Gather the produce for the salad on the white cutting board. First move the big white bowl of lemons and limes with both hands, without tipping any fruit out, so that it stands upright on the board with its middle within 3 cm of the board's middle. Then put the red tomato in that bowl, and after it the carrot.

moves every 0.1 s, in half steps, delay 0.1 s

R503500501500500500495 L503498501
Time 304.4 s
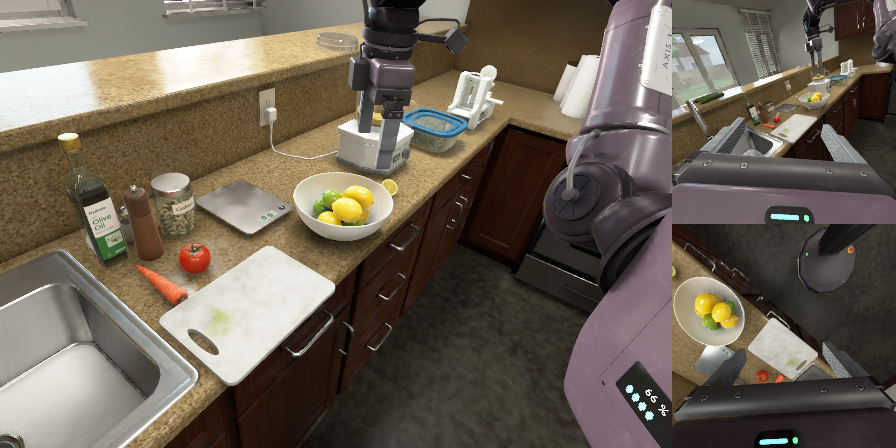C537 R521560377500600500515500401110e597495382 L489564240488507599595531509110e577571158

R504500511501492502500 L506500517
R507498527501478504486 L511504543499500498494
R509498544502466506500 L514508571499500496500
R512500557505456507491e517508505 L518510593500500494496
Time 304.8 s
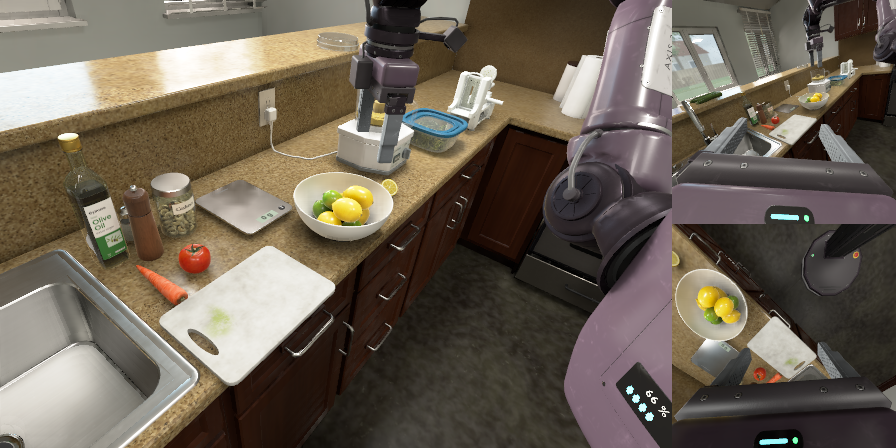C537 R522560381498600500526501403096e599495382 L490565246488507599595530509104e577572158

R512500564506448506500e516510509 L519512603500502494500
R510500564506448506491e515510507 L519512603500502494496
R510500564506448506500e517508505 L519512603500500494500
R512498564508448506491e515508505 L519512602500500494497
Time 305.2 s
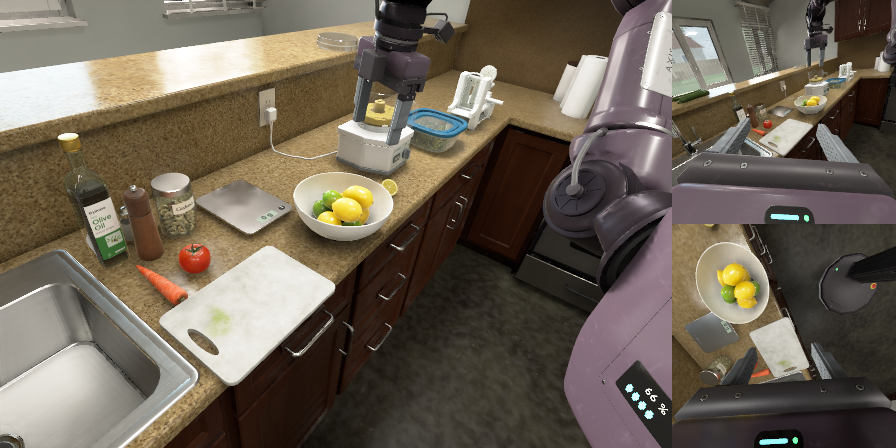C537 R524561397492600502565507424078e604498383 L494568273490508599597524508096e568580165

R513496561511448507500e515508505 L520512599500500494500
R513498561511448507491e512508504 L521512601500500494496
R513498561510448505500e508508506 L521512601500502494500
R511498562510450505491e506506504 L521510601499502496496
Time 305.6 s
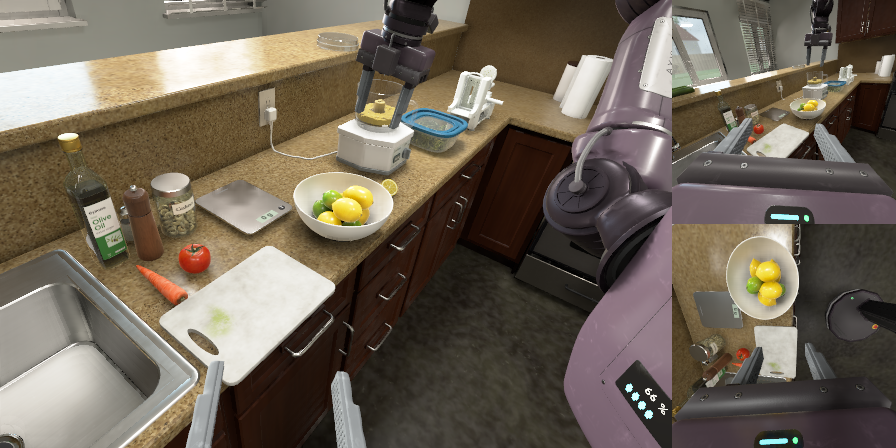C537 R526561410486599505586514452060e607499384 L498571293491509599598520507089e560584172

R511498562513450506500e506506504 L518512600499500496500
R511498562515448505491e506506504 L518512600500500494496
R512496559514450504500e501504504 L520512599500500494500
R512496559514450504491 L520512599500500494496
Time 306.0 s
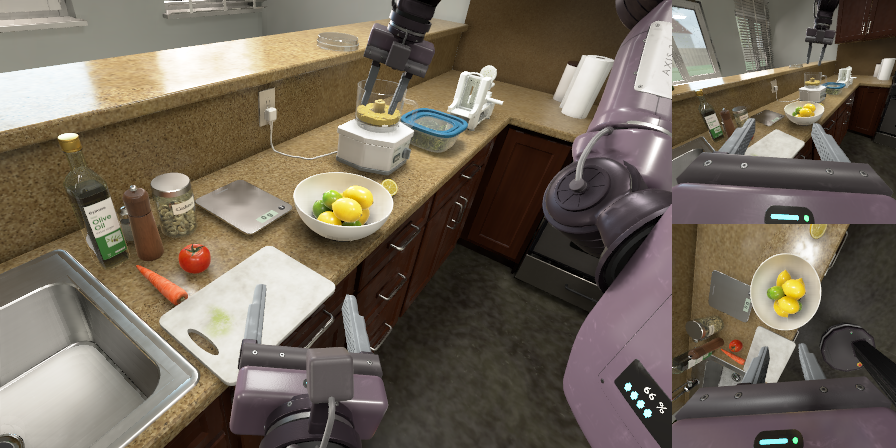C537 R528561424480598507597521490042e609501385 L501573316492510599599516506081e550588185

R512498559517450505500 L520512599500500494500
R512498559517450505500e498506507 L520512599500500494500
R509498544513462502500e494508513 L514508571e472492554
R506498517 L506502530499500498500e479468512
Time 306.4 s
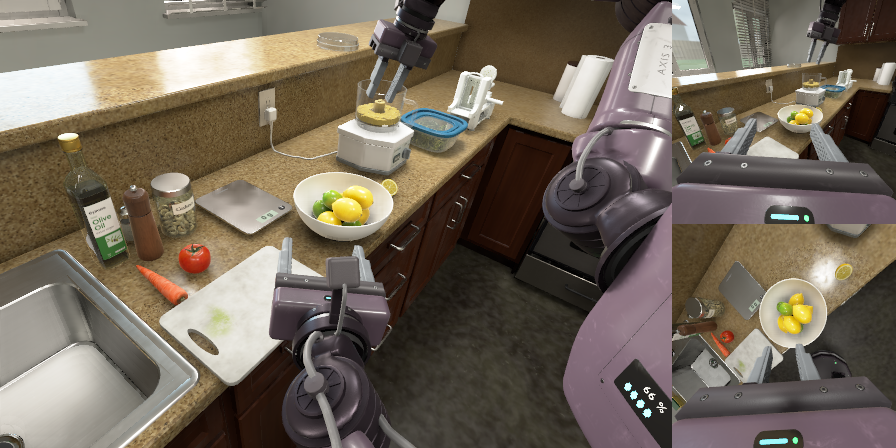C537 R530561438474596509593522529033e610502385 L505576339494510599599511505077e542591202

Le483456487
Le486456484
R504496505503492501495 L505500509e484464503
R508498535510472503500e491508512 L513506555501500497500e475474545
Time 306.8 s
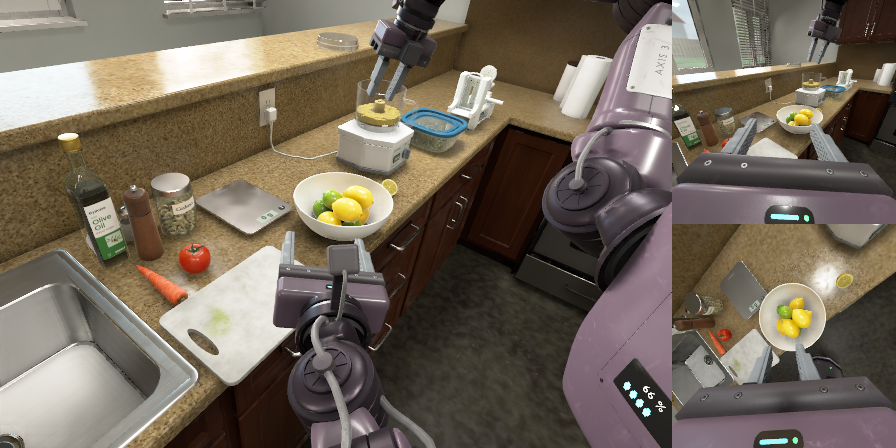C537 R530560439473596510591522535033e610502386 L505577341493511599599510506077e537581202

R510502560516456503500e491514518 L519510595500500494500
R511502568518452502500e488516521 L519512610498502494500
R512500566520452502500e488514519 L520512605498502494500
R512496557522452501500e484510516 L519510597500500494500
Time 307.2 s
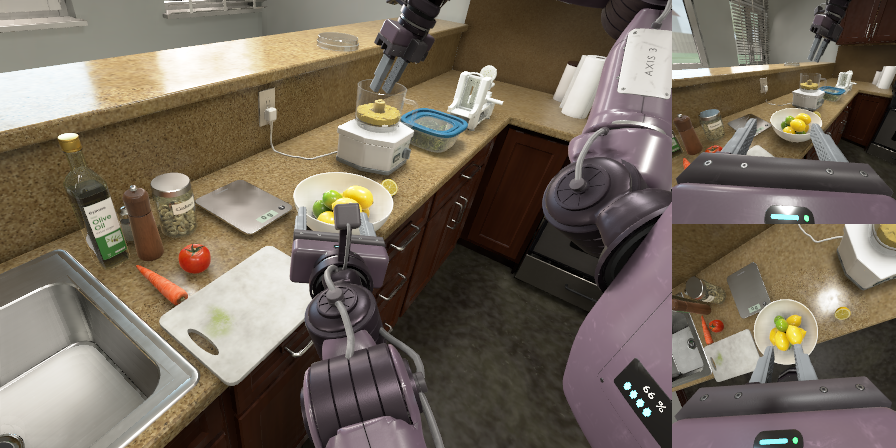C537 R532561452468594511575518563028e608504389 L508579361495512599600506504077e533579216

R512492553522452501500e483512517 L519510591500500494500
R513494555522452503500e479512518 L520510586501500496500
R513498555522456501500e477508514 L517508579501500496500
R508500542517468500500 L514506559
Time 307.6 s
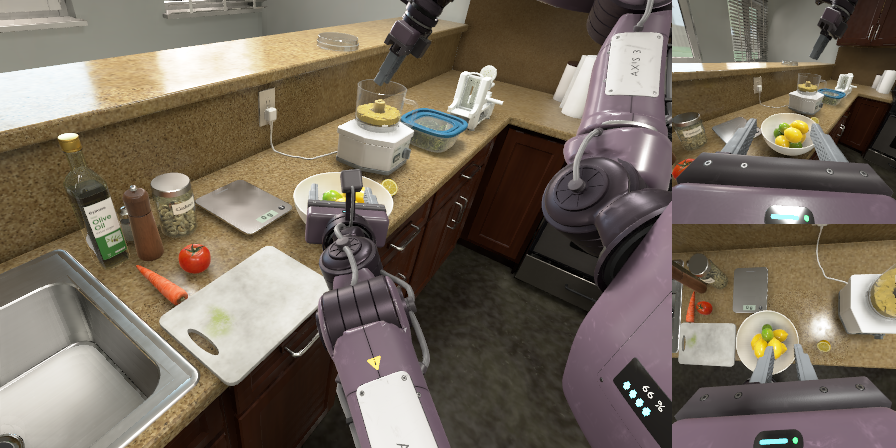C537 R534560465463592514547506588028e606507392 L512582382496512599600502504077e533579237

R507498525511480500500 L510504535499500498500e506486540
R505496507504490501500 L503500509
hold
hold
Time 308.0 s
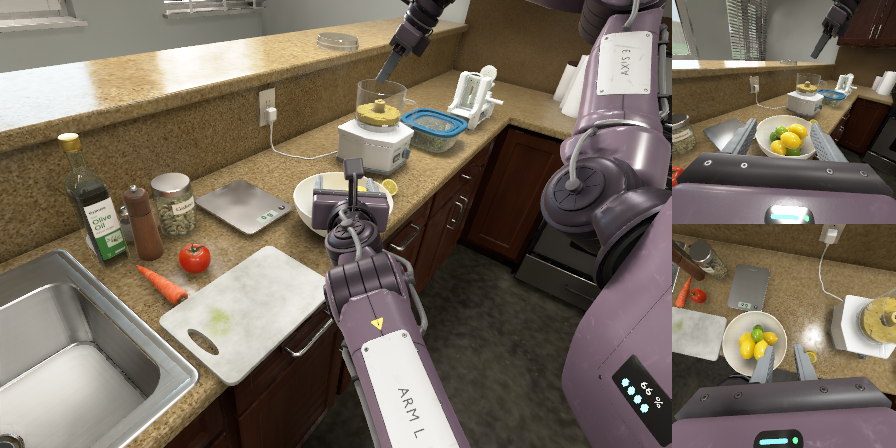C537 R535561471461591514534500594028e603507393 L513583389497512599600500503077e534577246

L504498499
hold
hold
R506498498 L506498498
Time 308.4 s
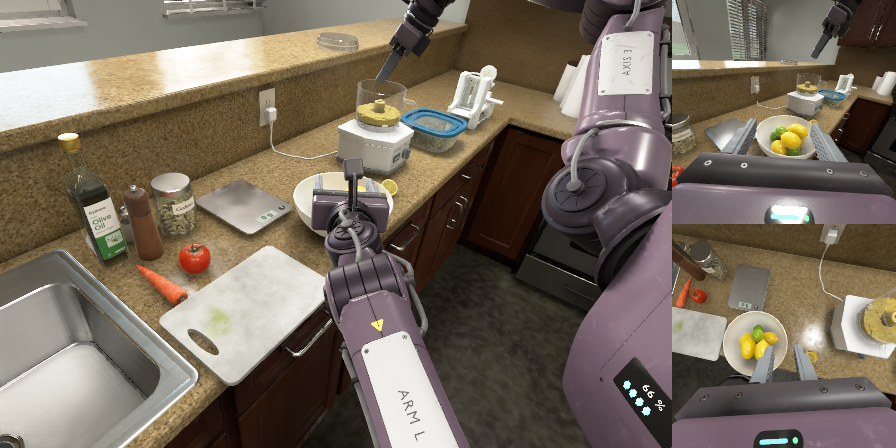C537 R534561471461591514534500594028e603507393 L513583389496512599600500504077e534577246

hold
hold
L503498497
hold
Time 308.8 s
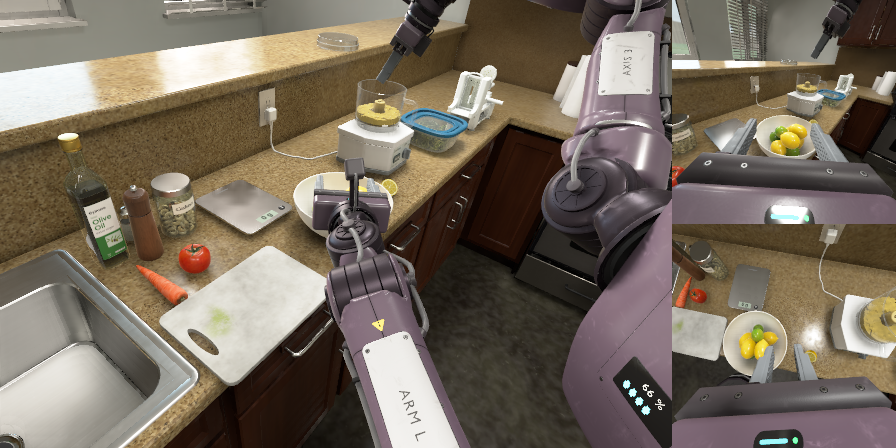C537 R535560470461591514534500594028e603507393 L514583389496512599600500504077e534577246

hold
R503502497 L504502499
R503510497e493514505 L504510499e503512508
R503520497e492526503 L503520497e503524508
R503530497e492534503 L501528497e500532506
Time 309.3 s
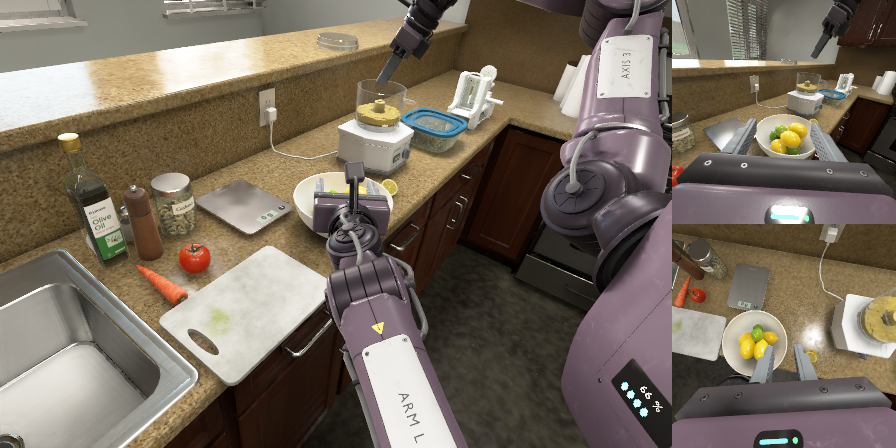C537 R535563470461591514534500594028e604508393 L514585389496512599600500503077e534578246

R504538499e493540505 L501536497e502538506
R504544499e496544506 L504546499e502542506
R503546497e498546505 L504548499e502542506
R503542497e495544504 L503540497e502540506
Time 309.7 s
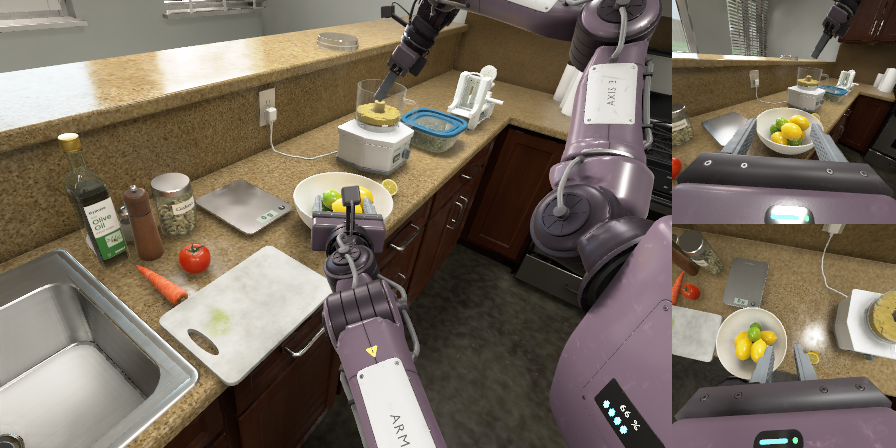C537 R535572471461591514534500594028e604516393 L514594389496512599600500504077e535587246

R503536497e493542505 L503536497e502538506
R503536497e493540505 L503536497e502538506
R503536497e492540503 L503536497e502536506
R503536497e492542503 L502536499e500536506
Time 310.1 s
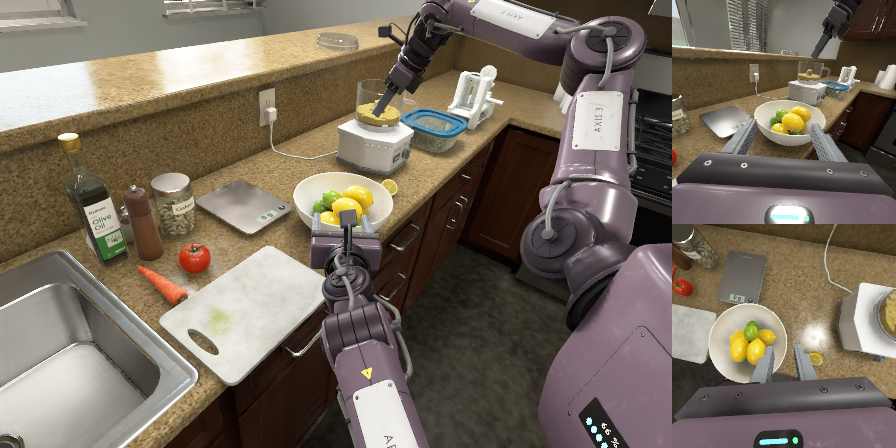C537 R535582470461591514534500594028e604528394 L514604389496512599600500504077e535598246

R501538497e493544505 L502540499e500540506
R501538497e491542503 L504538499e502540506
R503538497e492542503 L503536497e502540506
R504538499e493544505 L503538497e502540506
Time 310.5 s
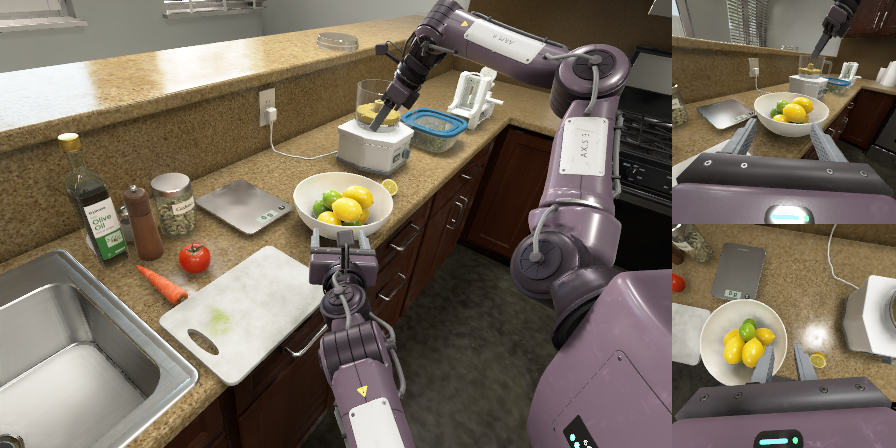C537 R535590470461591514534500594028e604535394 L514612389496512599600500504077e535605246

R504538499e493542505 L503540497e502540506
R503536497e492540503 L504536499e502538506
R503536497e492540503 L501534497e500536506
R501538497e493542505 L503538497e500538506
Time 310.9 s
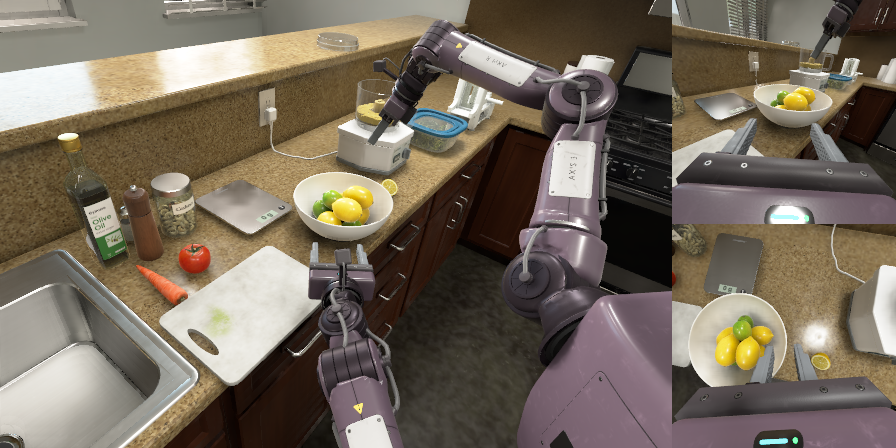C537 R535599470461591514534500594028e604544394 L514621389496512599600500504077e535614246

R501536497e493542505 L503538497e502538506
R503534497e492540503 L502536499e502538506
R504538499e494542502 L502536499e500538506
R504540499e493544505 L504538499e502540506
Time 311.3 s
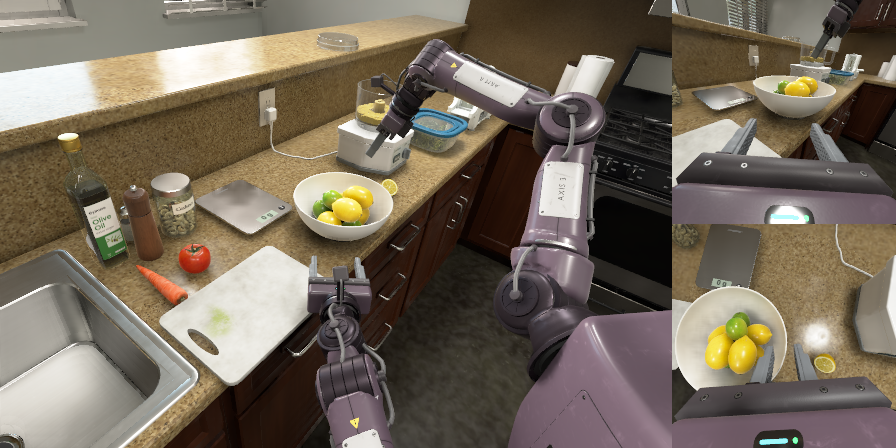C537 R535608470461591515534500594028e604552394 L514630389496512599600500504077e535623246

R503534497e492540503 L503534497e501538504
R501524497e489536500 L503524497e499532504
R501514497e490524501 L501514497e499520504
Re492510503
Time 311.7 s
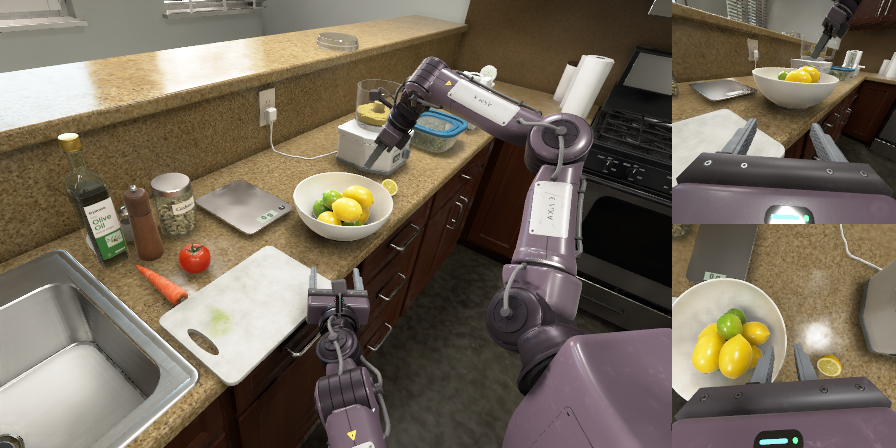C537 R535615470461591514534500594028e603561393 L514637389497512599600500503077e534631246

L504500499
hold
hold
hold
R494520502
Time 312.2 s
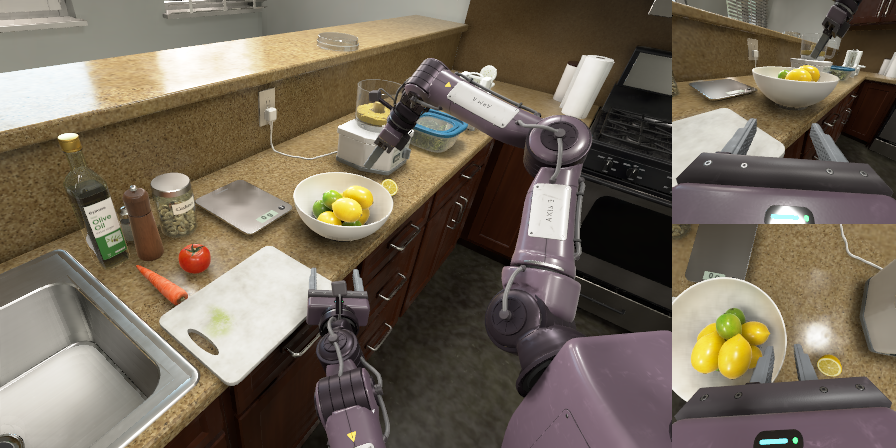C537 R535615470461591514534500594028e603562393 L514638389496512599600500504077e534632246

R486540509
R481552511
R480552509
R485540505
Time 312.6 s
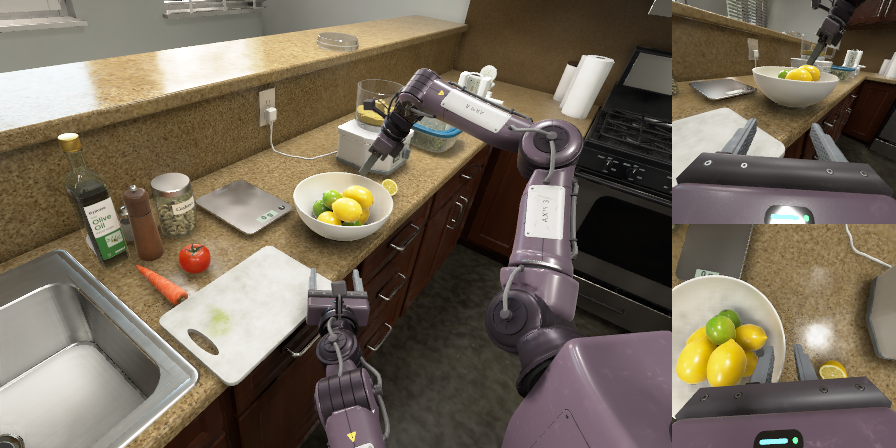C537 R532623472461591514534500594028e602565396 L514638389496512599600500504077e534632246

R490524501
R496510499
R501502497
hold
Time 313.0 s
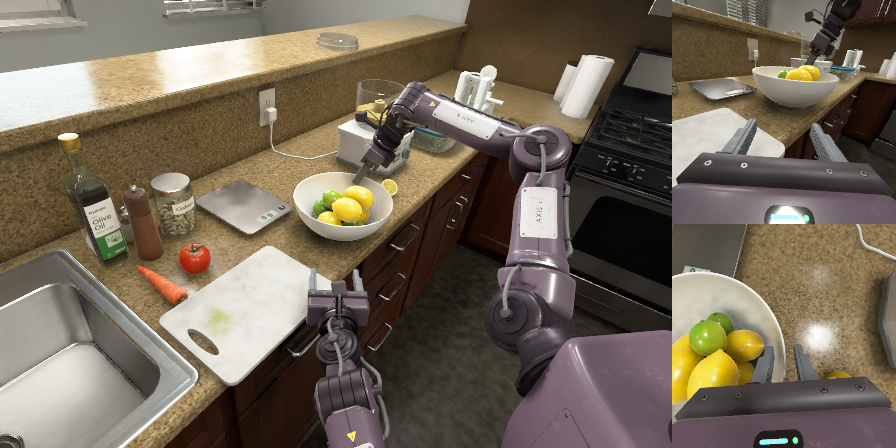C537 R529630473461591514534500594028e601568399 L514638389496512599600500504077e534632246

R504498499500500500472
hold
hold
hold
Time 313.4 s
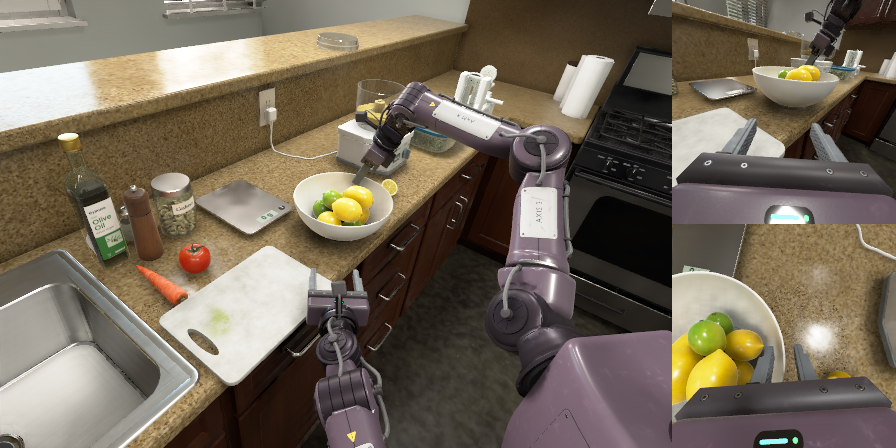C537 R529630474461591514534500594025e601568399 L514638389496512599600500504077e534632246

hold
hold
R504498499
R498498494504496499500
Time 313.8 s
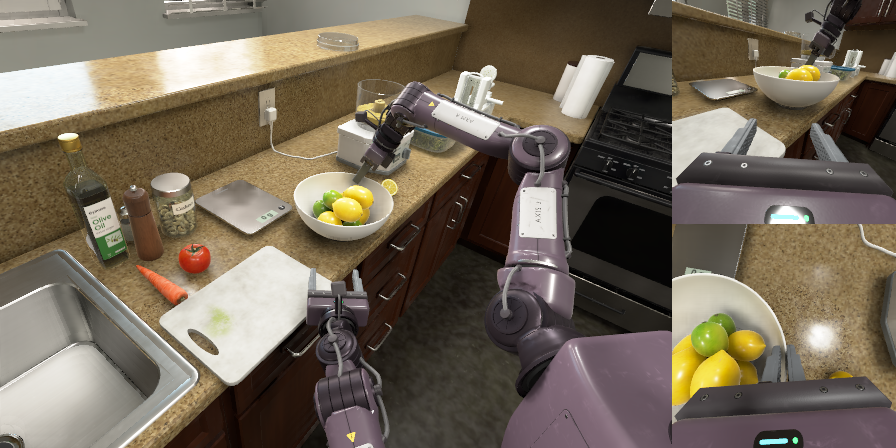C537 R528630473460591513535502594008e601569399 L514638389496512599600500504077e534632246

R493498487506492498500
R483498476506486500500
R474500462504482499500
R469500454504478499500
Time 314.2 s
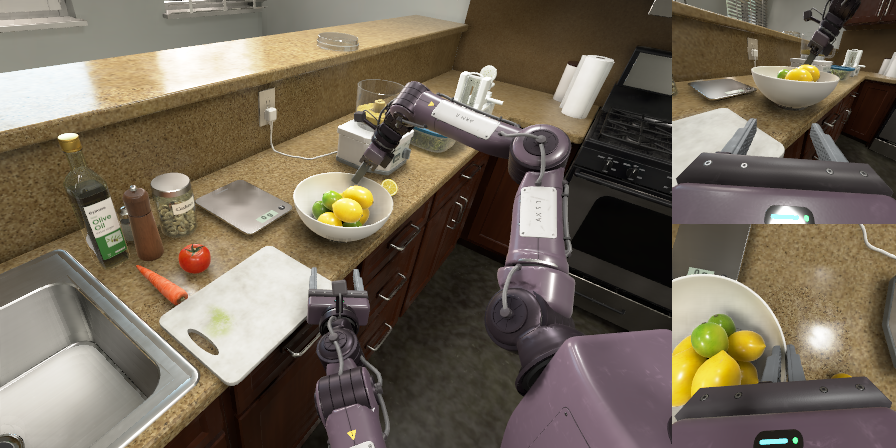C537 R527630472460591512532502595008e601568399 L514638390497512599600500503077e534632246

R468500450504476501500
R470500451504478501500
R472500450504478501500
R473500448504478501500
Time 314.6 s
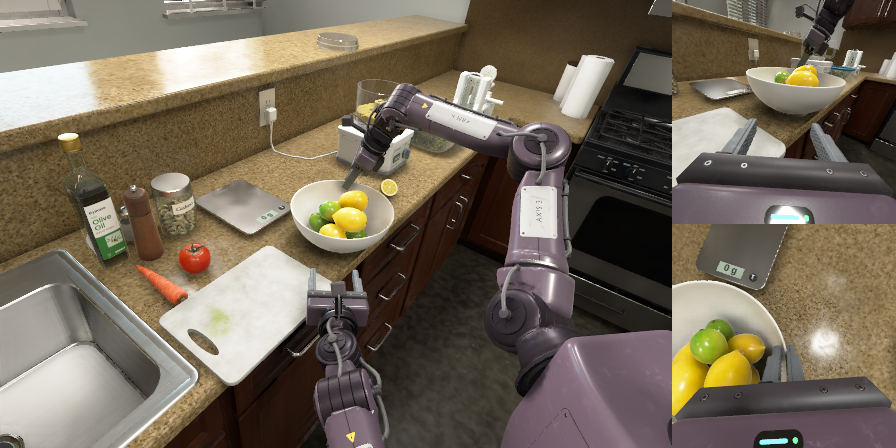C537 R519630461459591505516501599007e600567398 L514638389496512599600500504077e534632246

R473500446503478501500
R476500449503480501500
R480498456505484502500
R489500468505488502500
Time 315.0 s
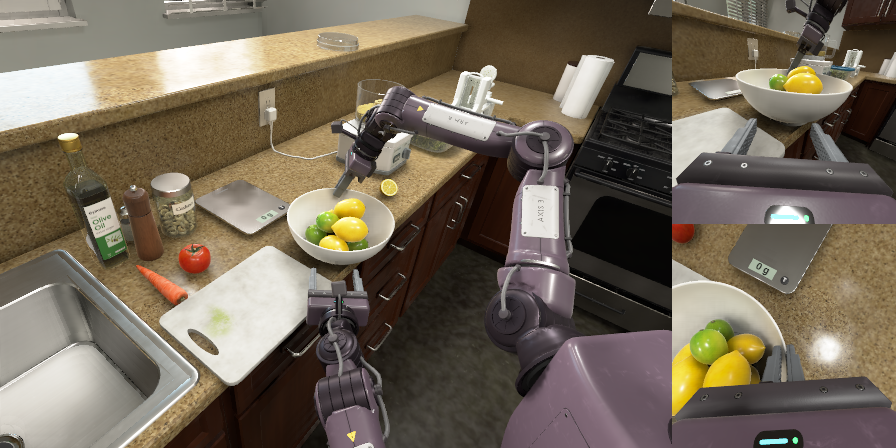C537 R514630452459591499503502600007e600566397 L514638389496512599600500504077e534632246

R492500477503492503500
hold
R499500492
hold
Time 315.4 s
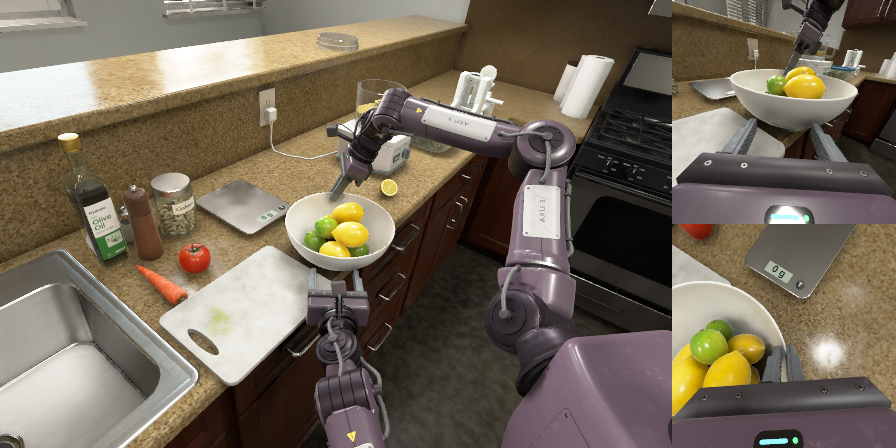C537 R512630448459591497497502600007e600566397 L514638389496512599600500504077e534632246

hold
L513498500502496499500
R501500491 L522500501502492499500
R500500489 L528500501500492500500
R501500485 L524498502500492500500
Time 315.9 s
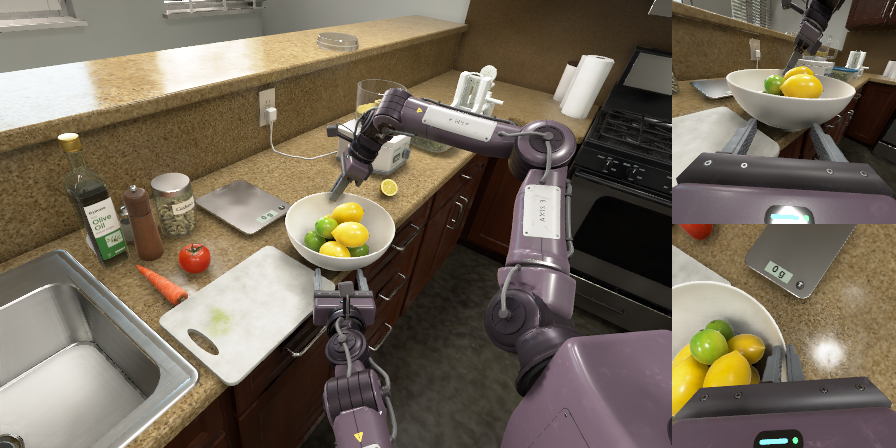C537 R512630448458591497497502600007e600566397 L517638390493512599600500507077e535634246

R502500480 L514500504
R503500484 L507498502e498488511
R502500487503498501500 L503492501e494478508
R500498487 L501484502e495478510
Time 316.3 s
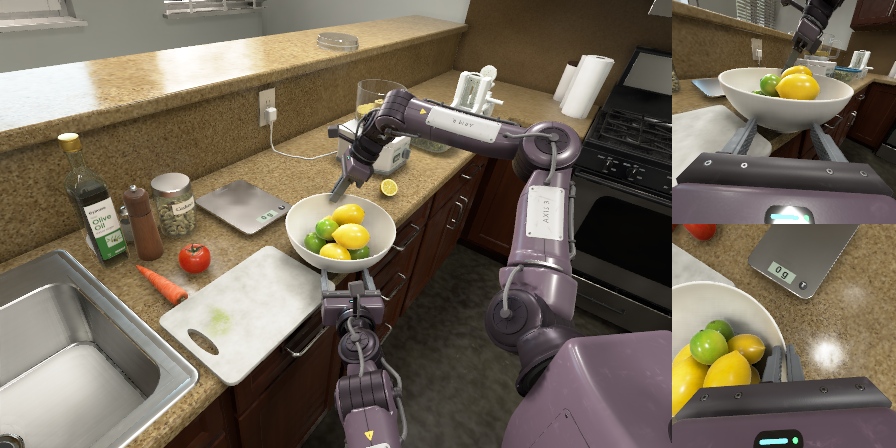C537 R512629446458591498497501600007e602566397 L519638391490512599600500510077e535634246

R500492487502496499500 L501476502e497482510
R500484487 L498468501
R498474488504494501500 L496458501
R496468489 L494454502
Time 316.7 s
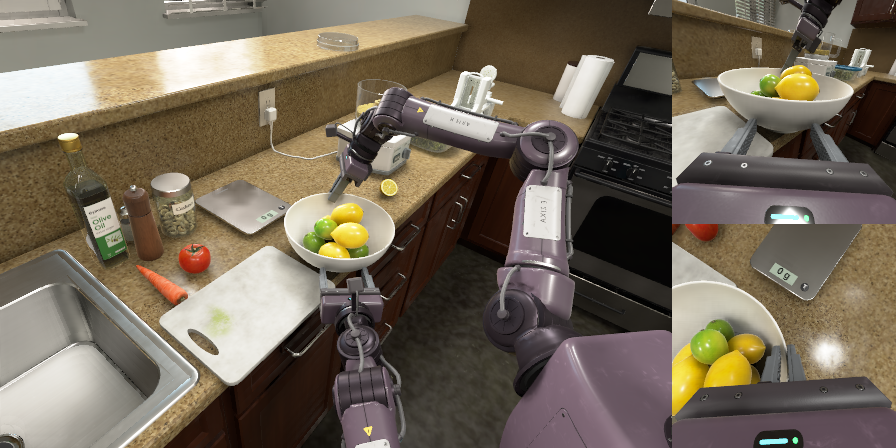C537 R511629446459591497495501600012e601565396 L518636390491514599600500509077e534631245

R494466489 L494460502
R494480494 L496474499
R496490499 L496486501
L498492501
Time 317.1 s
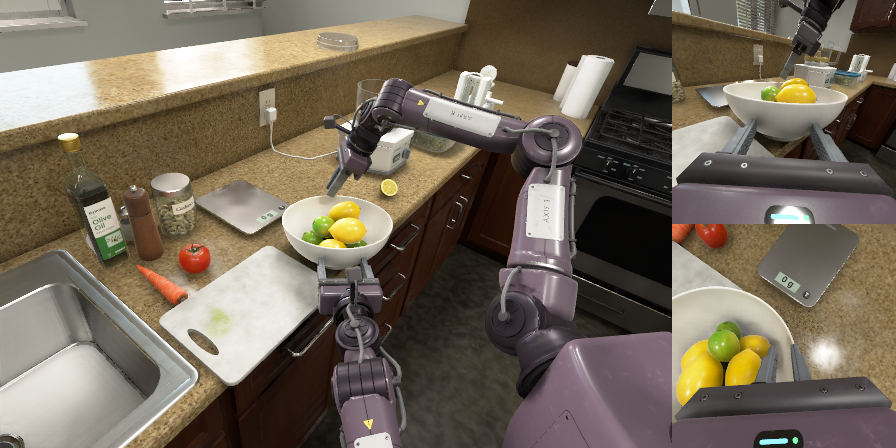C537 R509623444458591498494500600019e599563395 L517630391491512599600500509077e533627246

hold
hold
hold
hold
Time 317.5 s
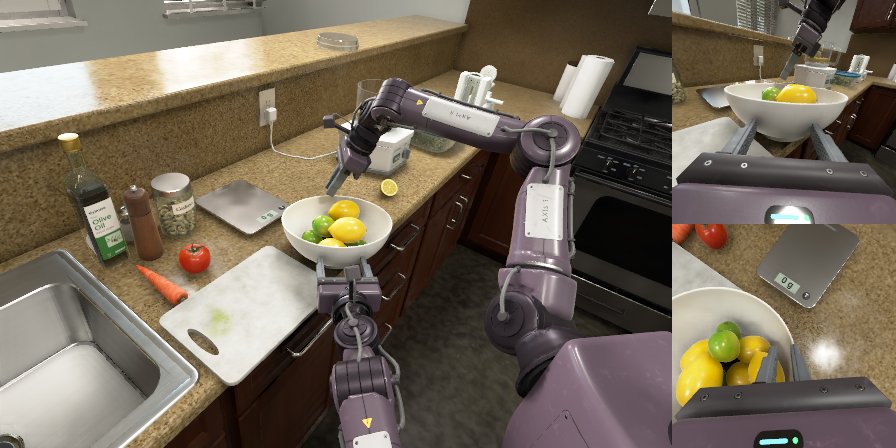C537 R509623445458591498493500600014e599563395 L517630390491512599600500510077e533627246

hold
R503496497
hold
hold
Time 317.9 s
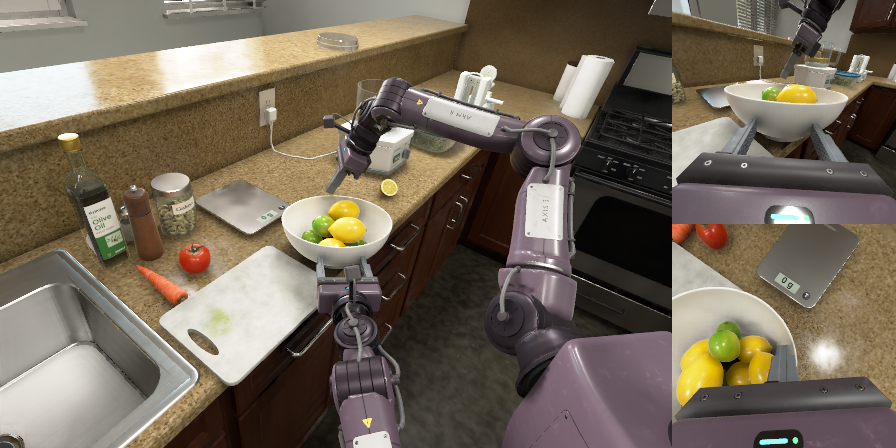C537 R509623444458591498493500600000e599563395 L517630390491512599600500510077e533627246

L504498499500500500500
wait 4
R506498500500498500528 L502508495
R508498499 L506522492
R511498500501498502500 L506528492
R511500502501496502500 L504528494
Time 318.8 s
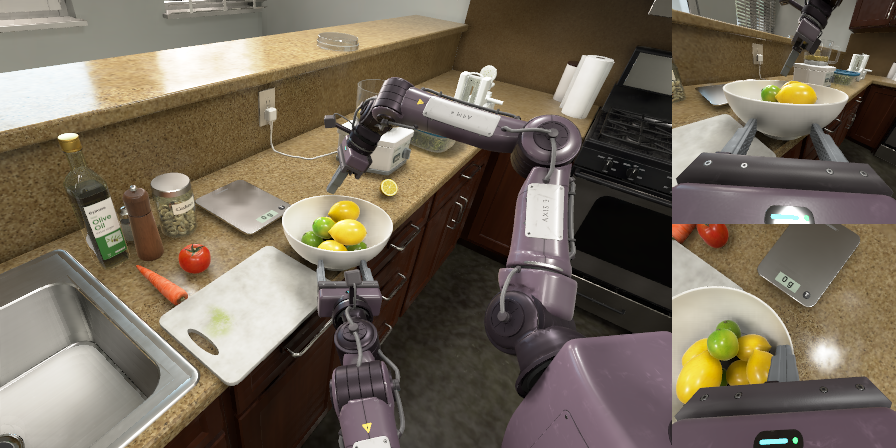C537 R510623444458591497493500600000e599562395 L517632389491512599600500509077e533629245

R510500503 L505524496
R507498502498498501500 L505516496503498501500
hold
hold
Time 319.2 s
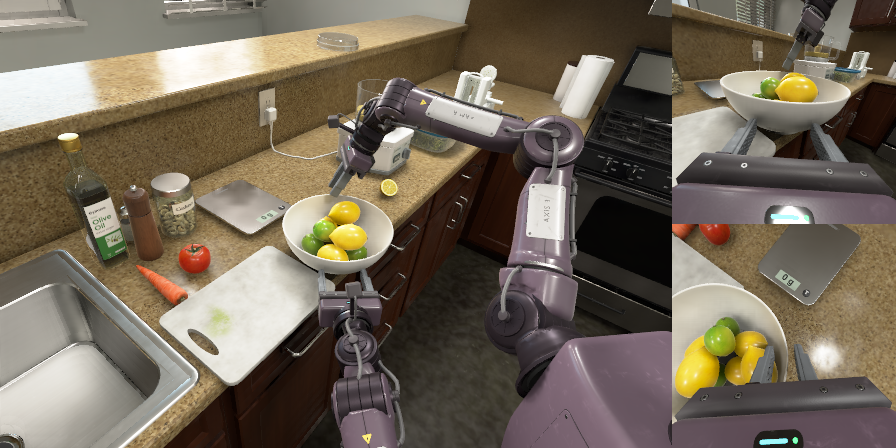C537 R511623446458590496490500600028e600563394 L518638389490511599600500510077e534632244

R502498495 L503500497
R503498497
hold
hold
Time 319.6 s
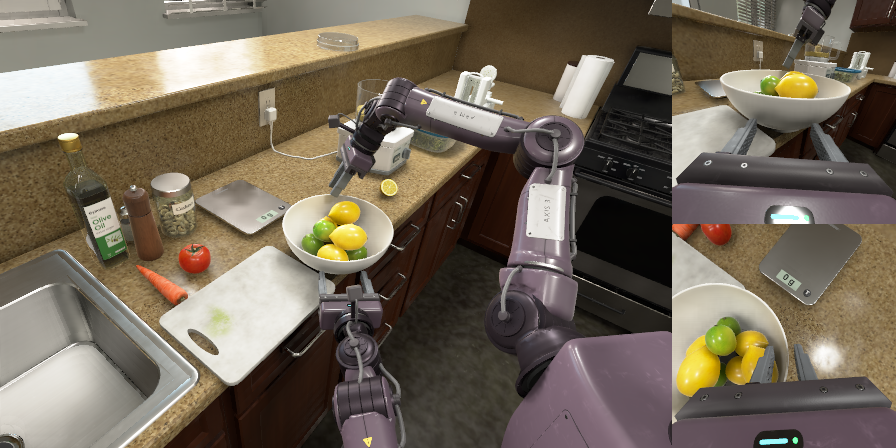C537 R512623445458590496490500600028e600563394 L518638388490511599600500510077e534632244

L501498497
L501496496
hold
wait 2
R495506498500496500494
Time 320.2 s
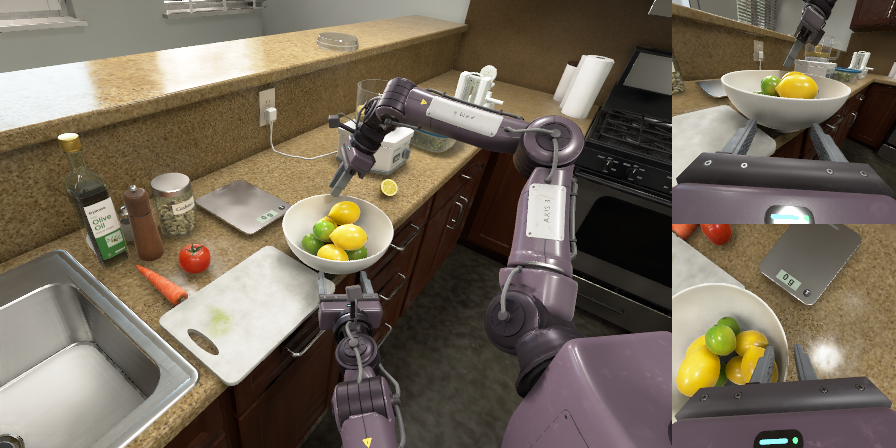C537 R512623445458590496490500600028e600563394 L518638388490511599600500510077e534632243

R489516500500494500500 L504498499500498500500
R489524500502496499500 L504498501500496500500
R496526499502496499500 L507498502500494500500
R499520498 L508498499
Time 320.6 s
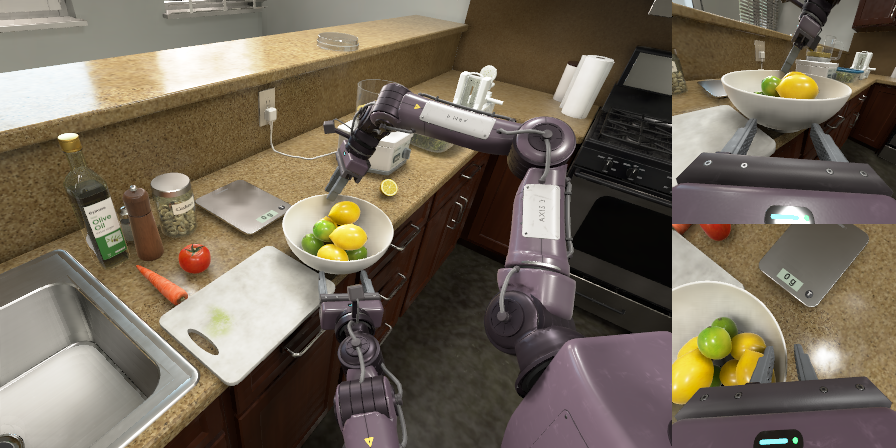C537 R509627445458591495487500599022e598564396 L518638388488511599599500512077e534632244

R501512497 L506498500500498500500
R503504497
hold
hold
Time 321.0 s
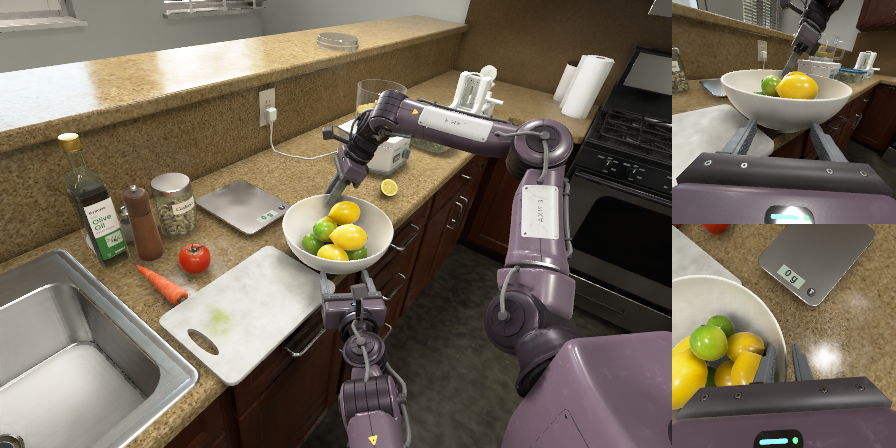C537 R509630445458591494486500599022e598565397 L519638389486512598599500514077e534633244

R504496499500500500478
hold
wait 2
R502498499
hold
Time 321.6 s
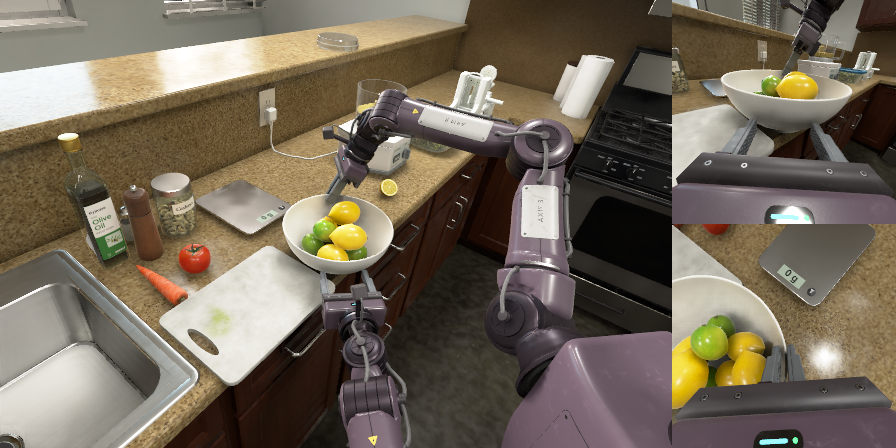C537 R509630445458591494486501599008e598565397 L519638389486512598599500514077e534633244

L504498499
R503498497 L504498505
R502498495 L501498510
L500492506
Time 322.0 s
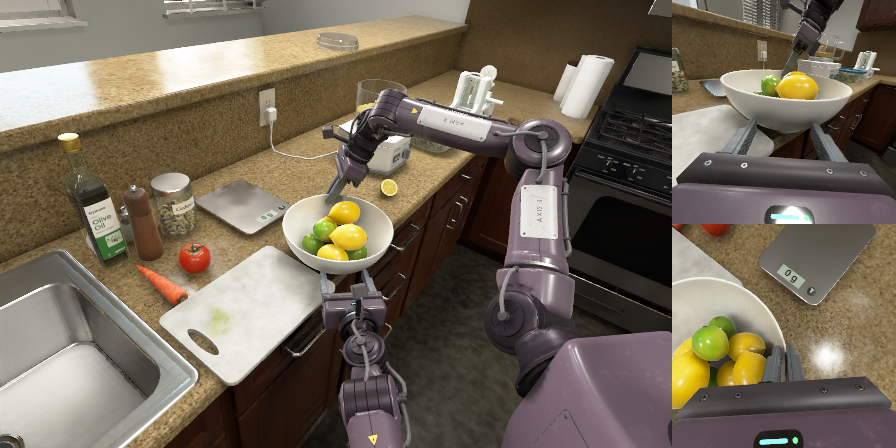C537 R509630445459591493487502599008e598565397 L519638389486512598599500514077e534633245

R504494492 L499484503
R502490493 L499476503
R502482493 L497468503
R499472492 L496458501
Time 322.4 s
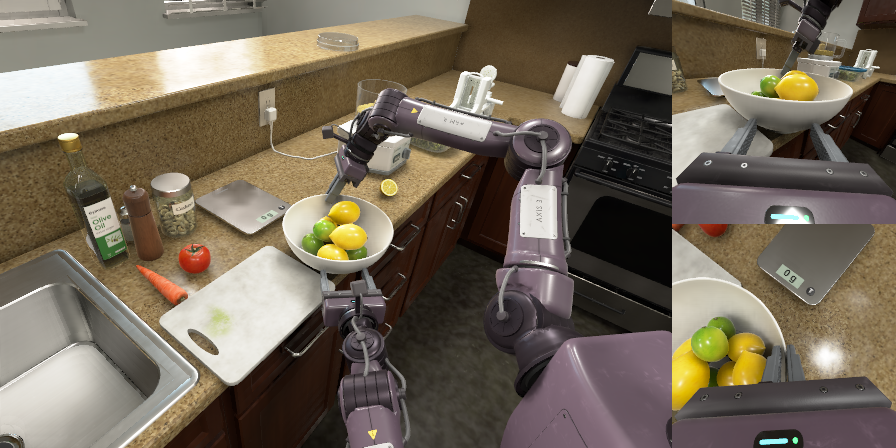C537 R509630446459591493488502599008e598565397 L519638390487514598599500513077e534631245

R498466488 L496454499
R498468488 L496456499
R499476490 L494462502
R499484492 L497470503
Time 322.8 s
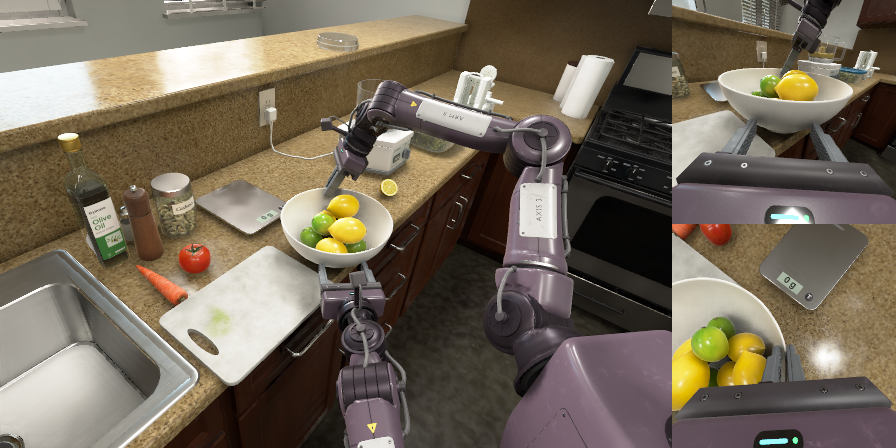C537 R508624445459591494488502599008e596562395 L517632390487514598599500513077e533628245

hold
hold
hold
R499492485 L496478495
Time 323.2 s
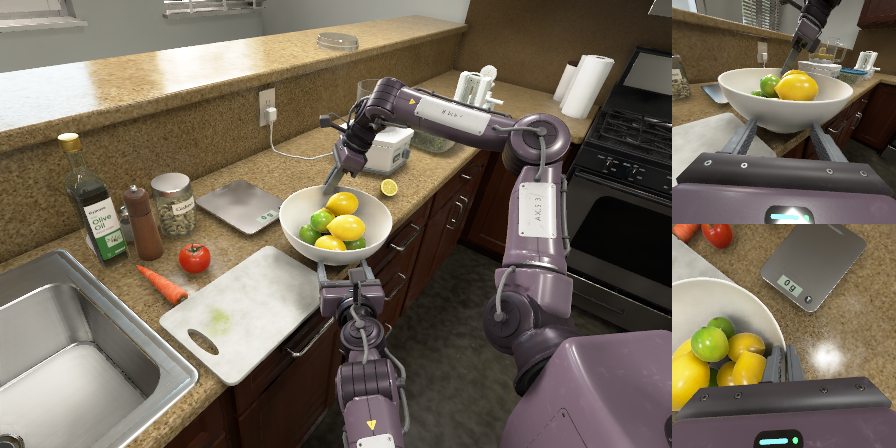C537 R507623445459591494488502599008e596562395 L517631390487514598599500513077e533628245

R492490477 L490476489
R484488467 L479474478
R477486459 L472472469
R469486449 L465472459
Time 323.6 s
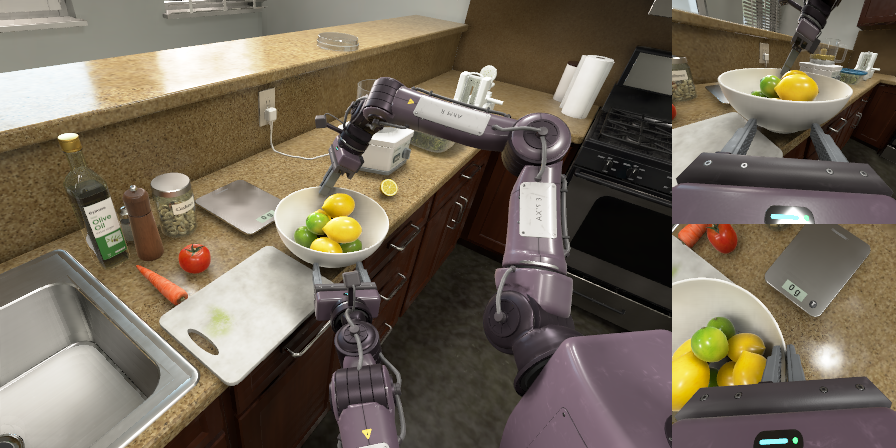C537 R504623442458591493488502599008e596562395 L514630386487514598599500513078e532628242

R462486441 L458474453
R459488438 L454474448
R458490436 L454476448
R459492438 L455478450
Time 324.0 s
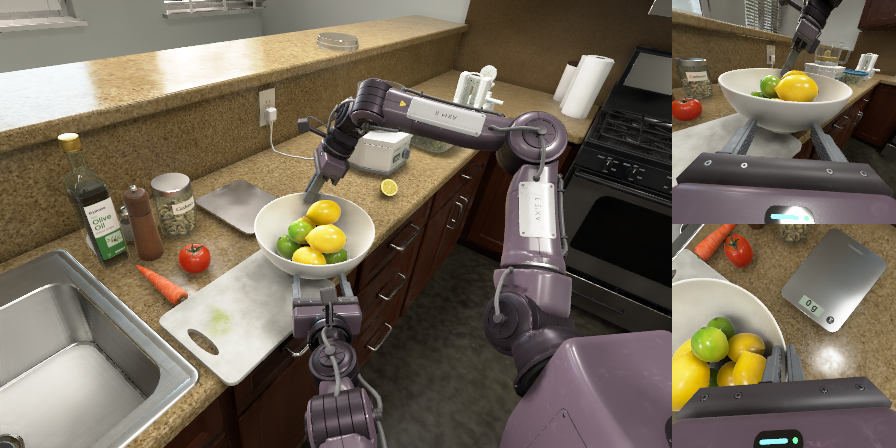C537 R495621431459591494488502599008e593561395 L505629375487514598599500513078e530627233

R459492438 L457480449
R459492438 L457480449
R458494436 L457482449
R458498436 L455484450
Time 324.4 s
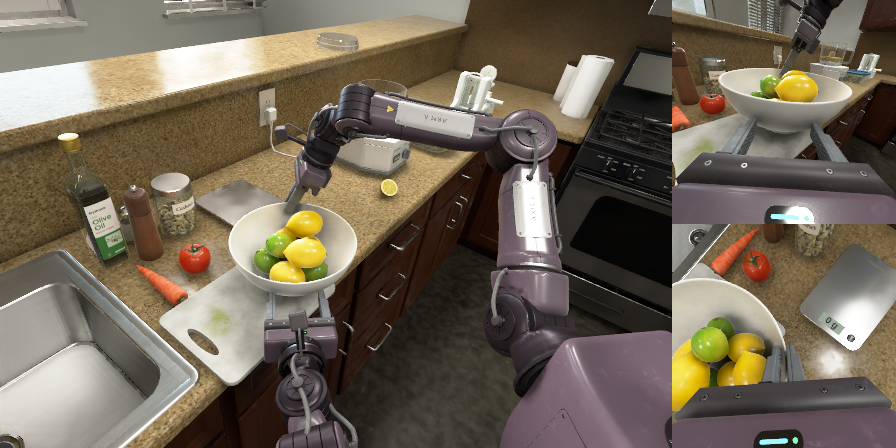C537 R483621417459591494488501599008e587561394 L493629361487514598599500513077e530626222

R462502439 L457490451
R468508445 L464496458
R475512452 L469500466
R480514462 L477502476
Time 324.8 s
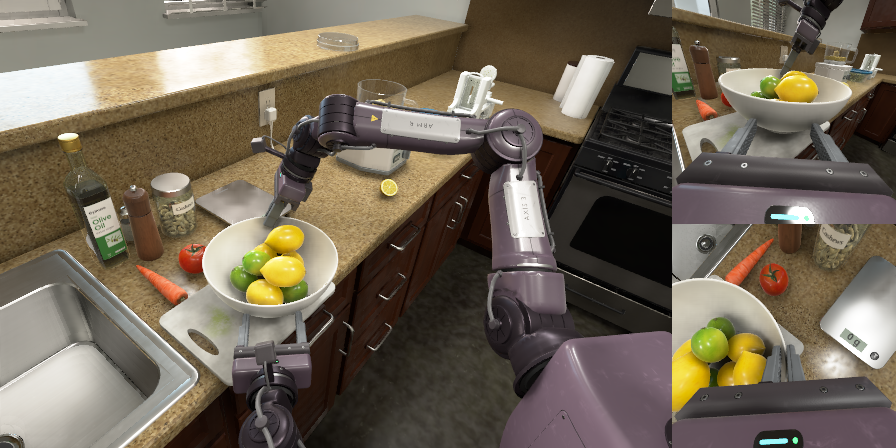C537 R476624408459591494488501599008e582561394 L486632352487514598599500513077e531626216

R488514470 L484502484
R494510477 L490502491
R500504481 L495502493
L497502491
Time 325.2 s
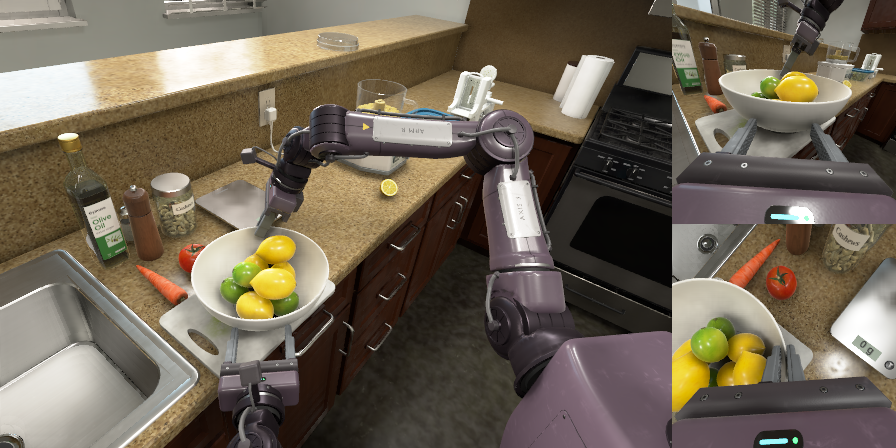C537 R472627404459591494488501599008e579562395 L482635348487512598599500513077e531627214

R500506489 L498502488
L499500492
hold
hold
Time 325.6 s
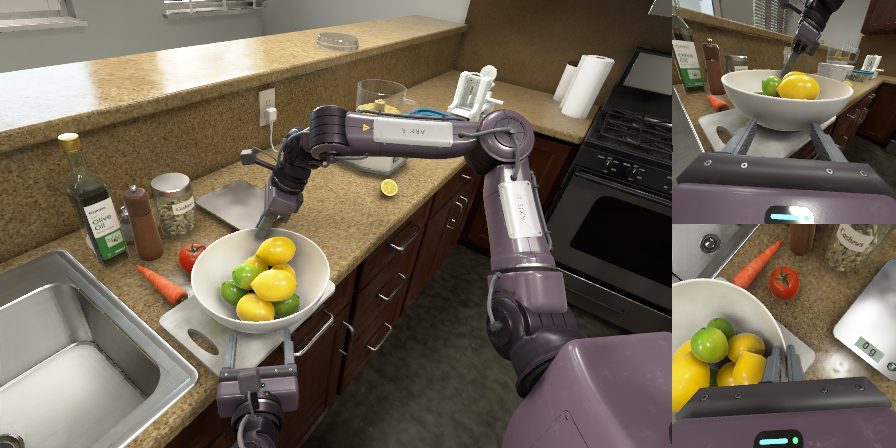C537 R472627403459591493487501599008e578562395 L482635347487512598599500513077e532629213

L501496497
hold
L501496496
L501496496
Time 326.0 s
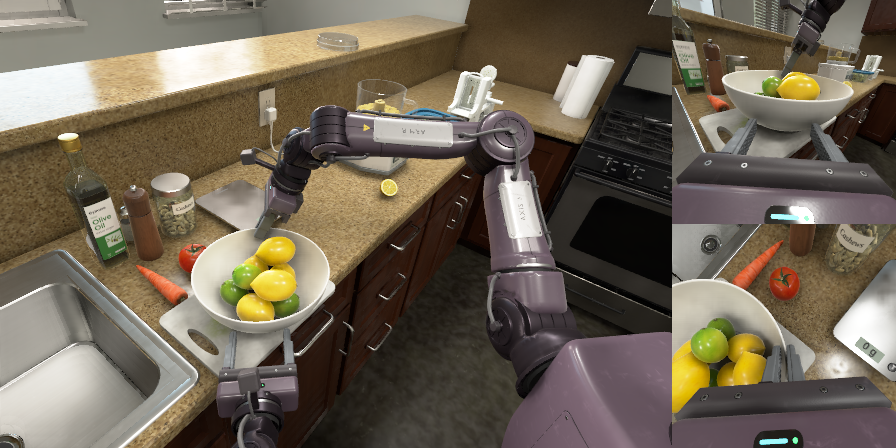C537 R472627403458591493487501599008e578562395 L482635347486512598599500514077e532628213

hold
hold
hold
R502498499500500500500
hold
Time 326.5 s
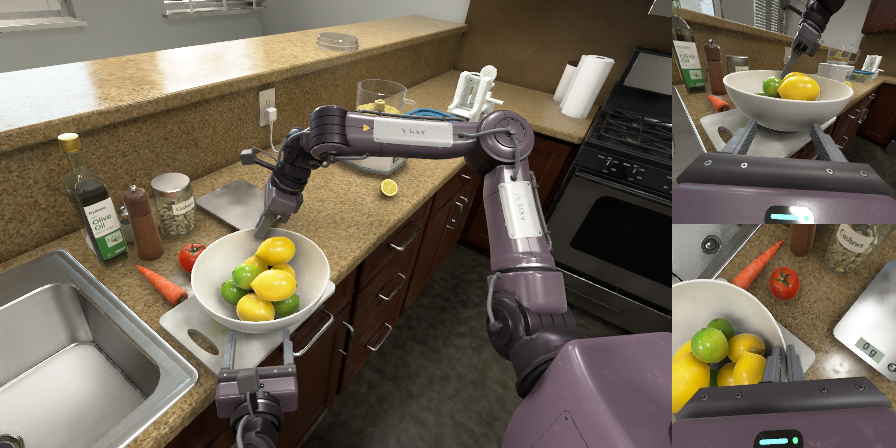C537 R472627403458591493487502599008e578562395 L482635346486512598599500514077e532628212

hold
hold
R503498497504500501514
hold
hold
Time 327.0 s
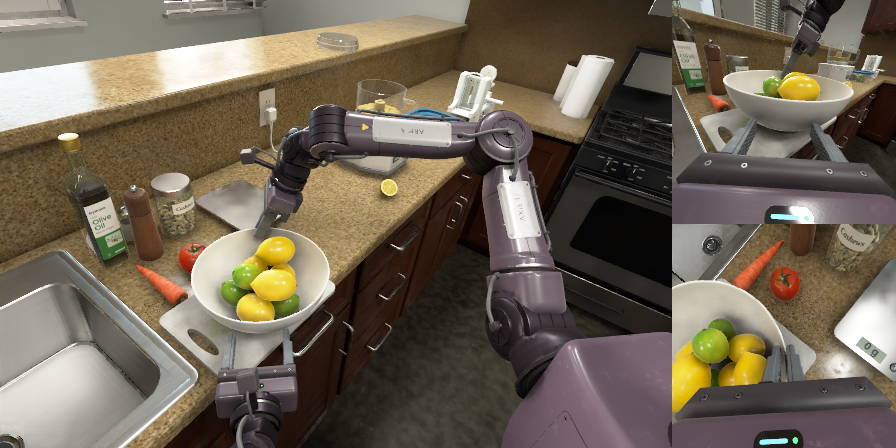C537 R472627403459591492487503599007e578562395 L482635346486512598599500514077e532628212

R504498499
hold
hold
R504490499503500501500 L502498493
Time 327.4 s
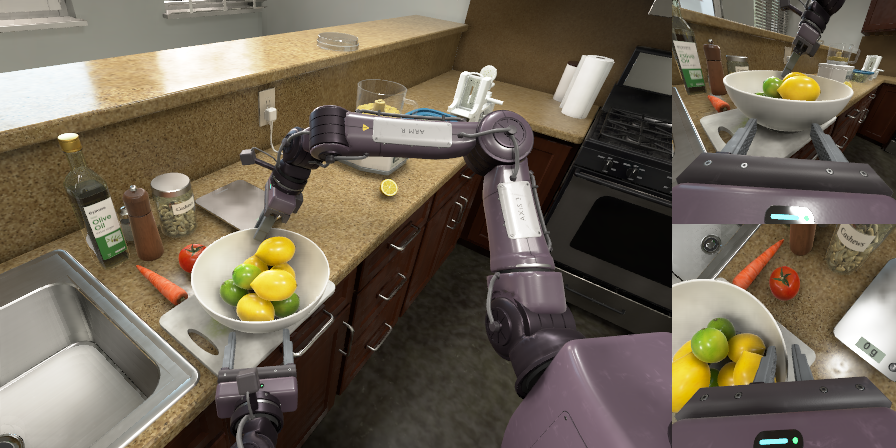C537 R472627403459591493487502599021e578562395 L482635346486512598599500514077e532628212

R505470496503498501500 L505496483
R504446494503494501500 L507494472
R502422495503488503500 L509492461
R490416497505480502519 L508488457
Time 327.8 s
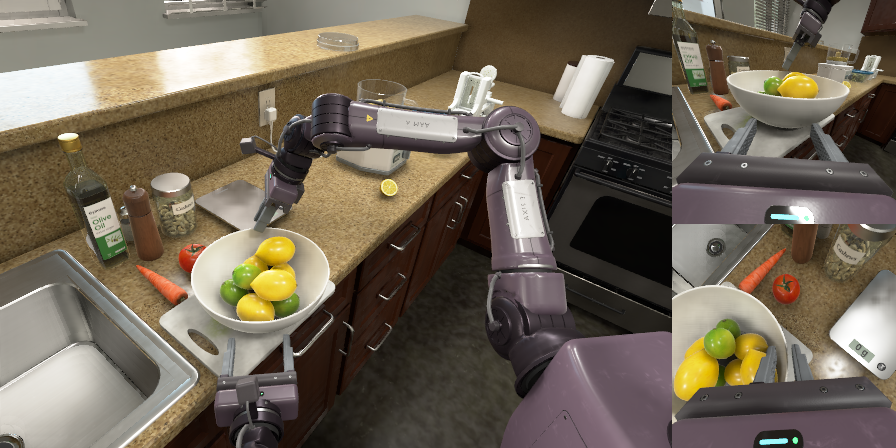C537 R472616403458590493482500598021e579558391 L483634341486512598599500514077e533628207

R461430499505474502500 L508484457
R432454499503470503539 L507480459
R415480498503468503500 L504478463
R411500500504468505540 L506474464
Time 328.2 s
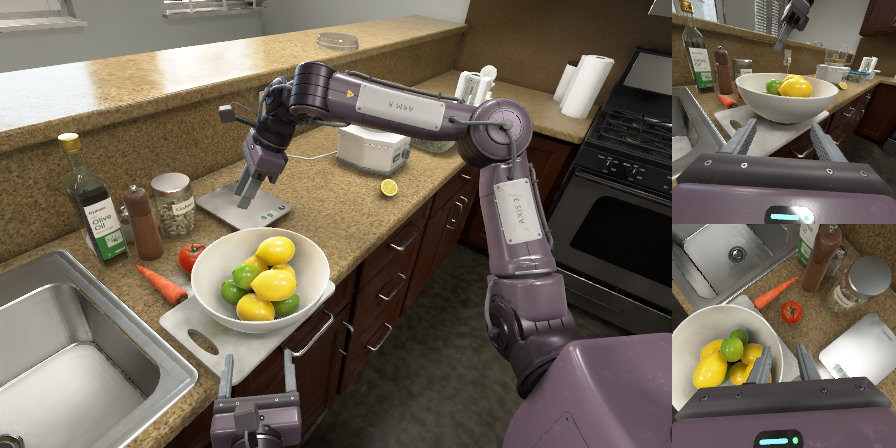C537 R461605403458590487464496593041e569554384 L484631333486511598599500514077e535627201

R415514498504468505532 L509470465
R427530498504468505521 L509466465
R449558499505468507500 L507466466
R468576501505470507500 L508468468
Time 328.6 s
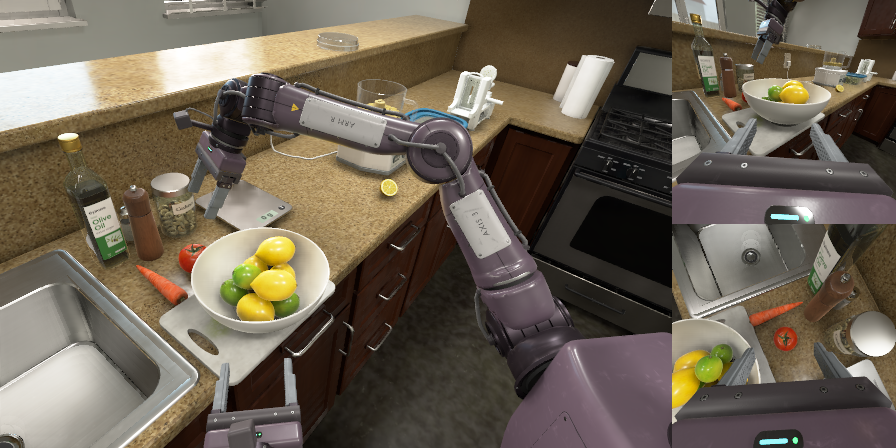C537 R442613402461589479439492579084e546563379 L485623324486512598599500514077e538624193

R483580500504476505500 L508470470
R493570498501482504500 L508474474
R497552497 L505482479
R499532498501498502500 L504488486
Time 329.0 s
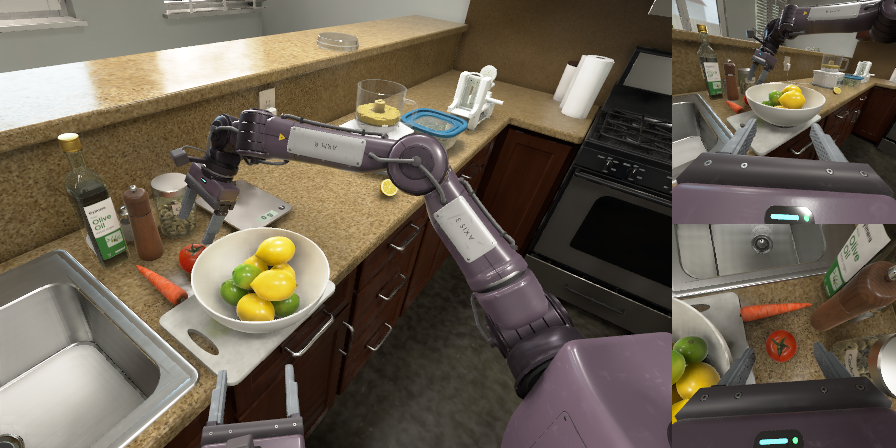C537 R439628403462589475429490569084e543568382 L486619319486512598599500514077e540622189

L502492493
R504500499
hold
hold
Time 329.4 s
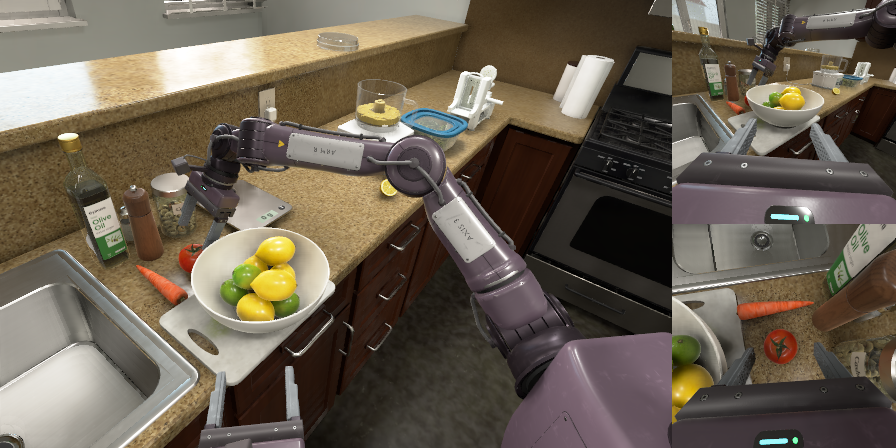C537 R439631403462589475429489569084e543570383 L486617318486512598599500514077e540621188

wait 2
L504500499
L504502499
L504500499
hold
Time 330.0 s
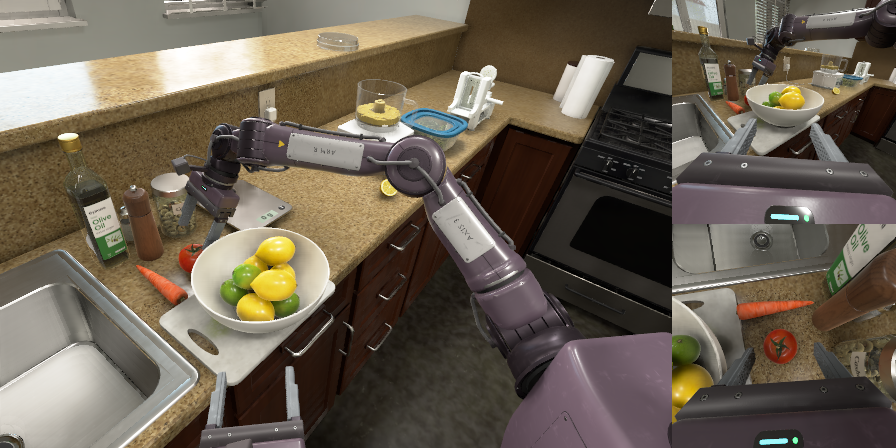C537 R439631403462589475429489569084e543570383 L486618318486512598599500514077e540622188

hold
R500526494497500492500
R496552489495500487500
R495564487493500486500
R496558489494500489500
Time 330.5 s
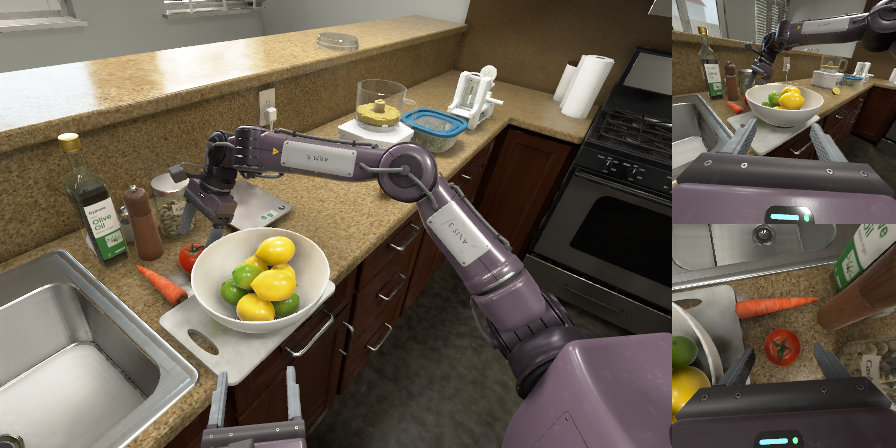C537 R438637402467590473428494569084e539574382 L486618318486512598599500514077e540622188

R499544492498500494500
R501526491
R504512494
hold
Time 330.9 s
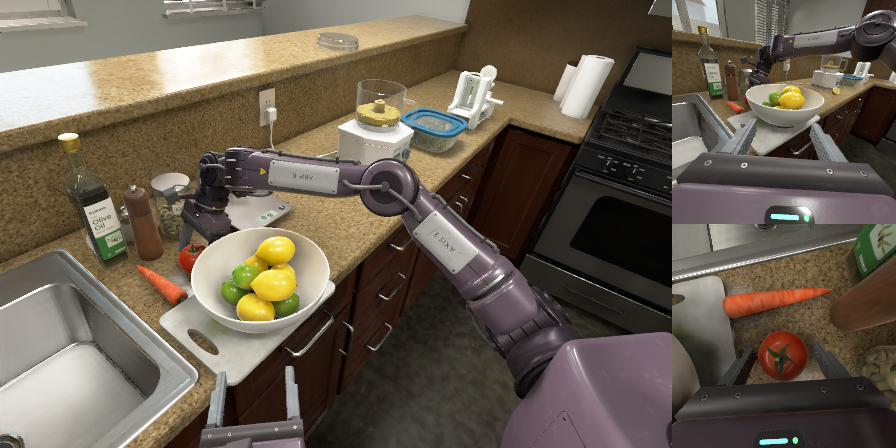C537 R437648400472591471428500569084e534580382 L486618318486512598599500514077e540622188

hold
R502496499500500500497
hold
hold
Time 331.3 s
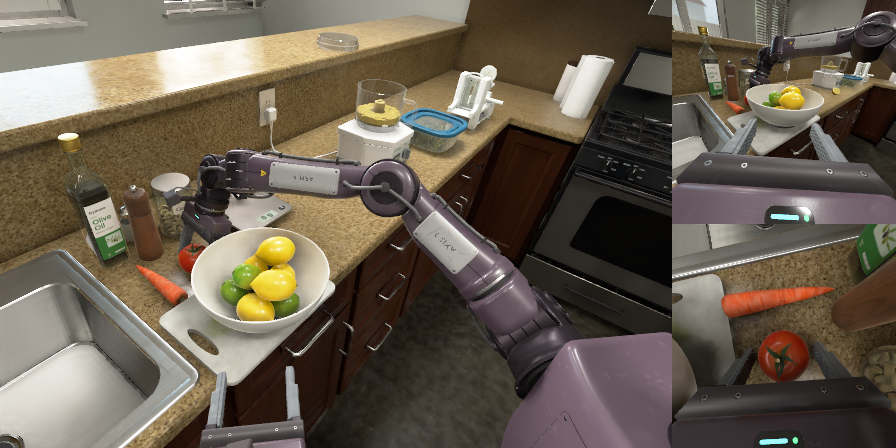C537 R437648400472591470428500569084e534580382 L486618318486512598599500514077e540622188

hold
hold
R505498496500500500497
hold
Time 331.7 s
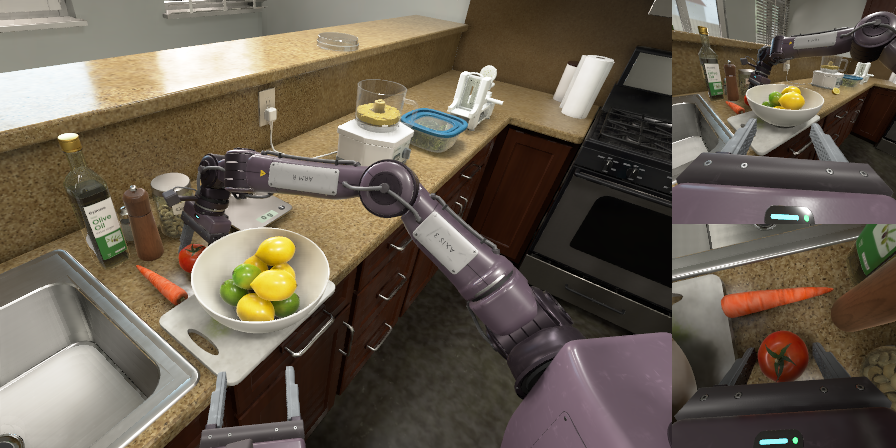C537 R437648400472591470428500569081e534580382 L486618318486512598599500514077e540622188

R504496499500502500497
hold
R503498497501500502497
R503498497
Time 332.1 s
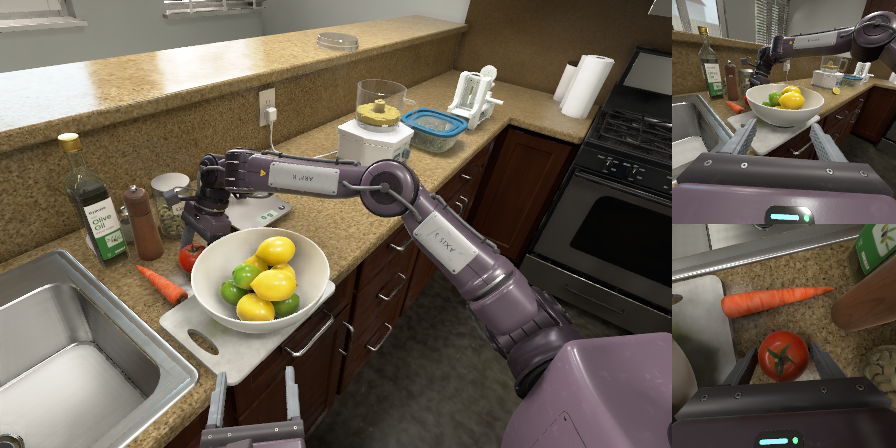C537 R437648400472591471428500570075e534580382 L486618318486512598599500514077e540622188

R504496499500500500497
hold
R503498497500500500497
hold
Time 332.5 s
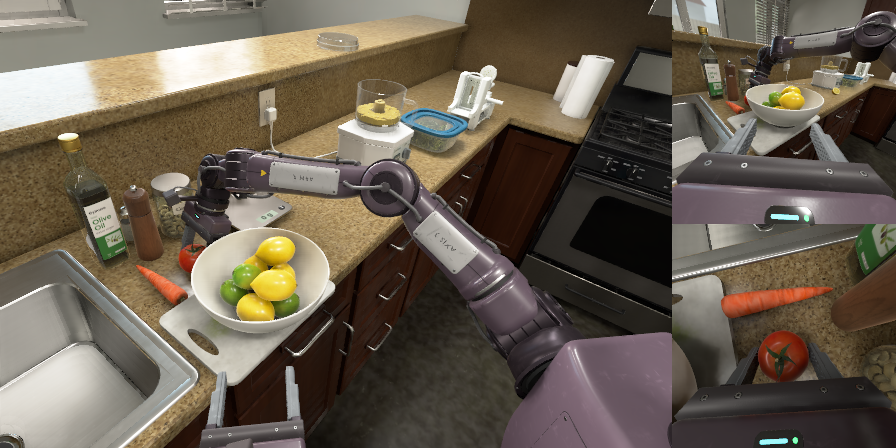C537 R437648400472591471428500570069e534580382 L486618318486512598599500514077e540622188

R504498499500500500497
hold
R504496499500500500497
hold
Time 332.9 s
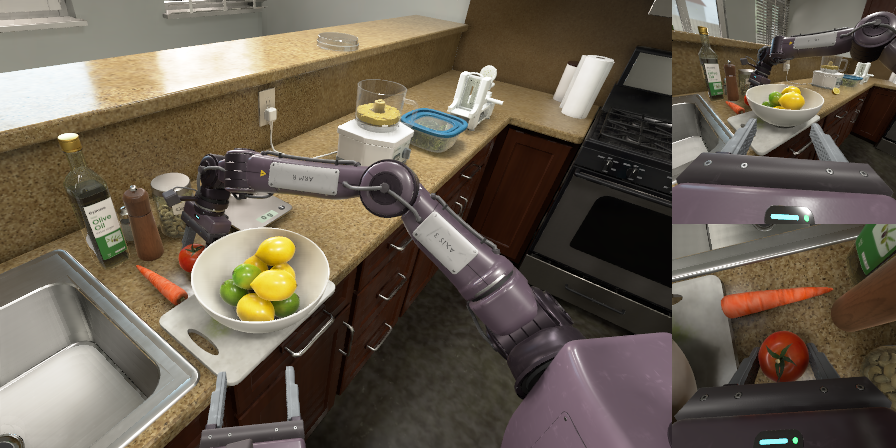C537 R436648400472591470428500570064e534580382 L486618318486512598599500514077e540622188

R505496496501500502497
R505496496501500502497
R503496497500500500497
R504496499500500500497
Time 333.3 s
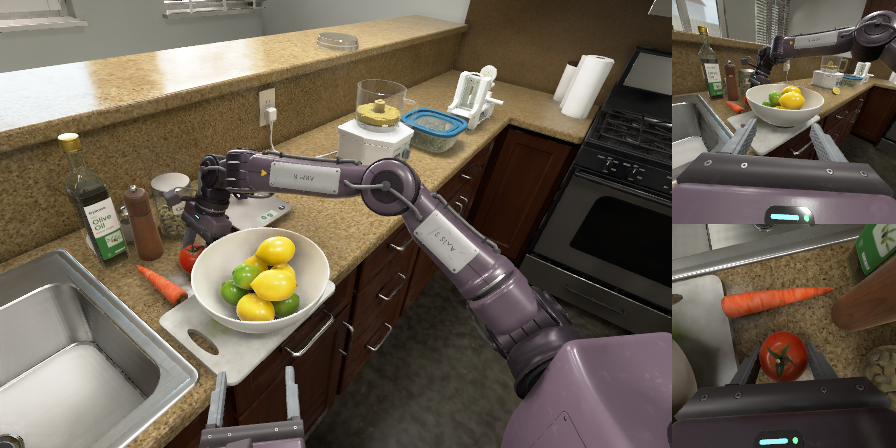C537 R437648400471591470428500570061e535579382 L486618318486512598599500514077e540622188

R503496497500500500497
R504494499500500500497
R506478500500500500497
R510460503501500502497
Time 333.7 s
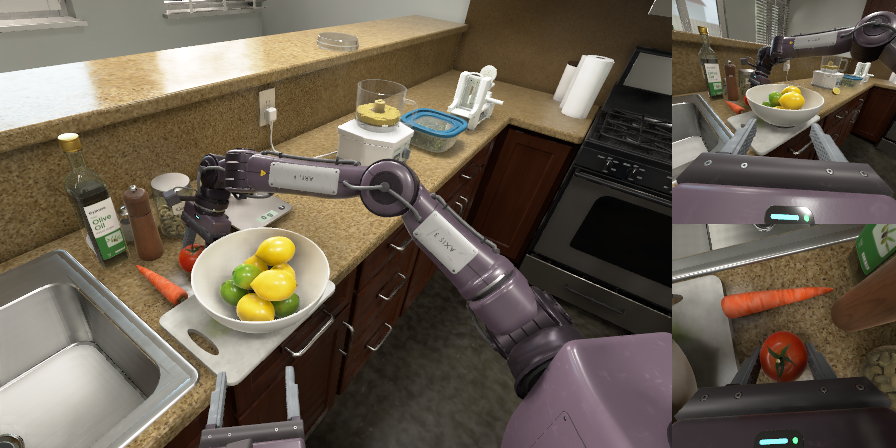C537 R436648400472591470428500570060e534580382 L486618318486512598599500514077e540622188

R511442507505500509497
R512432509507500514497
R509436507507500514497
R508454506506500511497
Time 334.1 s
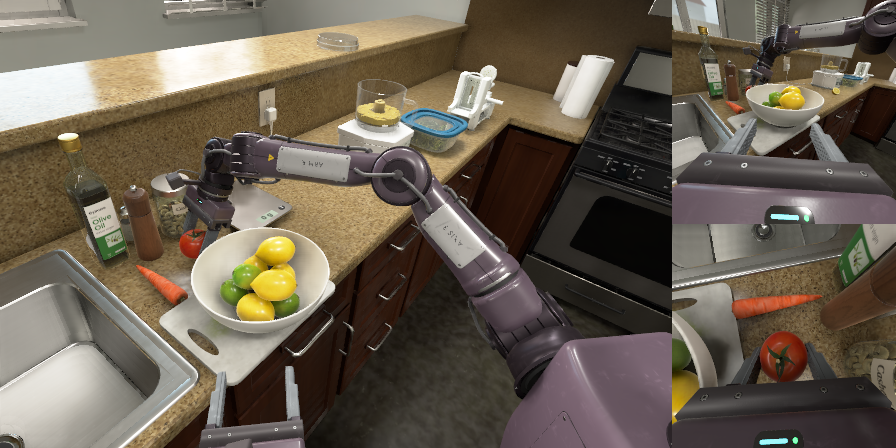C537 R438637402466590473428494570060e539573382 L486618318486512598599500514077e540622188

R505476502502500506497
R502490499501500502497
R501496497500500500497
hold
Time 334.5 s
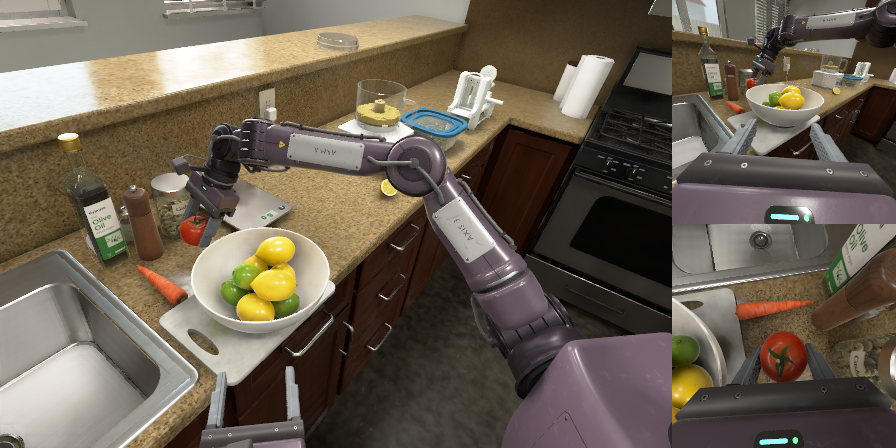C537 R438631403462589475429489569059e543570383 L486618318486512598599500514077e540622188

R506492498500500500497
R506474498
R506452494
R514436478500500500497
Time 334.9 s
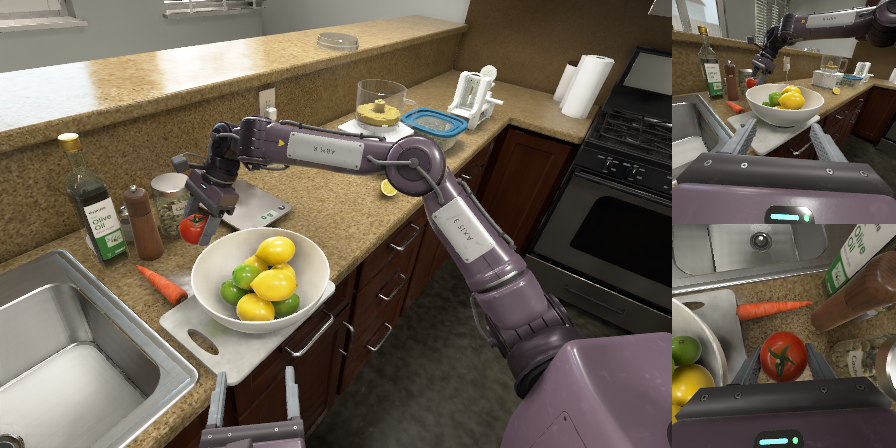C537 R438629403462589475429489569059e543569382 L486618318486512598599500514077e540622188

R525434462e516472486
R537454442e532466495
R545478429
R548492426
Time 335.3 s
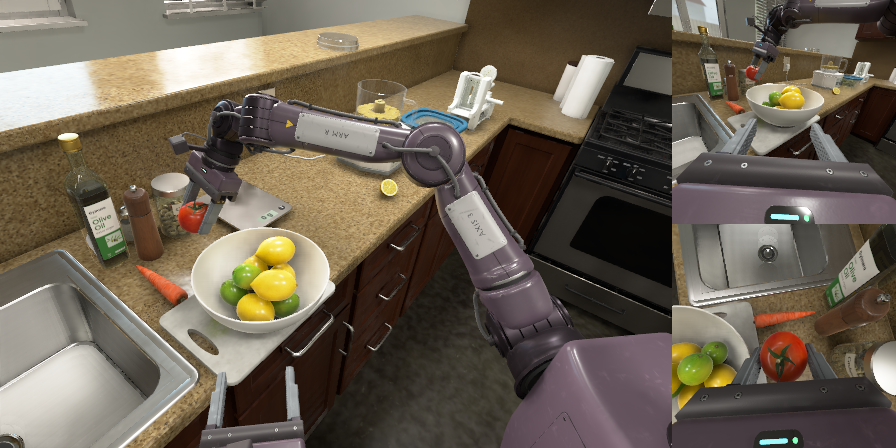C537 R443617395462589475429489570059e549562380 L486618318486511598599500514077e540622188

R548498426
R547498424
R547498422e536498517
R547502422e531504521
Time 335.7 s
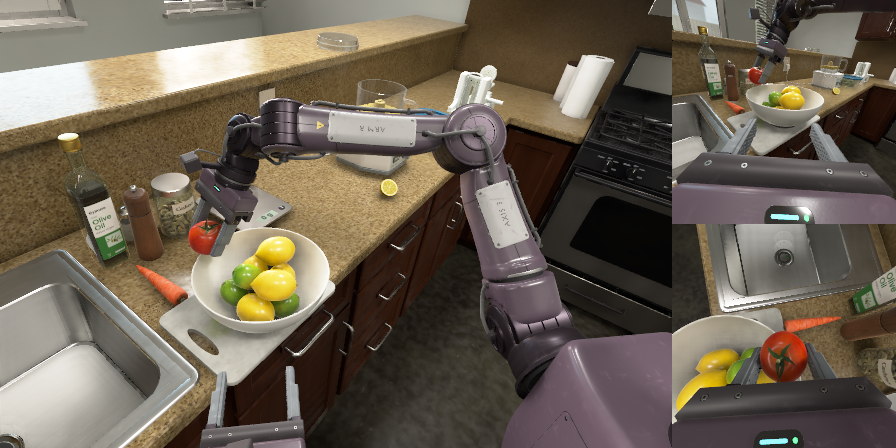C537 R453616379462589475429489570059e561556383 L486618318486512598599500514077e540622188

R547510428e527504516
R538528444
R525544462
R512548479
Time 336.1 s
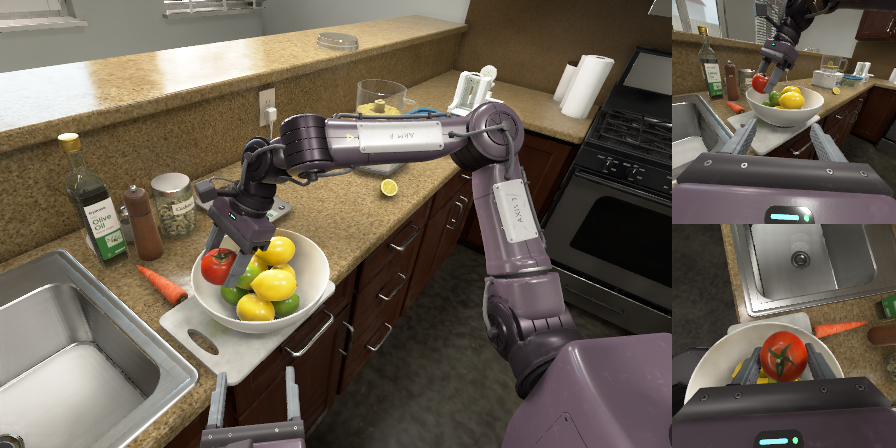C537 R462620364461589475429489570059e568557387 L486618318486512598599500514077e540622188

R506542492
R503532497
R504520499
hold
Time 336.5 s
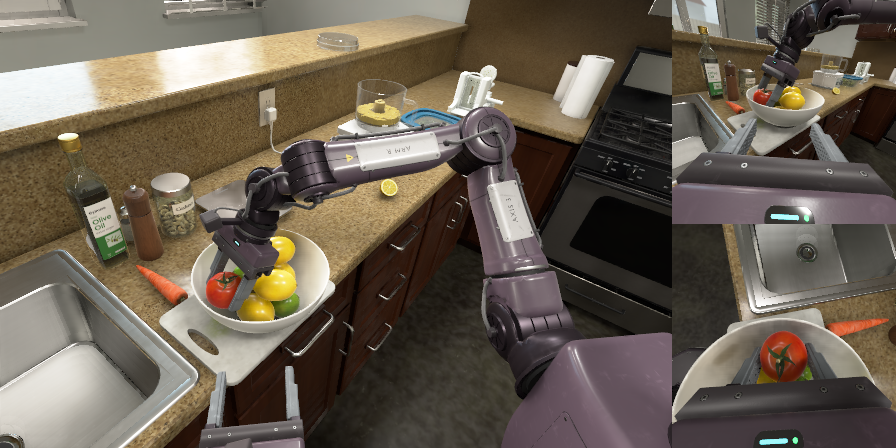C537 R463630361462589475429489569059e568560390 L486618318486512598599500514077e540622188

R504500499
hold
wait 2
R504496499501500502515
hold
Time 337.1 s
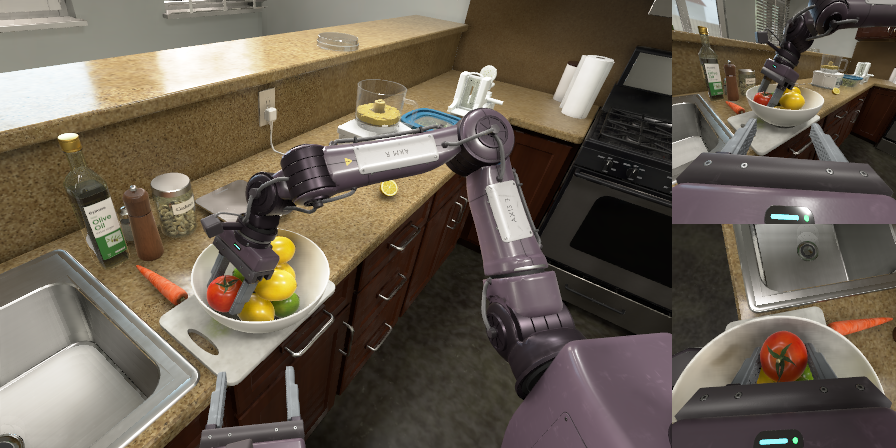C537 R463631361462589475429489569059e567561391 L486618318486512598599500514077e540622188

R504496499500500500500
R502498499
R502494499
R506472500
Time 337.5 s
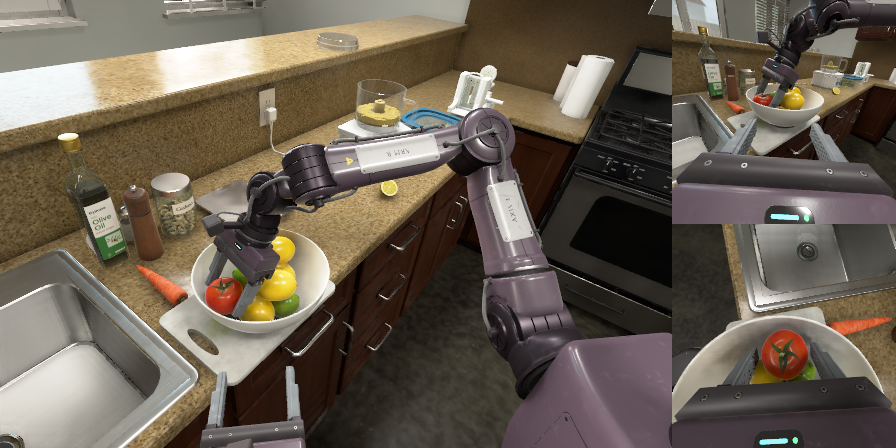C537 R463631361462589475429489569074e568561391 L486618318486512598599500514077e540622188

R510448503500502500500
R503432509498512501500
R492430513496526499497
R475446519493538498500
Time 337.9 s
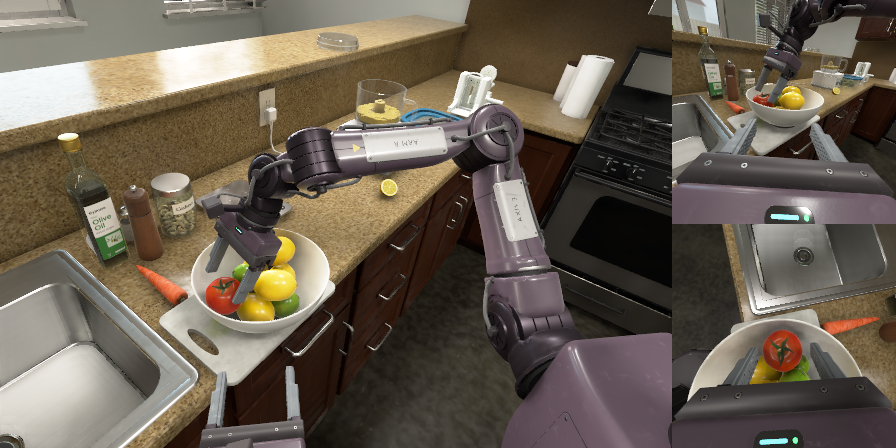C537 R464621362460589476432489572074e570558389 L486618318486512598599500514077e540622188

R458468525493546498500e465500485
R449486529491548499500e455506486
R447494531491550499500e452506483
R449496529492550501497e446510485 L504498499
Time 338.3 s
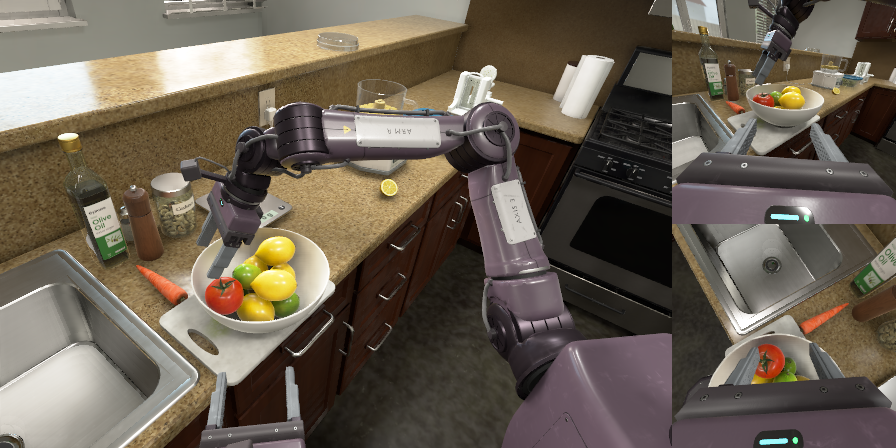C537 R453613369455588486464497593071e562557384 L486618318486512598599500514077e540622188

R450498526492548501500e445514481
R449500529494548500497e439514473
R449502529494550500500e436518469
R452510527491550499497e437520467
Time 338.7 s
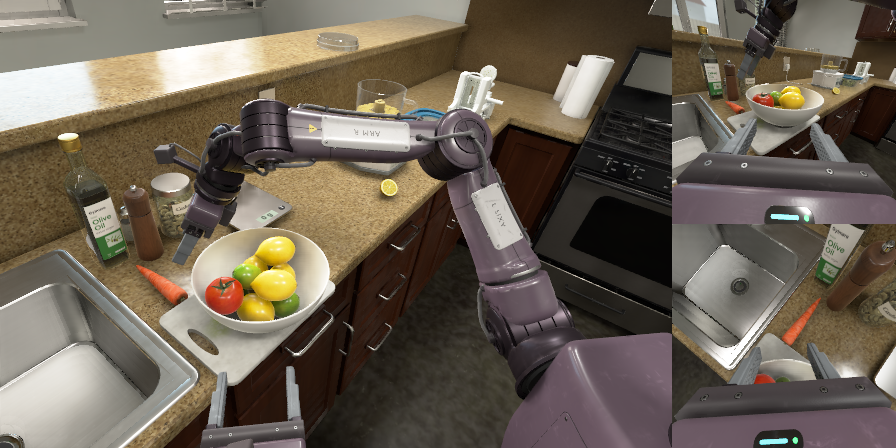C537 R441613376452588498501503600065e550560380 L486618318486512598599500514077e540622188

R456520526491548499500e438522462
R461532522492548501497
R469540519494548500500
R476546517494542500497
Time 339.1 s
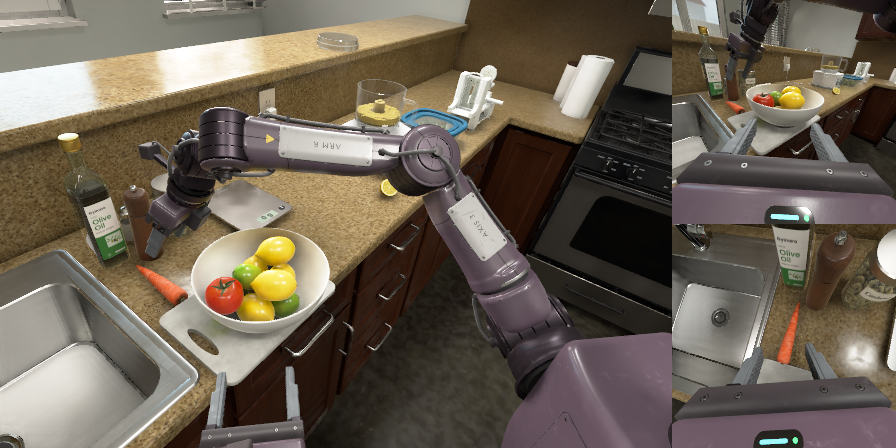C537 R432619381455589508535509593059e541564374 L486618318486512598599500514077e540622188

R481550513494532500500
R484542510498518501497
R487530507
R496516501501500502497
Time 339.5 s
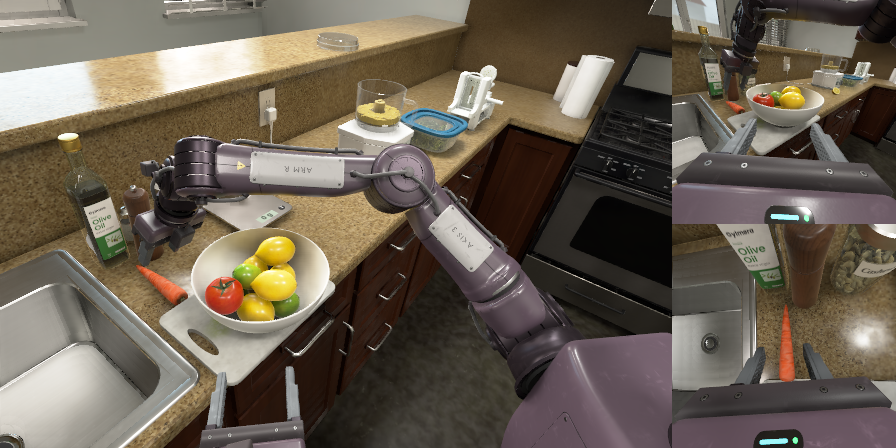C537 R426630385458589516557512582053e532570370 L486618318486512598599500514077e540622188

hold
R504496499500500500497
hold
R504498499500500500496
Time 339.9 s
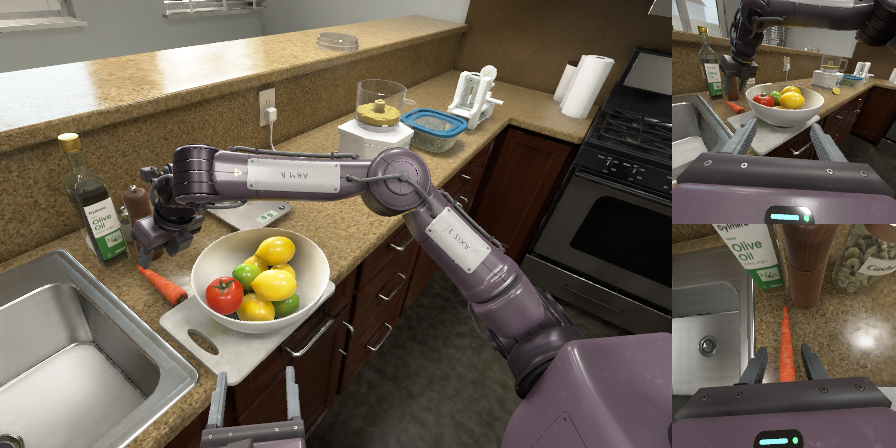C537 R426631385458589516557512581047e532571370 L486618318486512598599500514077e540622188

R501502497
R497524499
R492550501500498500500
R488564502
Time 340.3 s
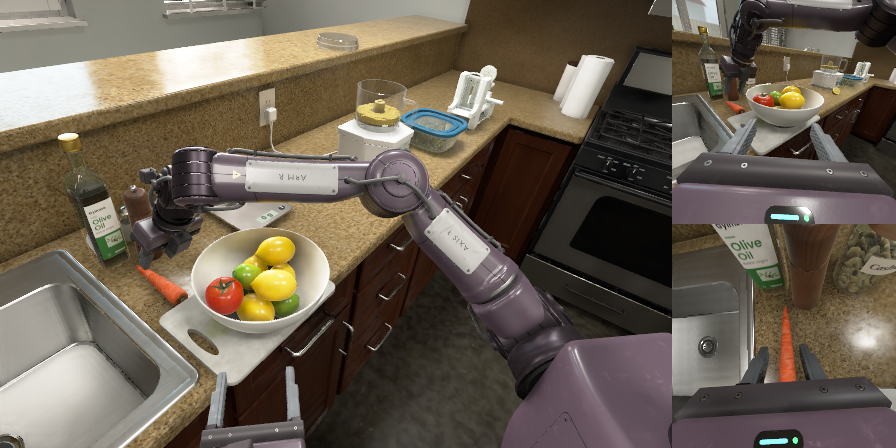C537 R425634385458589516557512581043e531572370 L486618318486512598599500514077e540622188

R488560502
R494544500
R498526501
R502512499
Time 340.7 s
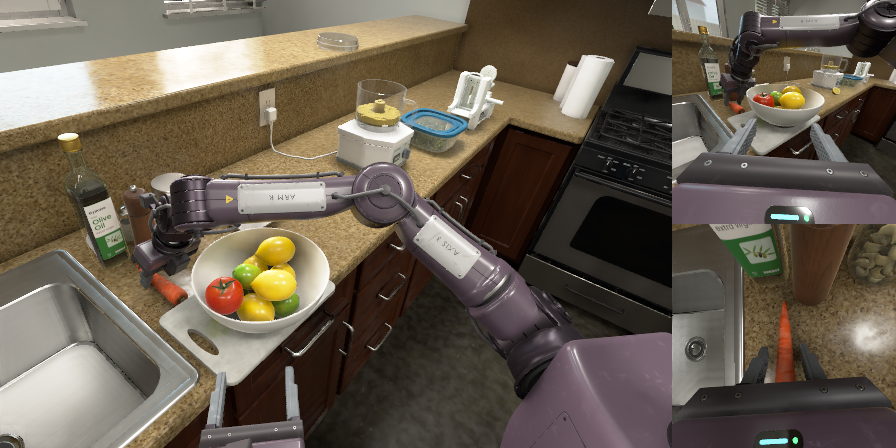C537 R422647386458590515556512582043e528578371 L486618318486512598599500514077e540622188

hold
hold
R502498499500500500495
hold
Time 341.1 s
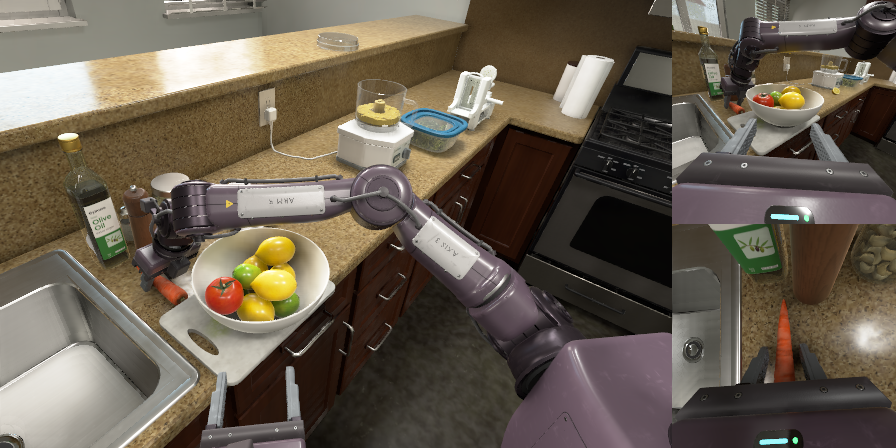C537 R422649386458589515556512582043e528578371 L486618318486512598599500514077e540622188

R504498499500500500495
R504498499501500502495
hold
R504498499500500500495
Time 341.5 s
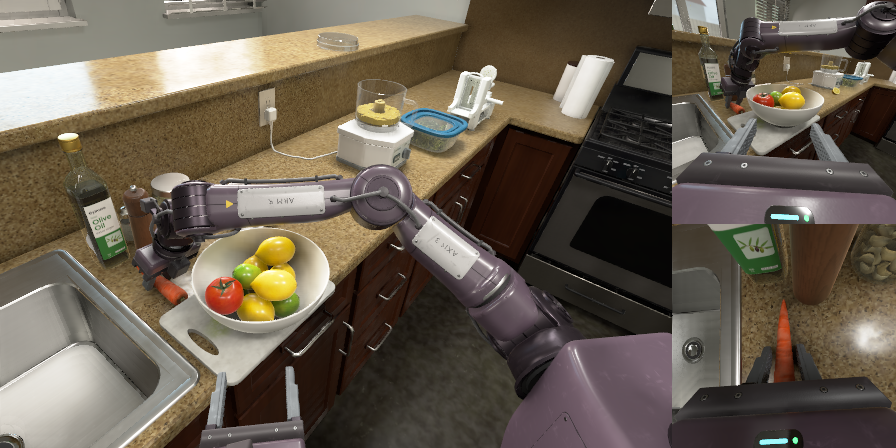C537 R422649386457589516556512582034e528578371 L486618318486512598599500514077e540622188

hold
R503498497500500500495
hold
R504496499500500500495
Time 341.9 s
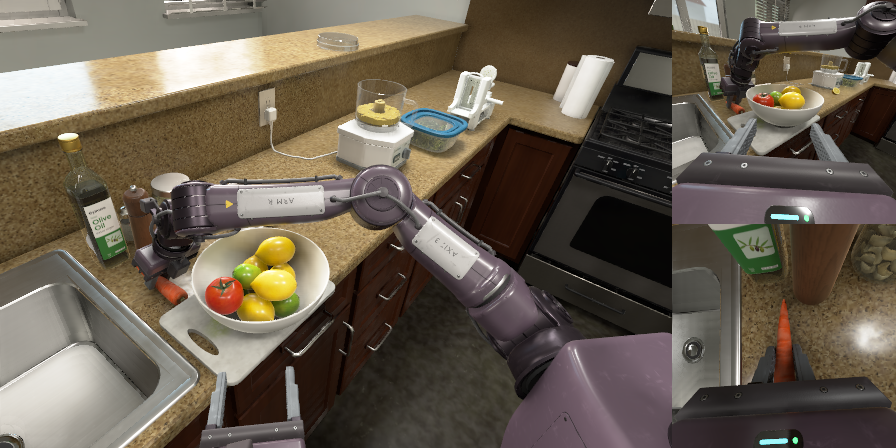C537 R422649386458589515556512582024e528578371 L486618318486512598599500514077e540622188

hold
hold
R504494499
R503478497500500500495
R505460496500500500504
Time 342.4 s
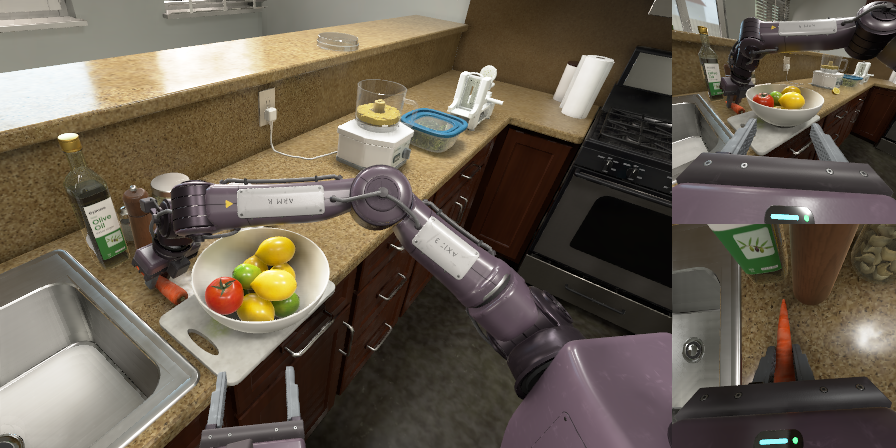C537 R422648387458589515556512582023e528578371 L486618318486512598599500514077e540622188

R513442495
R521432493
R521440493
R519456493
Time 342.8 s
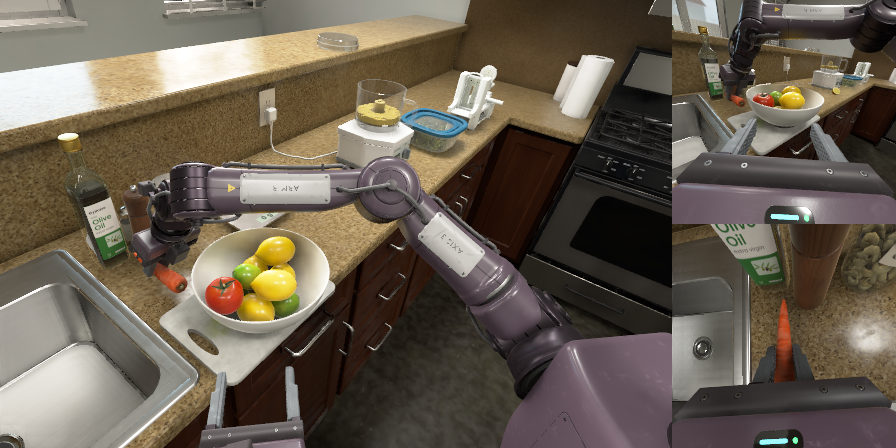C537 R423637386458589515556513582023e530573370 L486618318486512598599500514077e540622188

R511476496
hold
hold
hold
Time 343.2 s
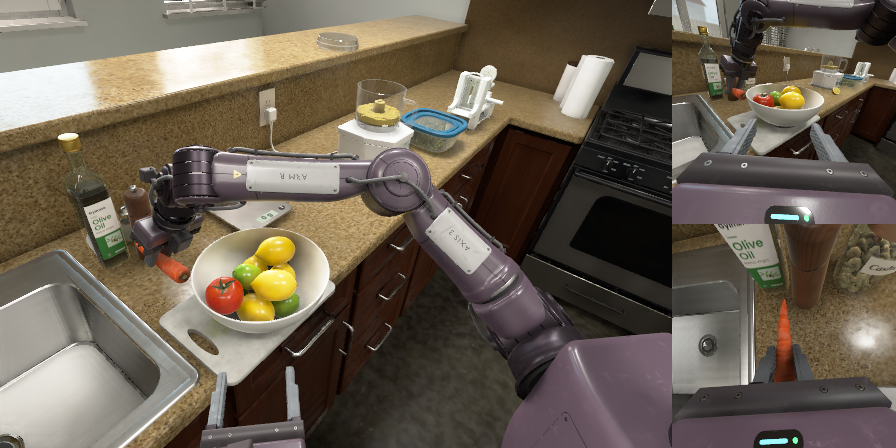C537 R426632385458589515556512582023e532570370 L486618318486512598599500514077e540622188

R507470495e492508494
R511440496503498501500e491508493
R525422498503496501500e497496492
R539418497504494501500e515482499
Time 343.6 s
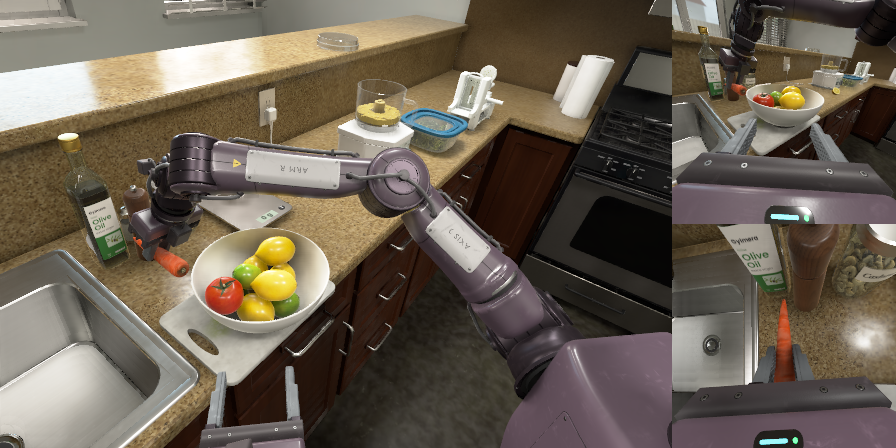C537 R426626385457589516555512582023e532571370 L486618318486512598599500514077e540622188

R563438497509490501500e544474533
R585466494511486500500
R598484495511484500500
R602494494511484502500e590488564
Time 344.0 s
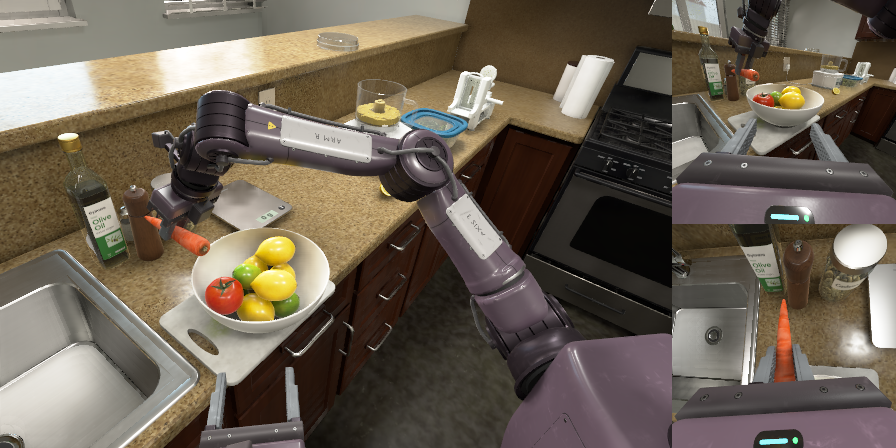C537 R441612384455587518547507588023e548565383 L486618318486512598599500514077e540622188

R604502493511484502500e596484549
R605504491511484500500e594486537
R604502493508486499500e592488527
R602504494508488499500e593488518
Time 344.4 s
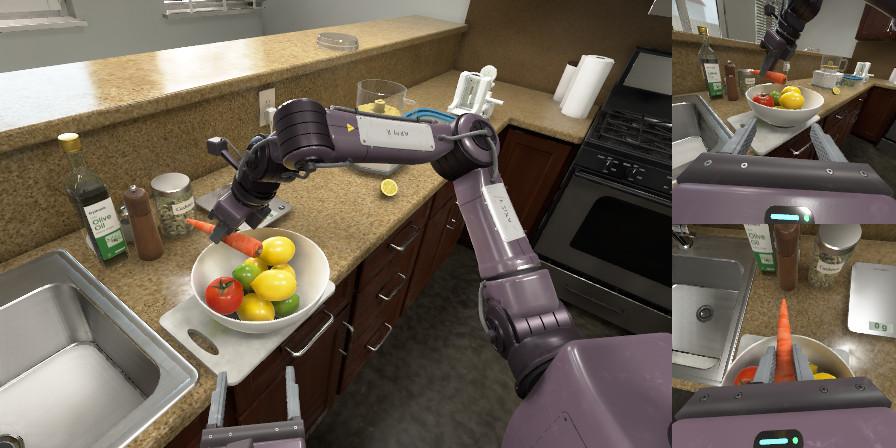C537 R464612383450585519535500594023e571563394 L486618318486512598599500514077e540622188

R594514495e584492511
R581526495e570498505
R558536497e545506508
R535540496
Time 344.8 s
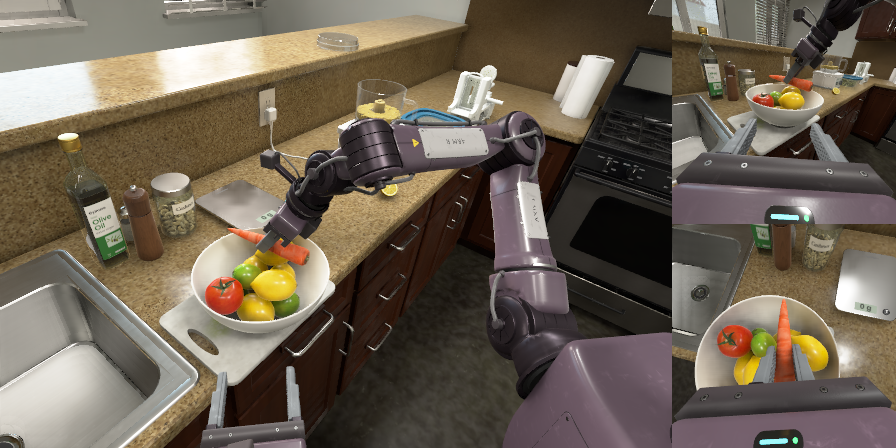C537 R483617382449584520531497595023e587563396 L486618318486512598599500514077e540622188

R516536497
R508524499
R506512498
hold
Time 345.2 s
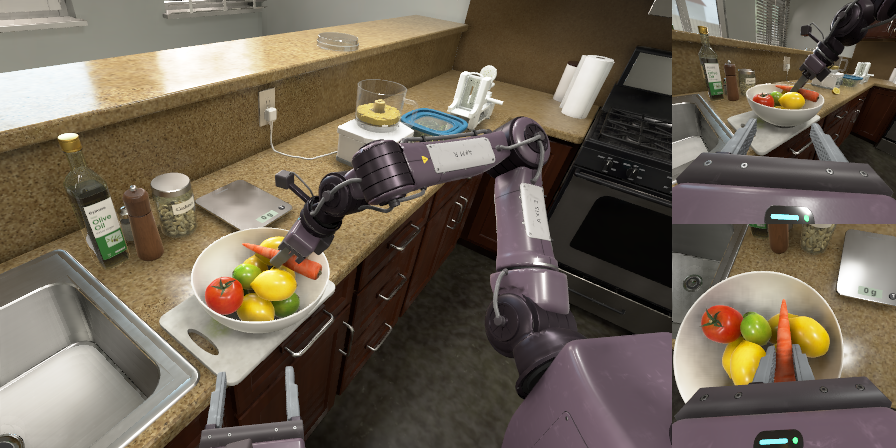C537 R485624382450584519532497595023e588566399 L486618318486512598599500514077e540622188

hold
hold
R502498499500500500510
hold
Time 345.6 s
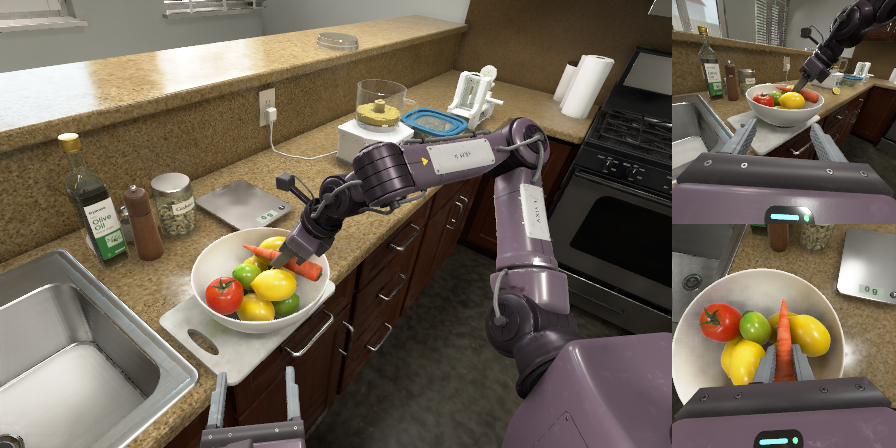C537 R486624381450584519532497595023e588566399 L486618318486512598599500514077e540622188

hold
hold
R504496499
R508484497
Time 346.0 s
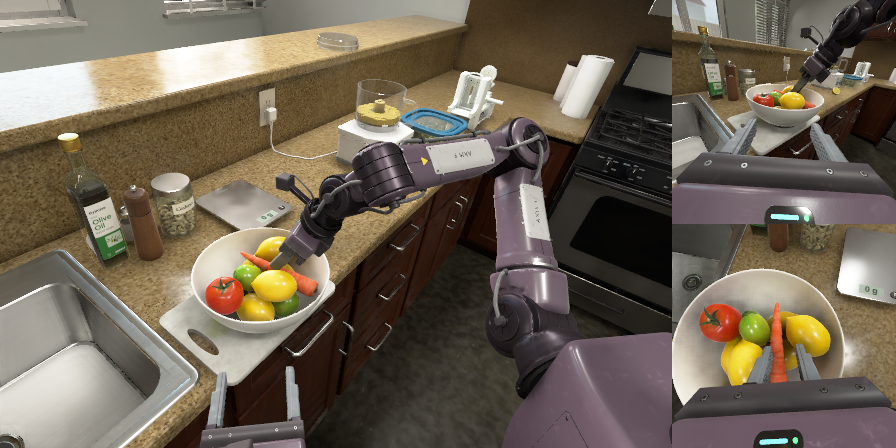C537 R486624381450584519532497595033e588566399 L486618318486512598599500514077e540622188

R511466496
R519444493
R531428491
R544426493499500503500e551472471
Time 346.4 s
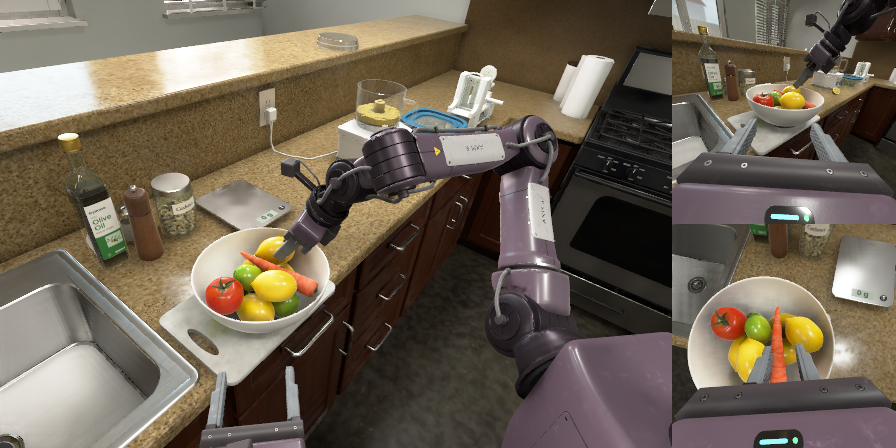C537 R488615381450584519532497595033e590564397 L486618318486512598599500514077e540622188

R557432499500500506500e567484474
R569444503500500506500e566508489
R574456506499500504500
R573464508499500504500
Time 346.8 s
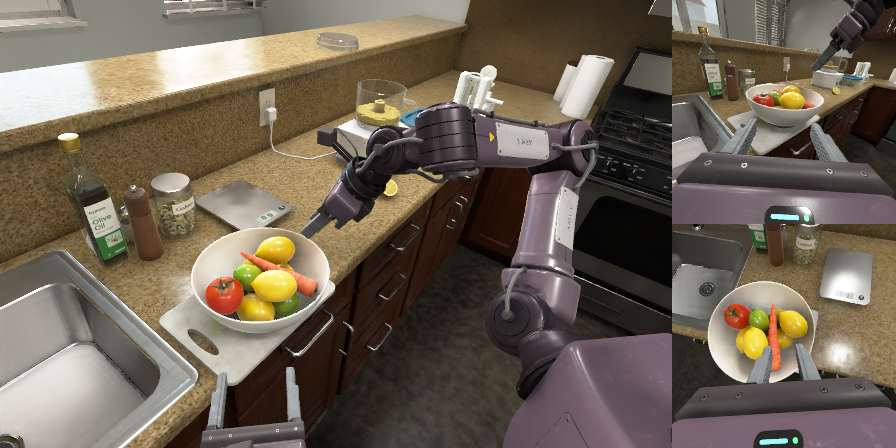C537 R502601381446582519532499595033e605562393 L486618318486511598599500514077e540622188

R568468506499500504500e562520489
R552474503499500504500e557506476
R537482502e539502478
R519490500
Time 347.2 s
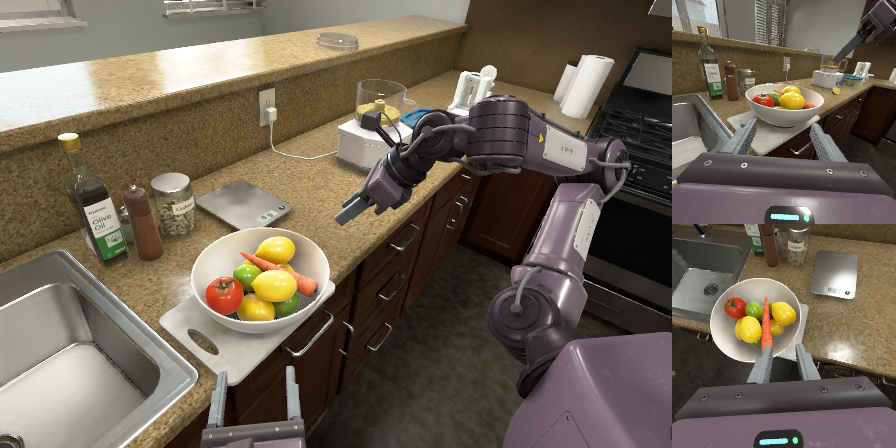C537 R515595382443580519532500595033e621567389 L486618318486512598599500514077e540622188

hold
R502498499
R504498499
hold
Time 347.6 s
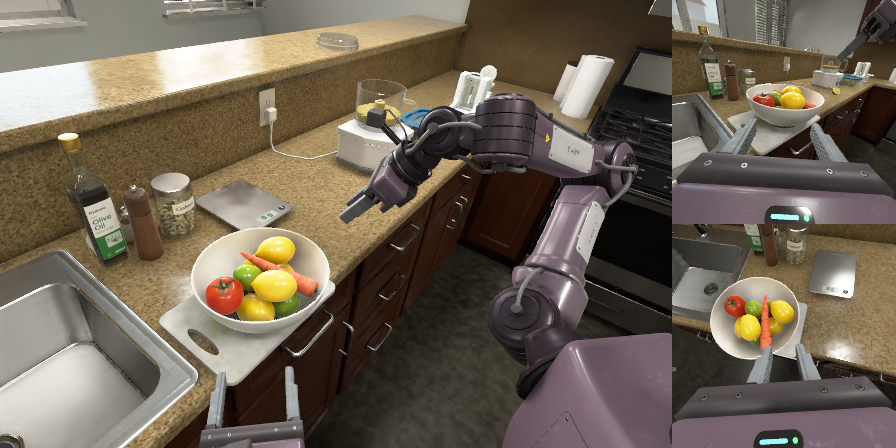C537 R516595383443580518532500595033e621567389 L486618318486512598599500514077e540622188

hold
hold
hold
hold
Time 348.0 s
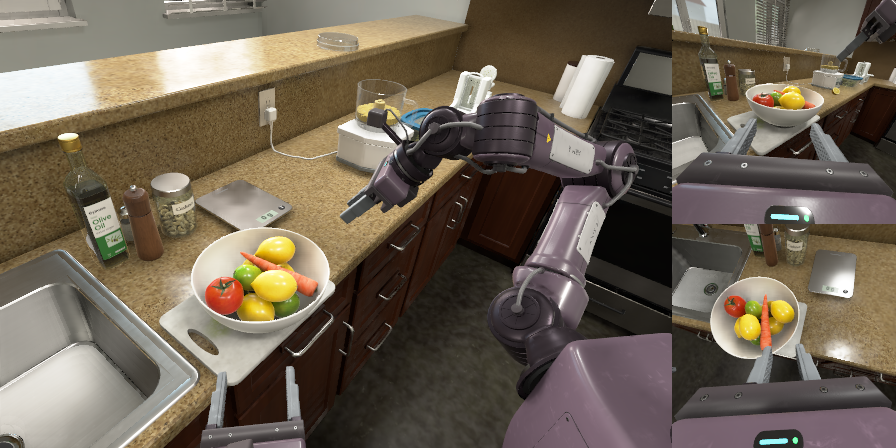C537 R516594383443580519532500595033e622567389 L486618318486512598599500514077e540622188

hold
hold
hold
hold
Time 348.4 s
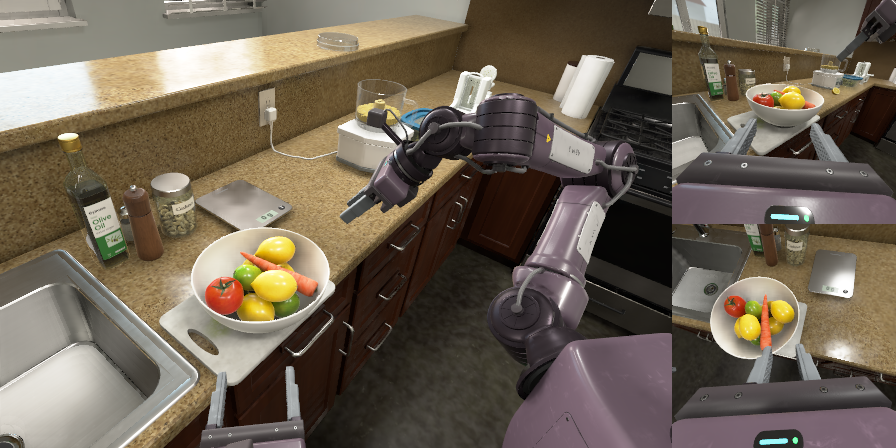C537 R516594383443580519532500595033e622567389 L486618318486512598599500514077e540622188

hold
hold
hold
hold
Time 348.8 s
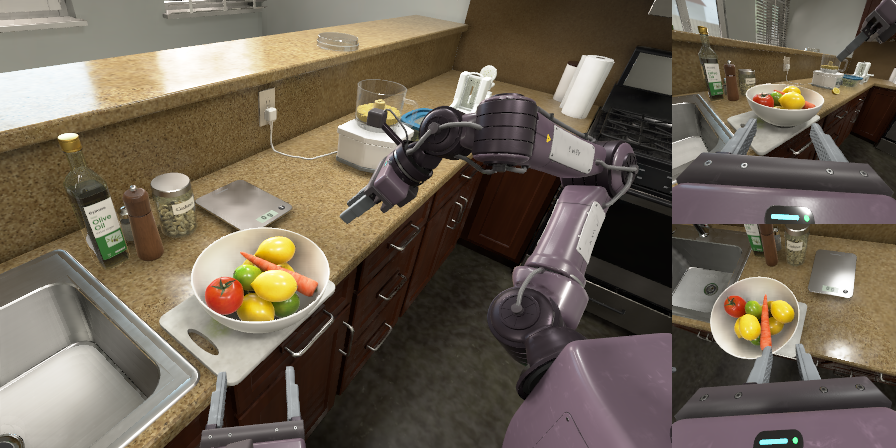C537 R516594383443580519532500595033e622567389 L486618318486512598599500514077e540622188

done
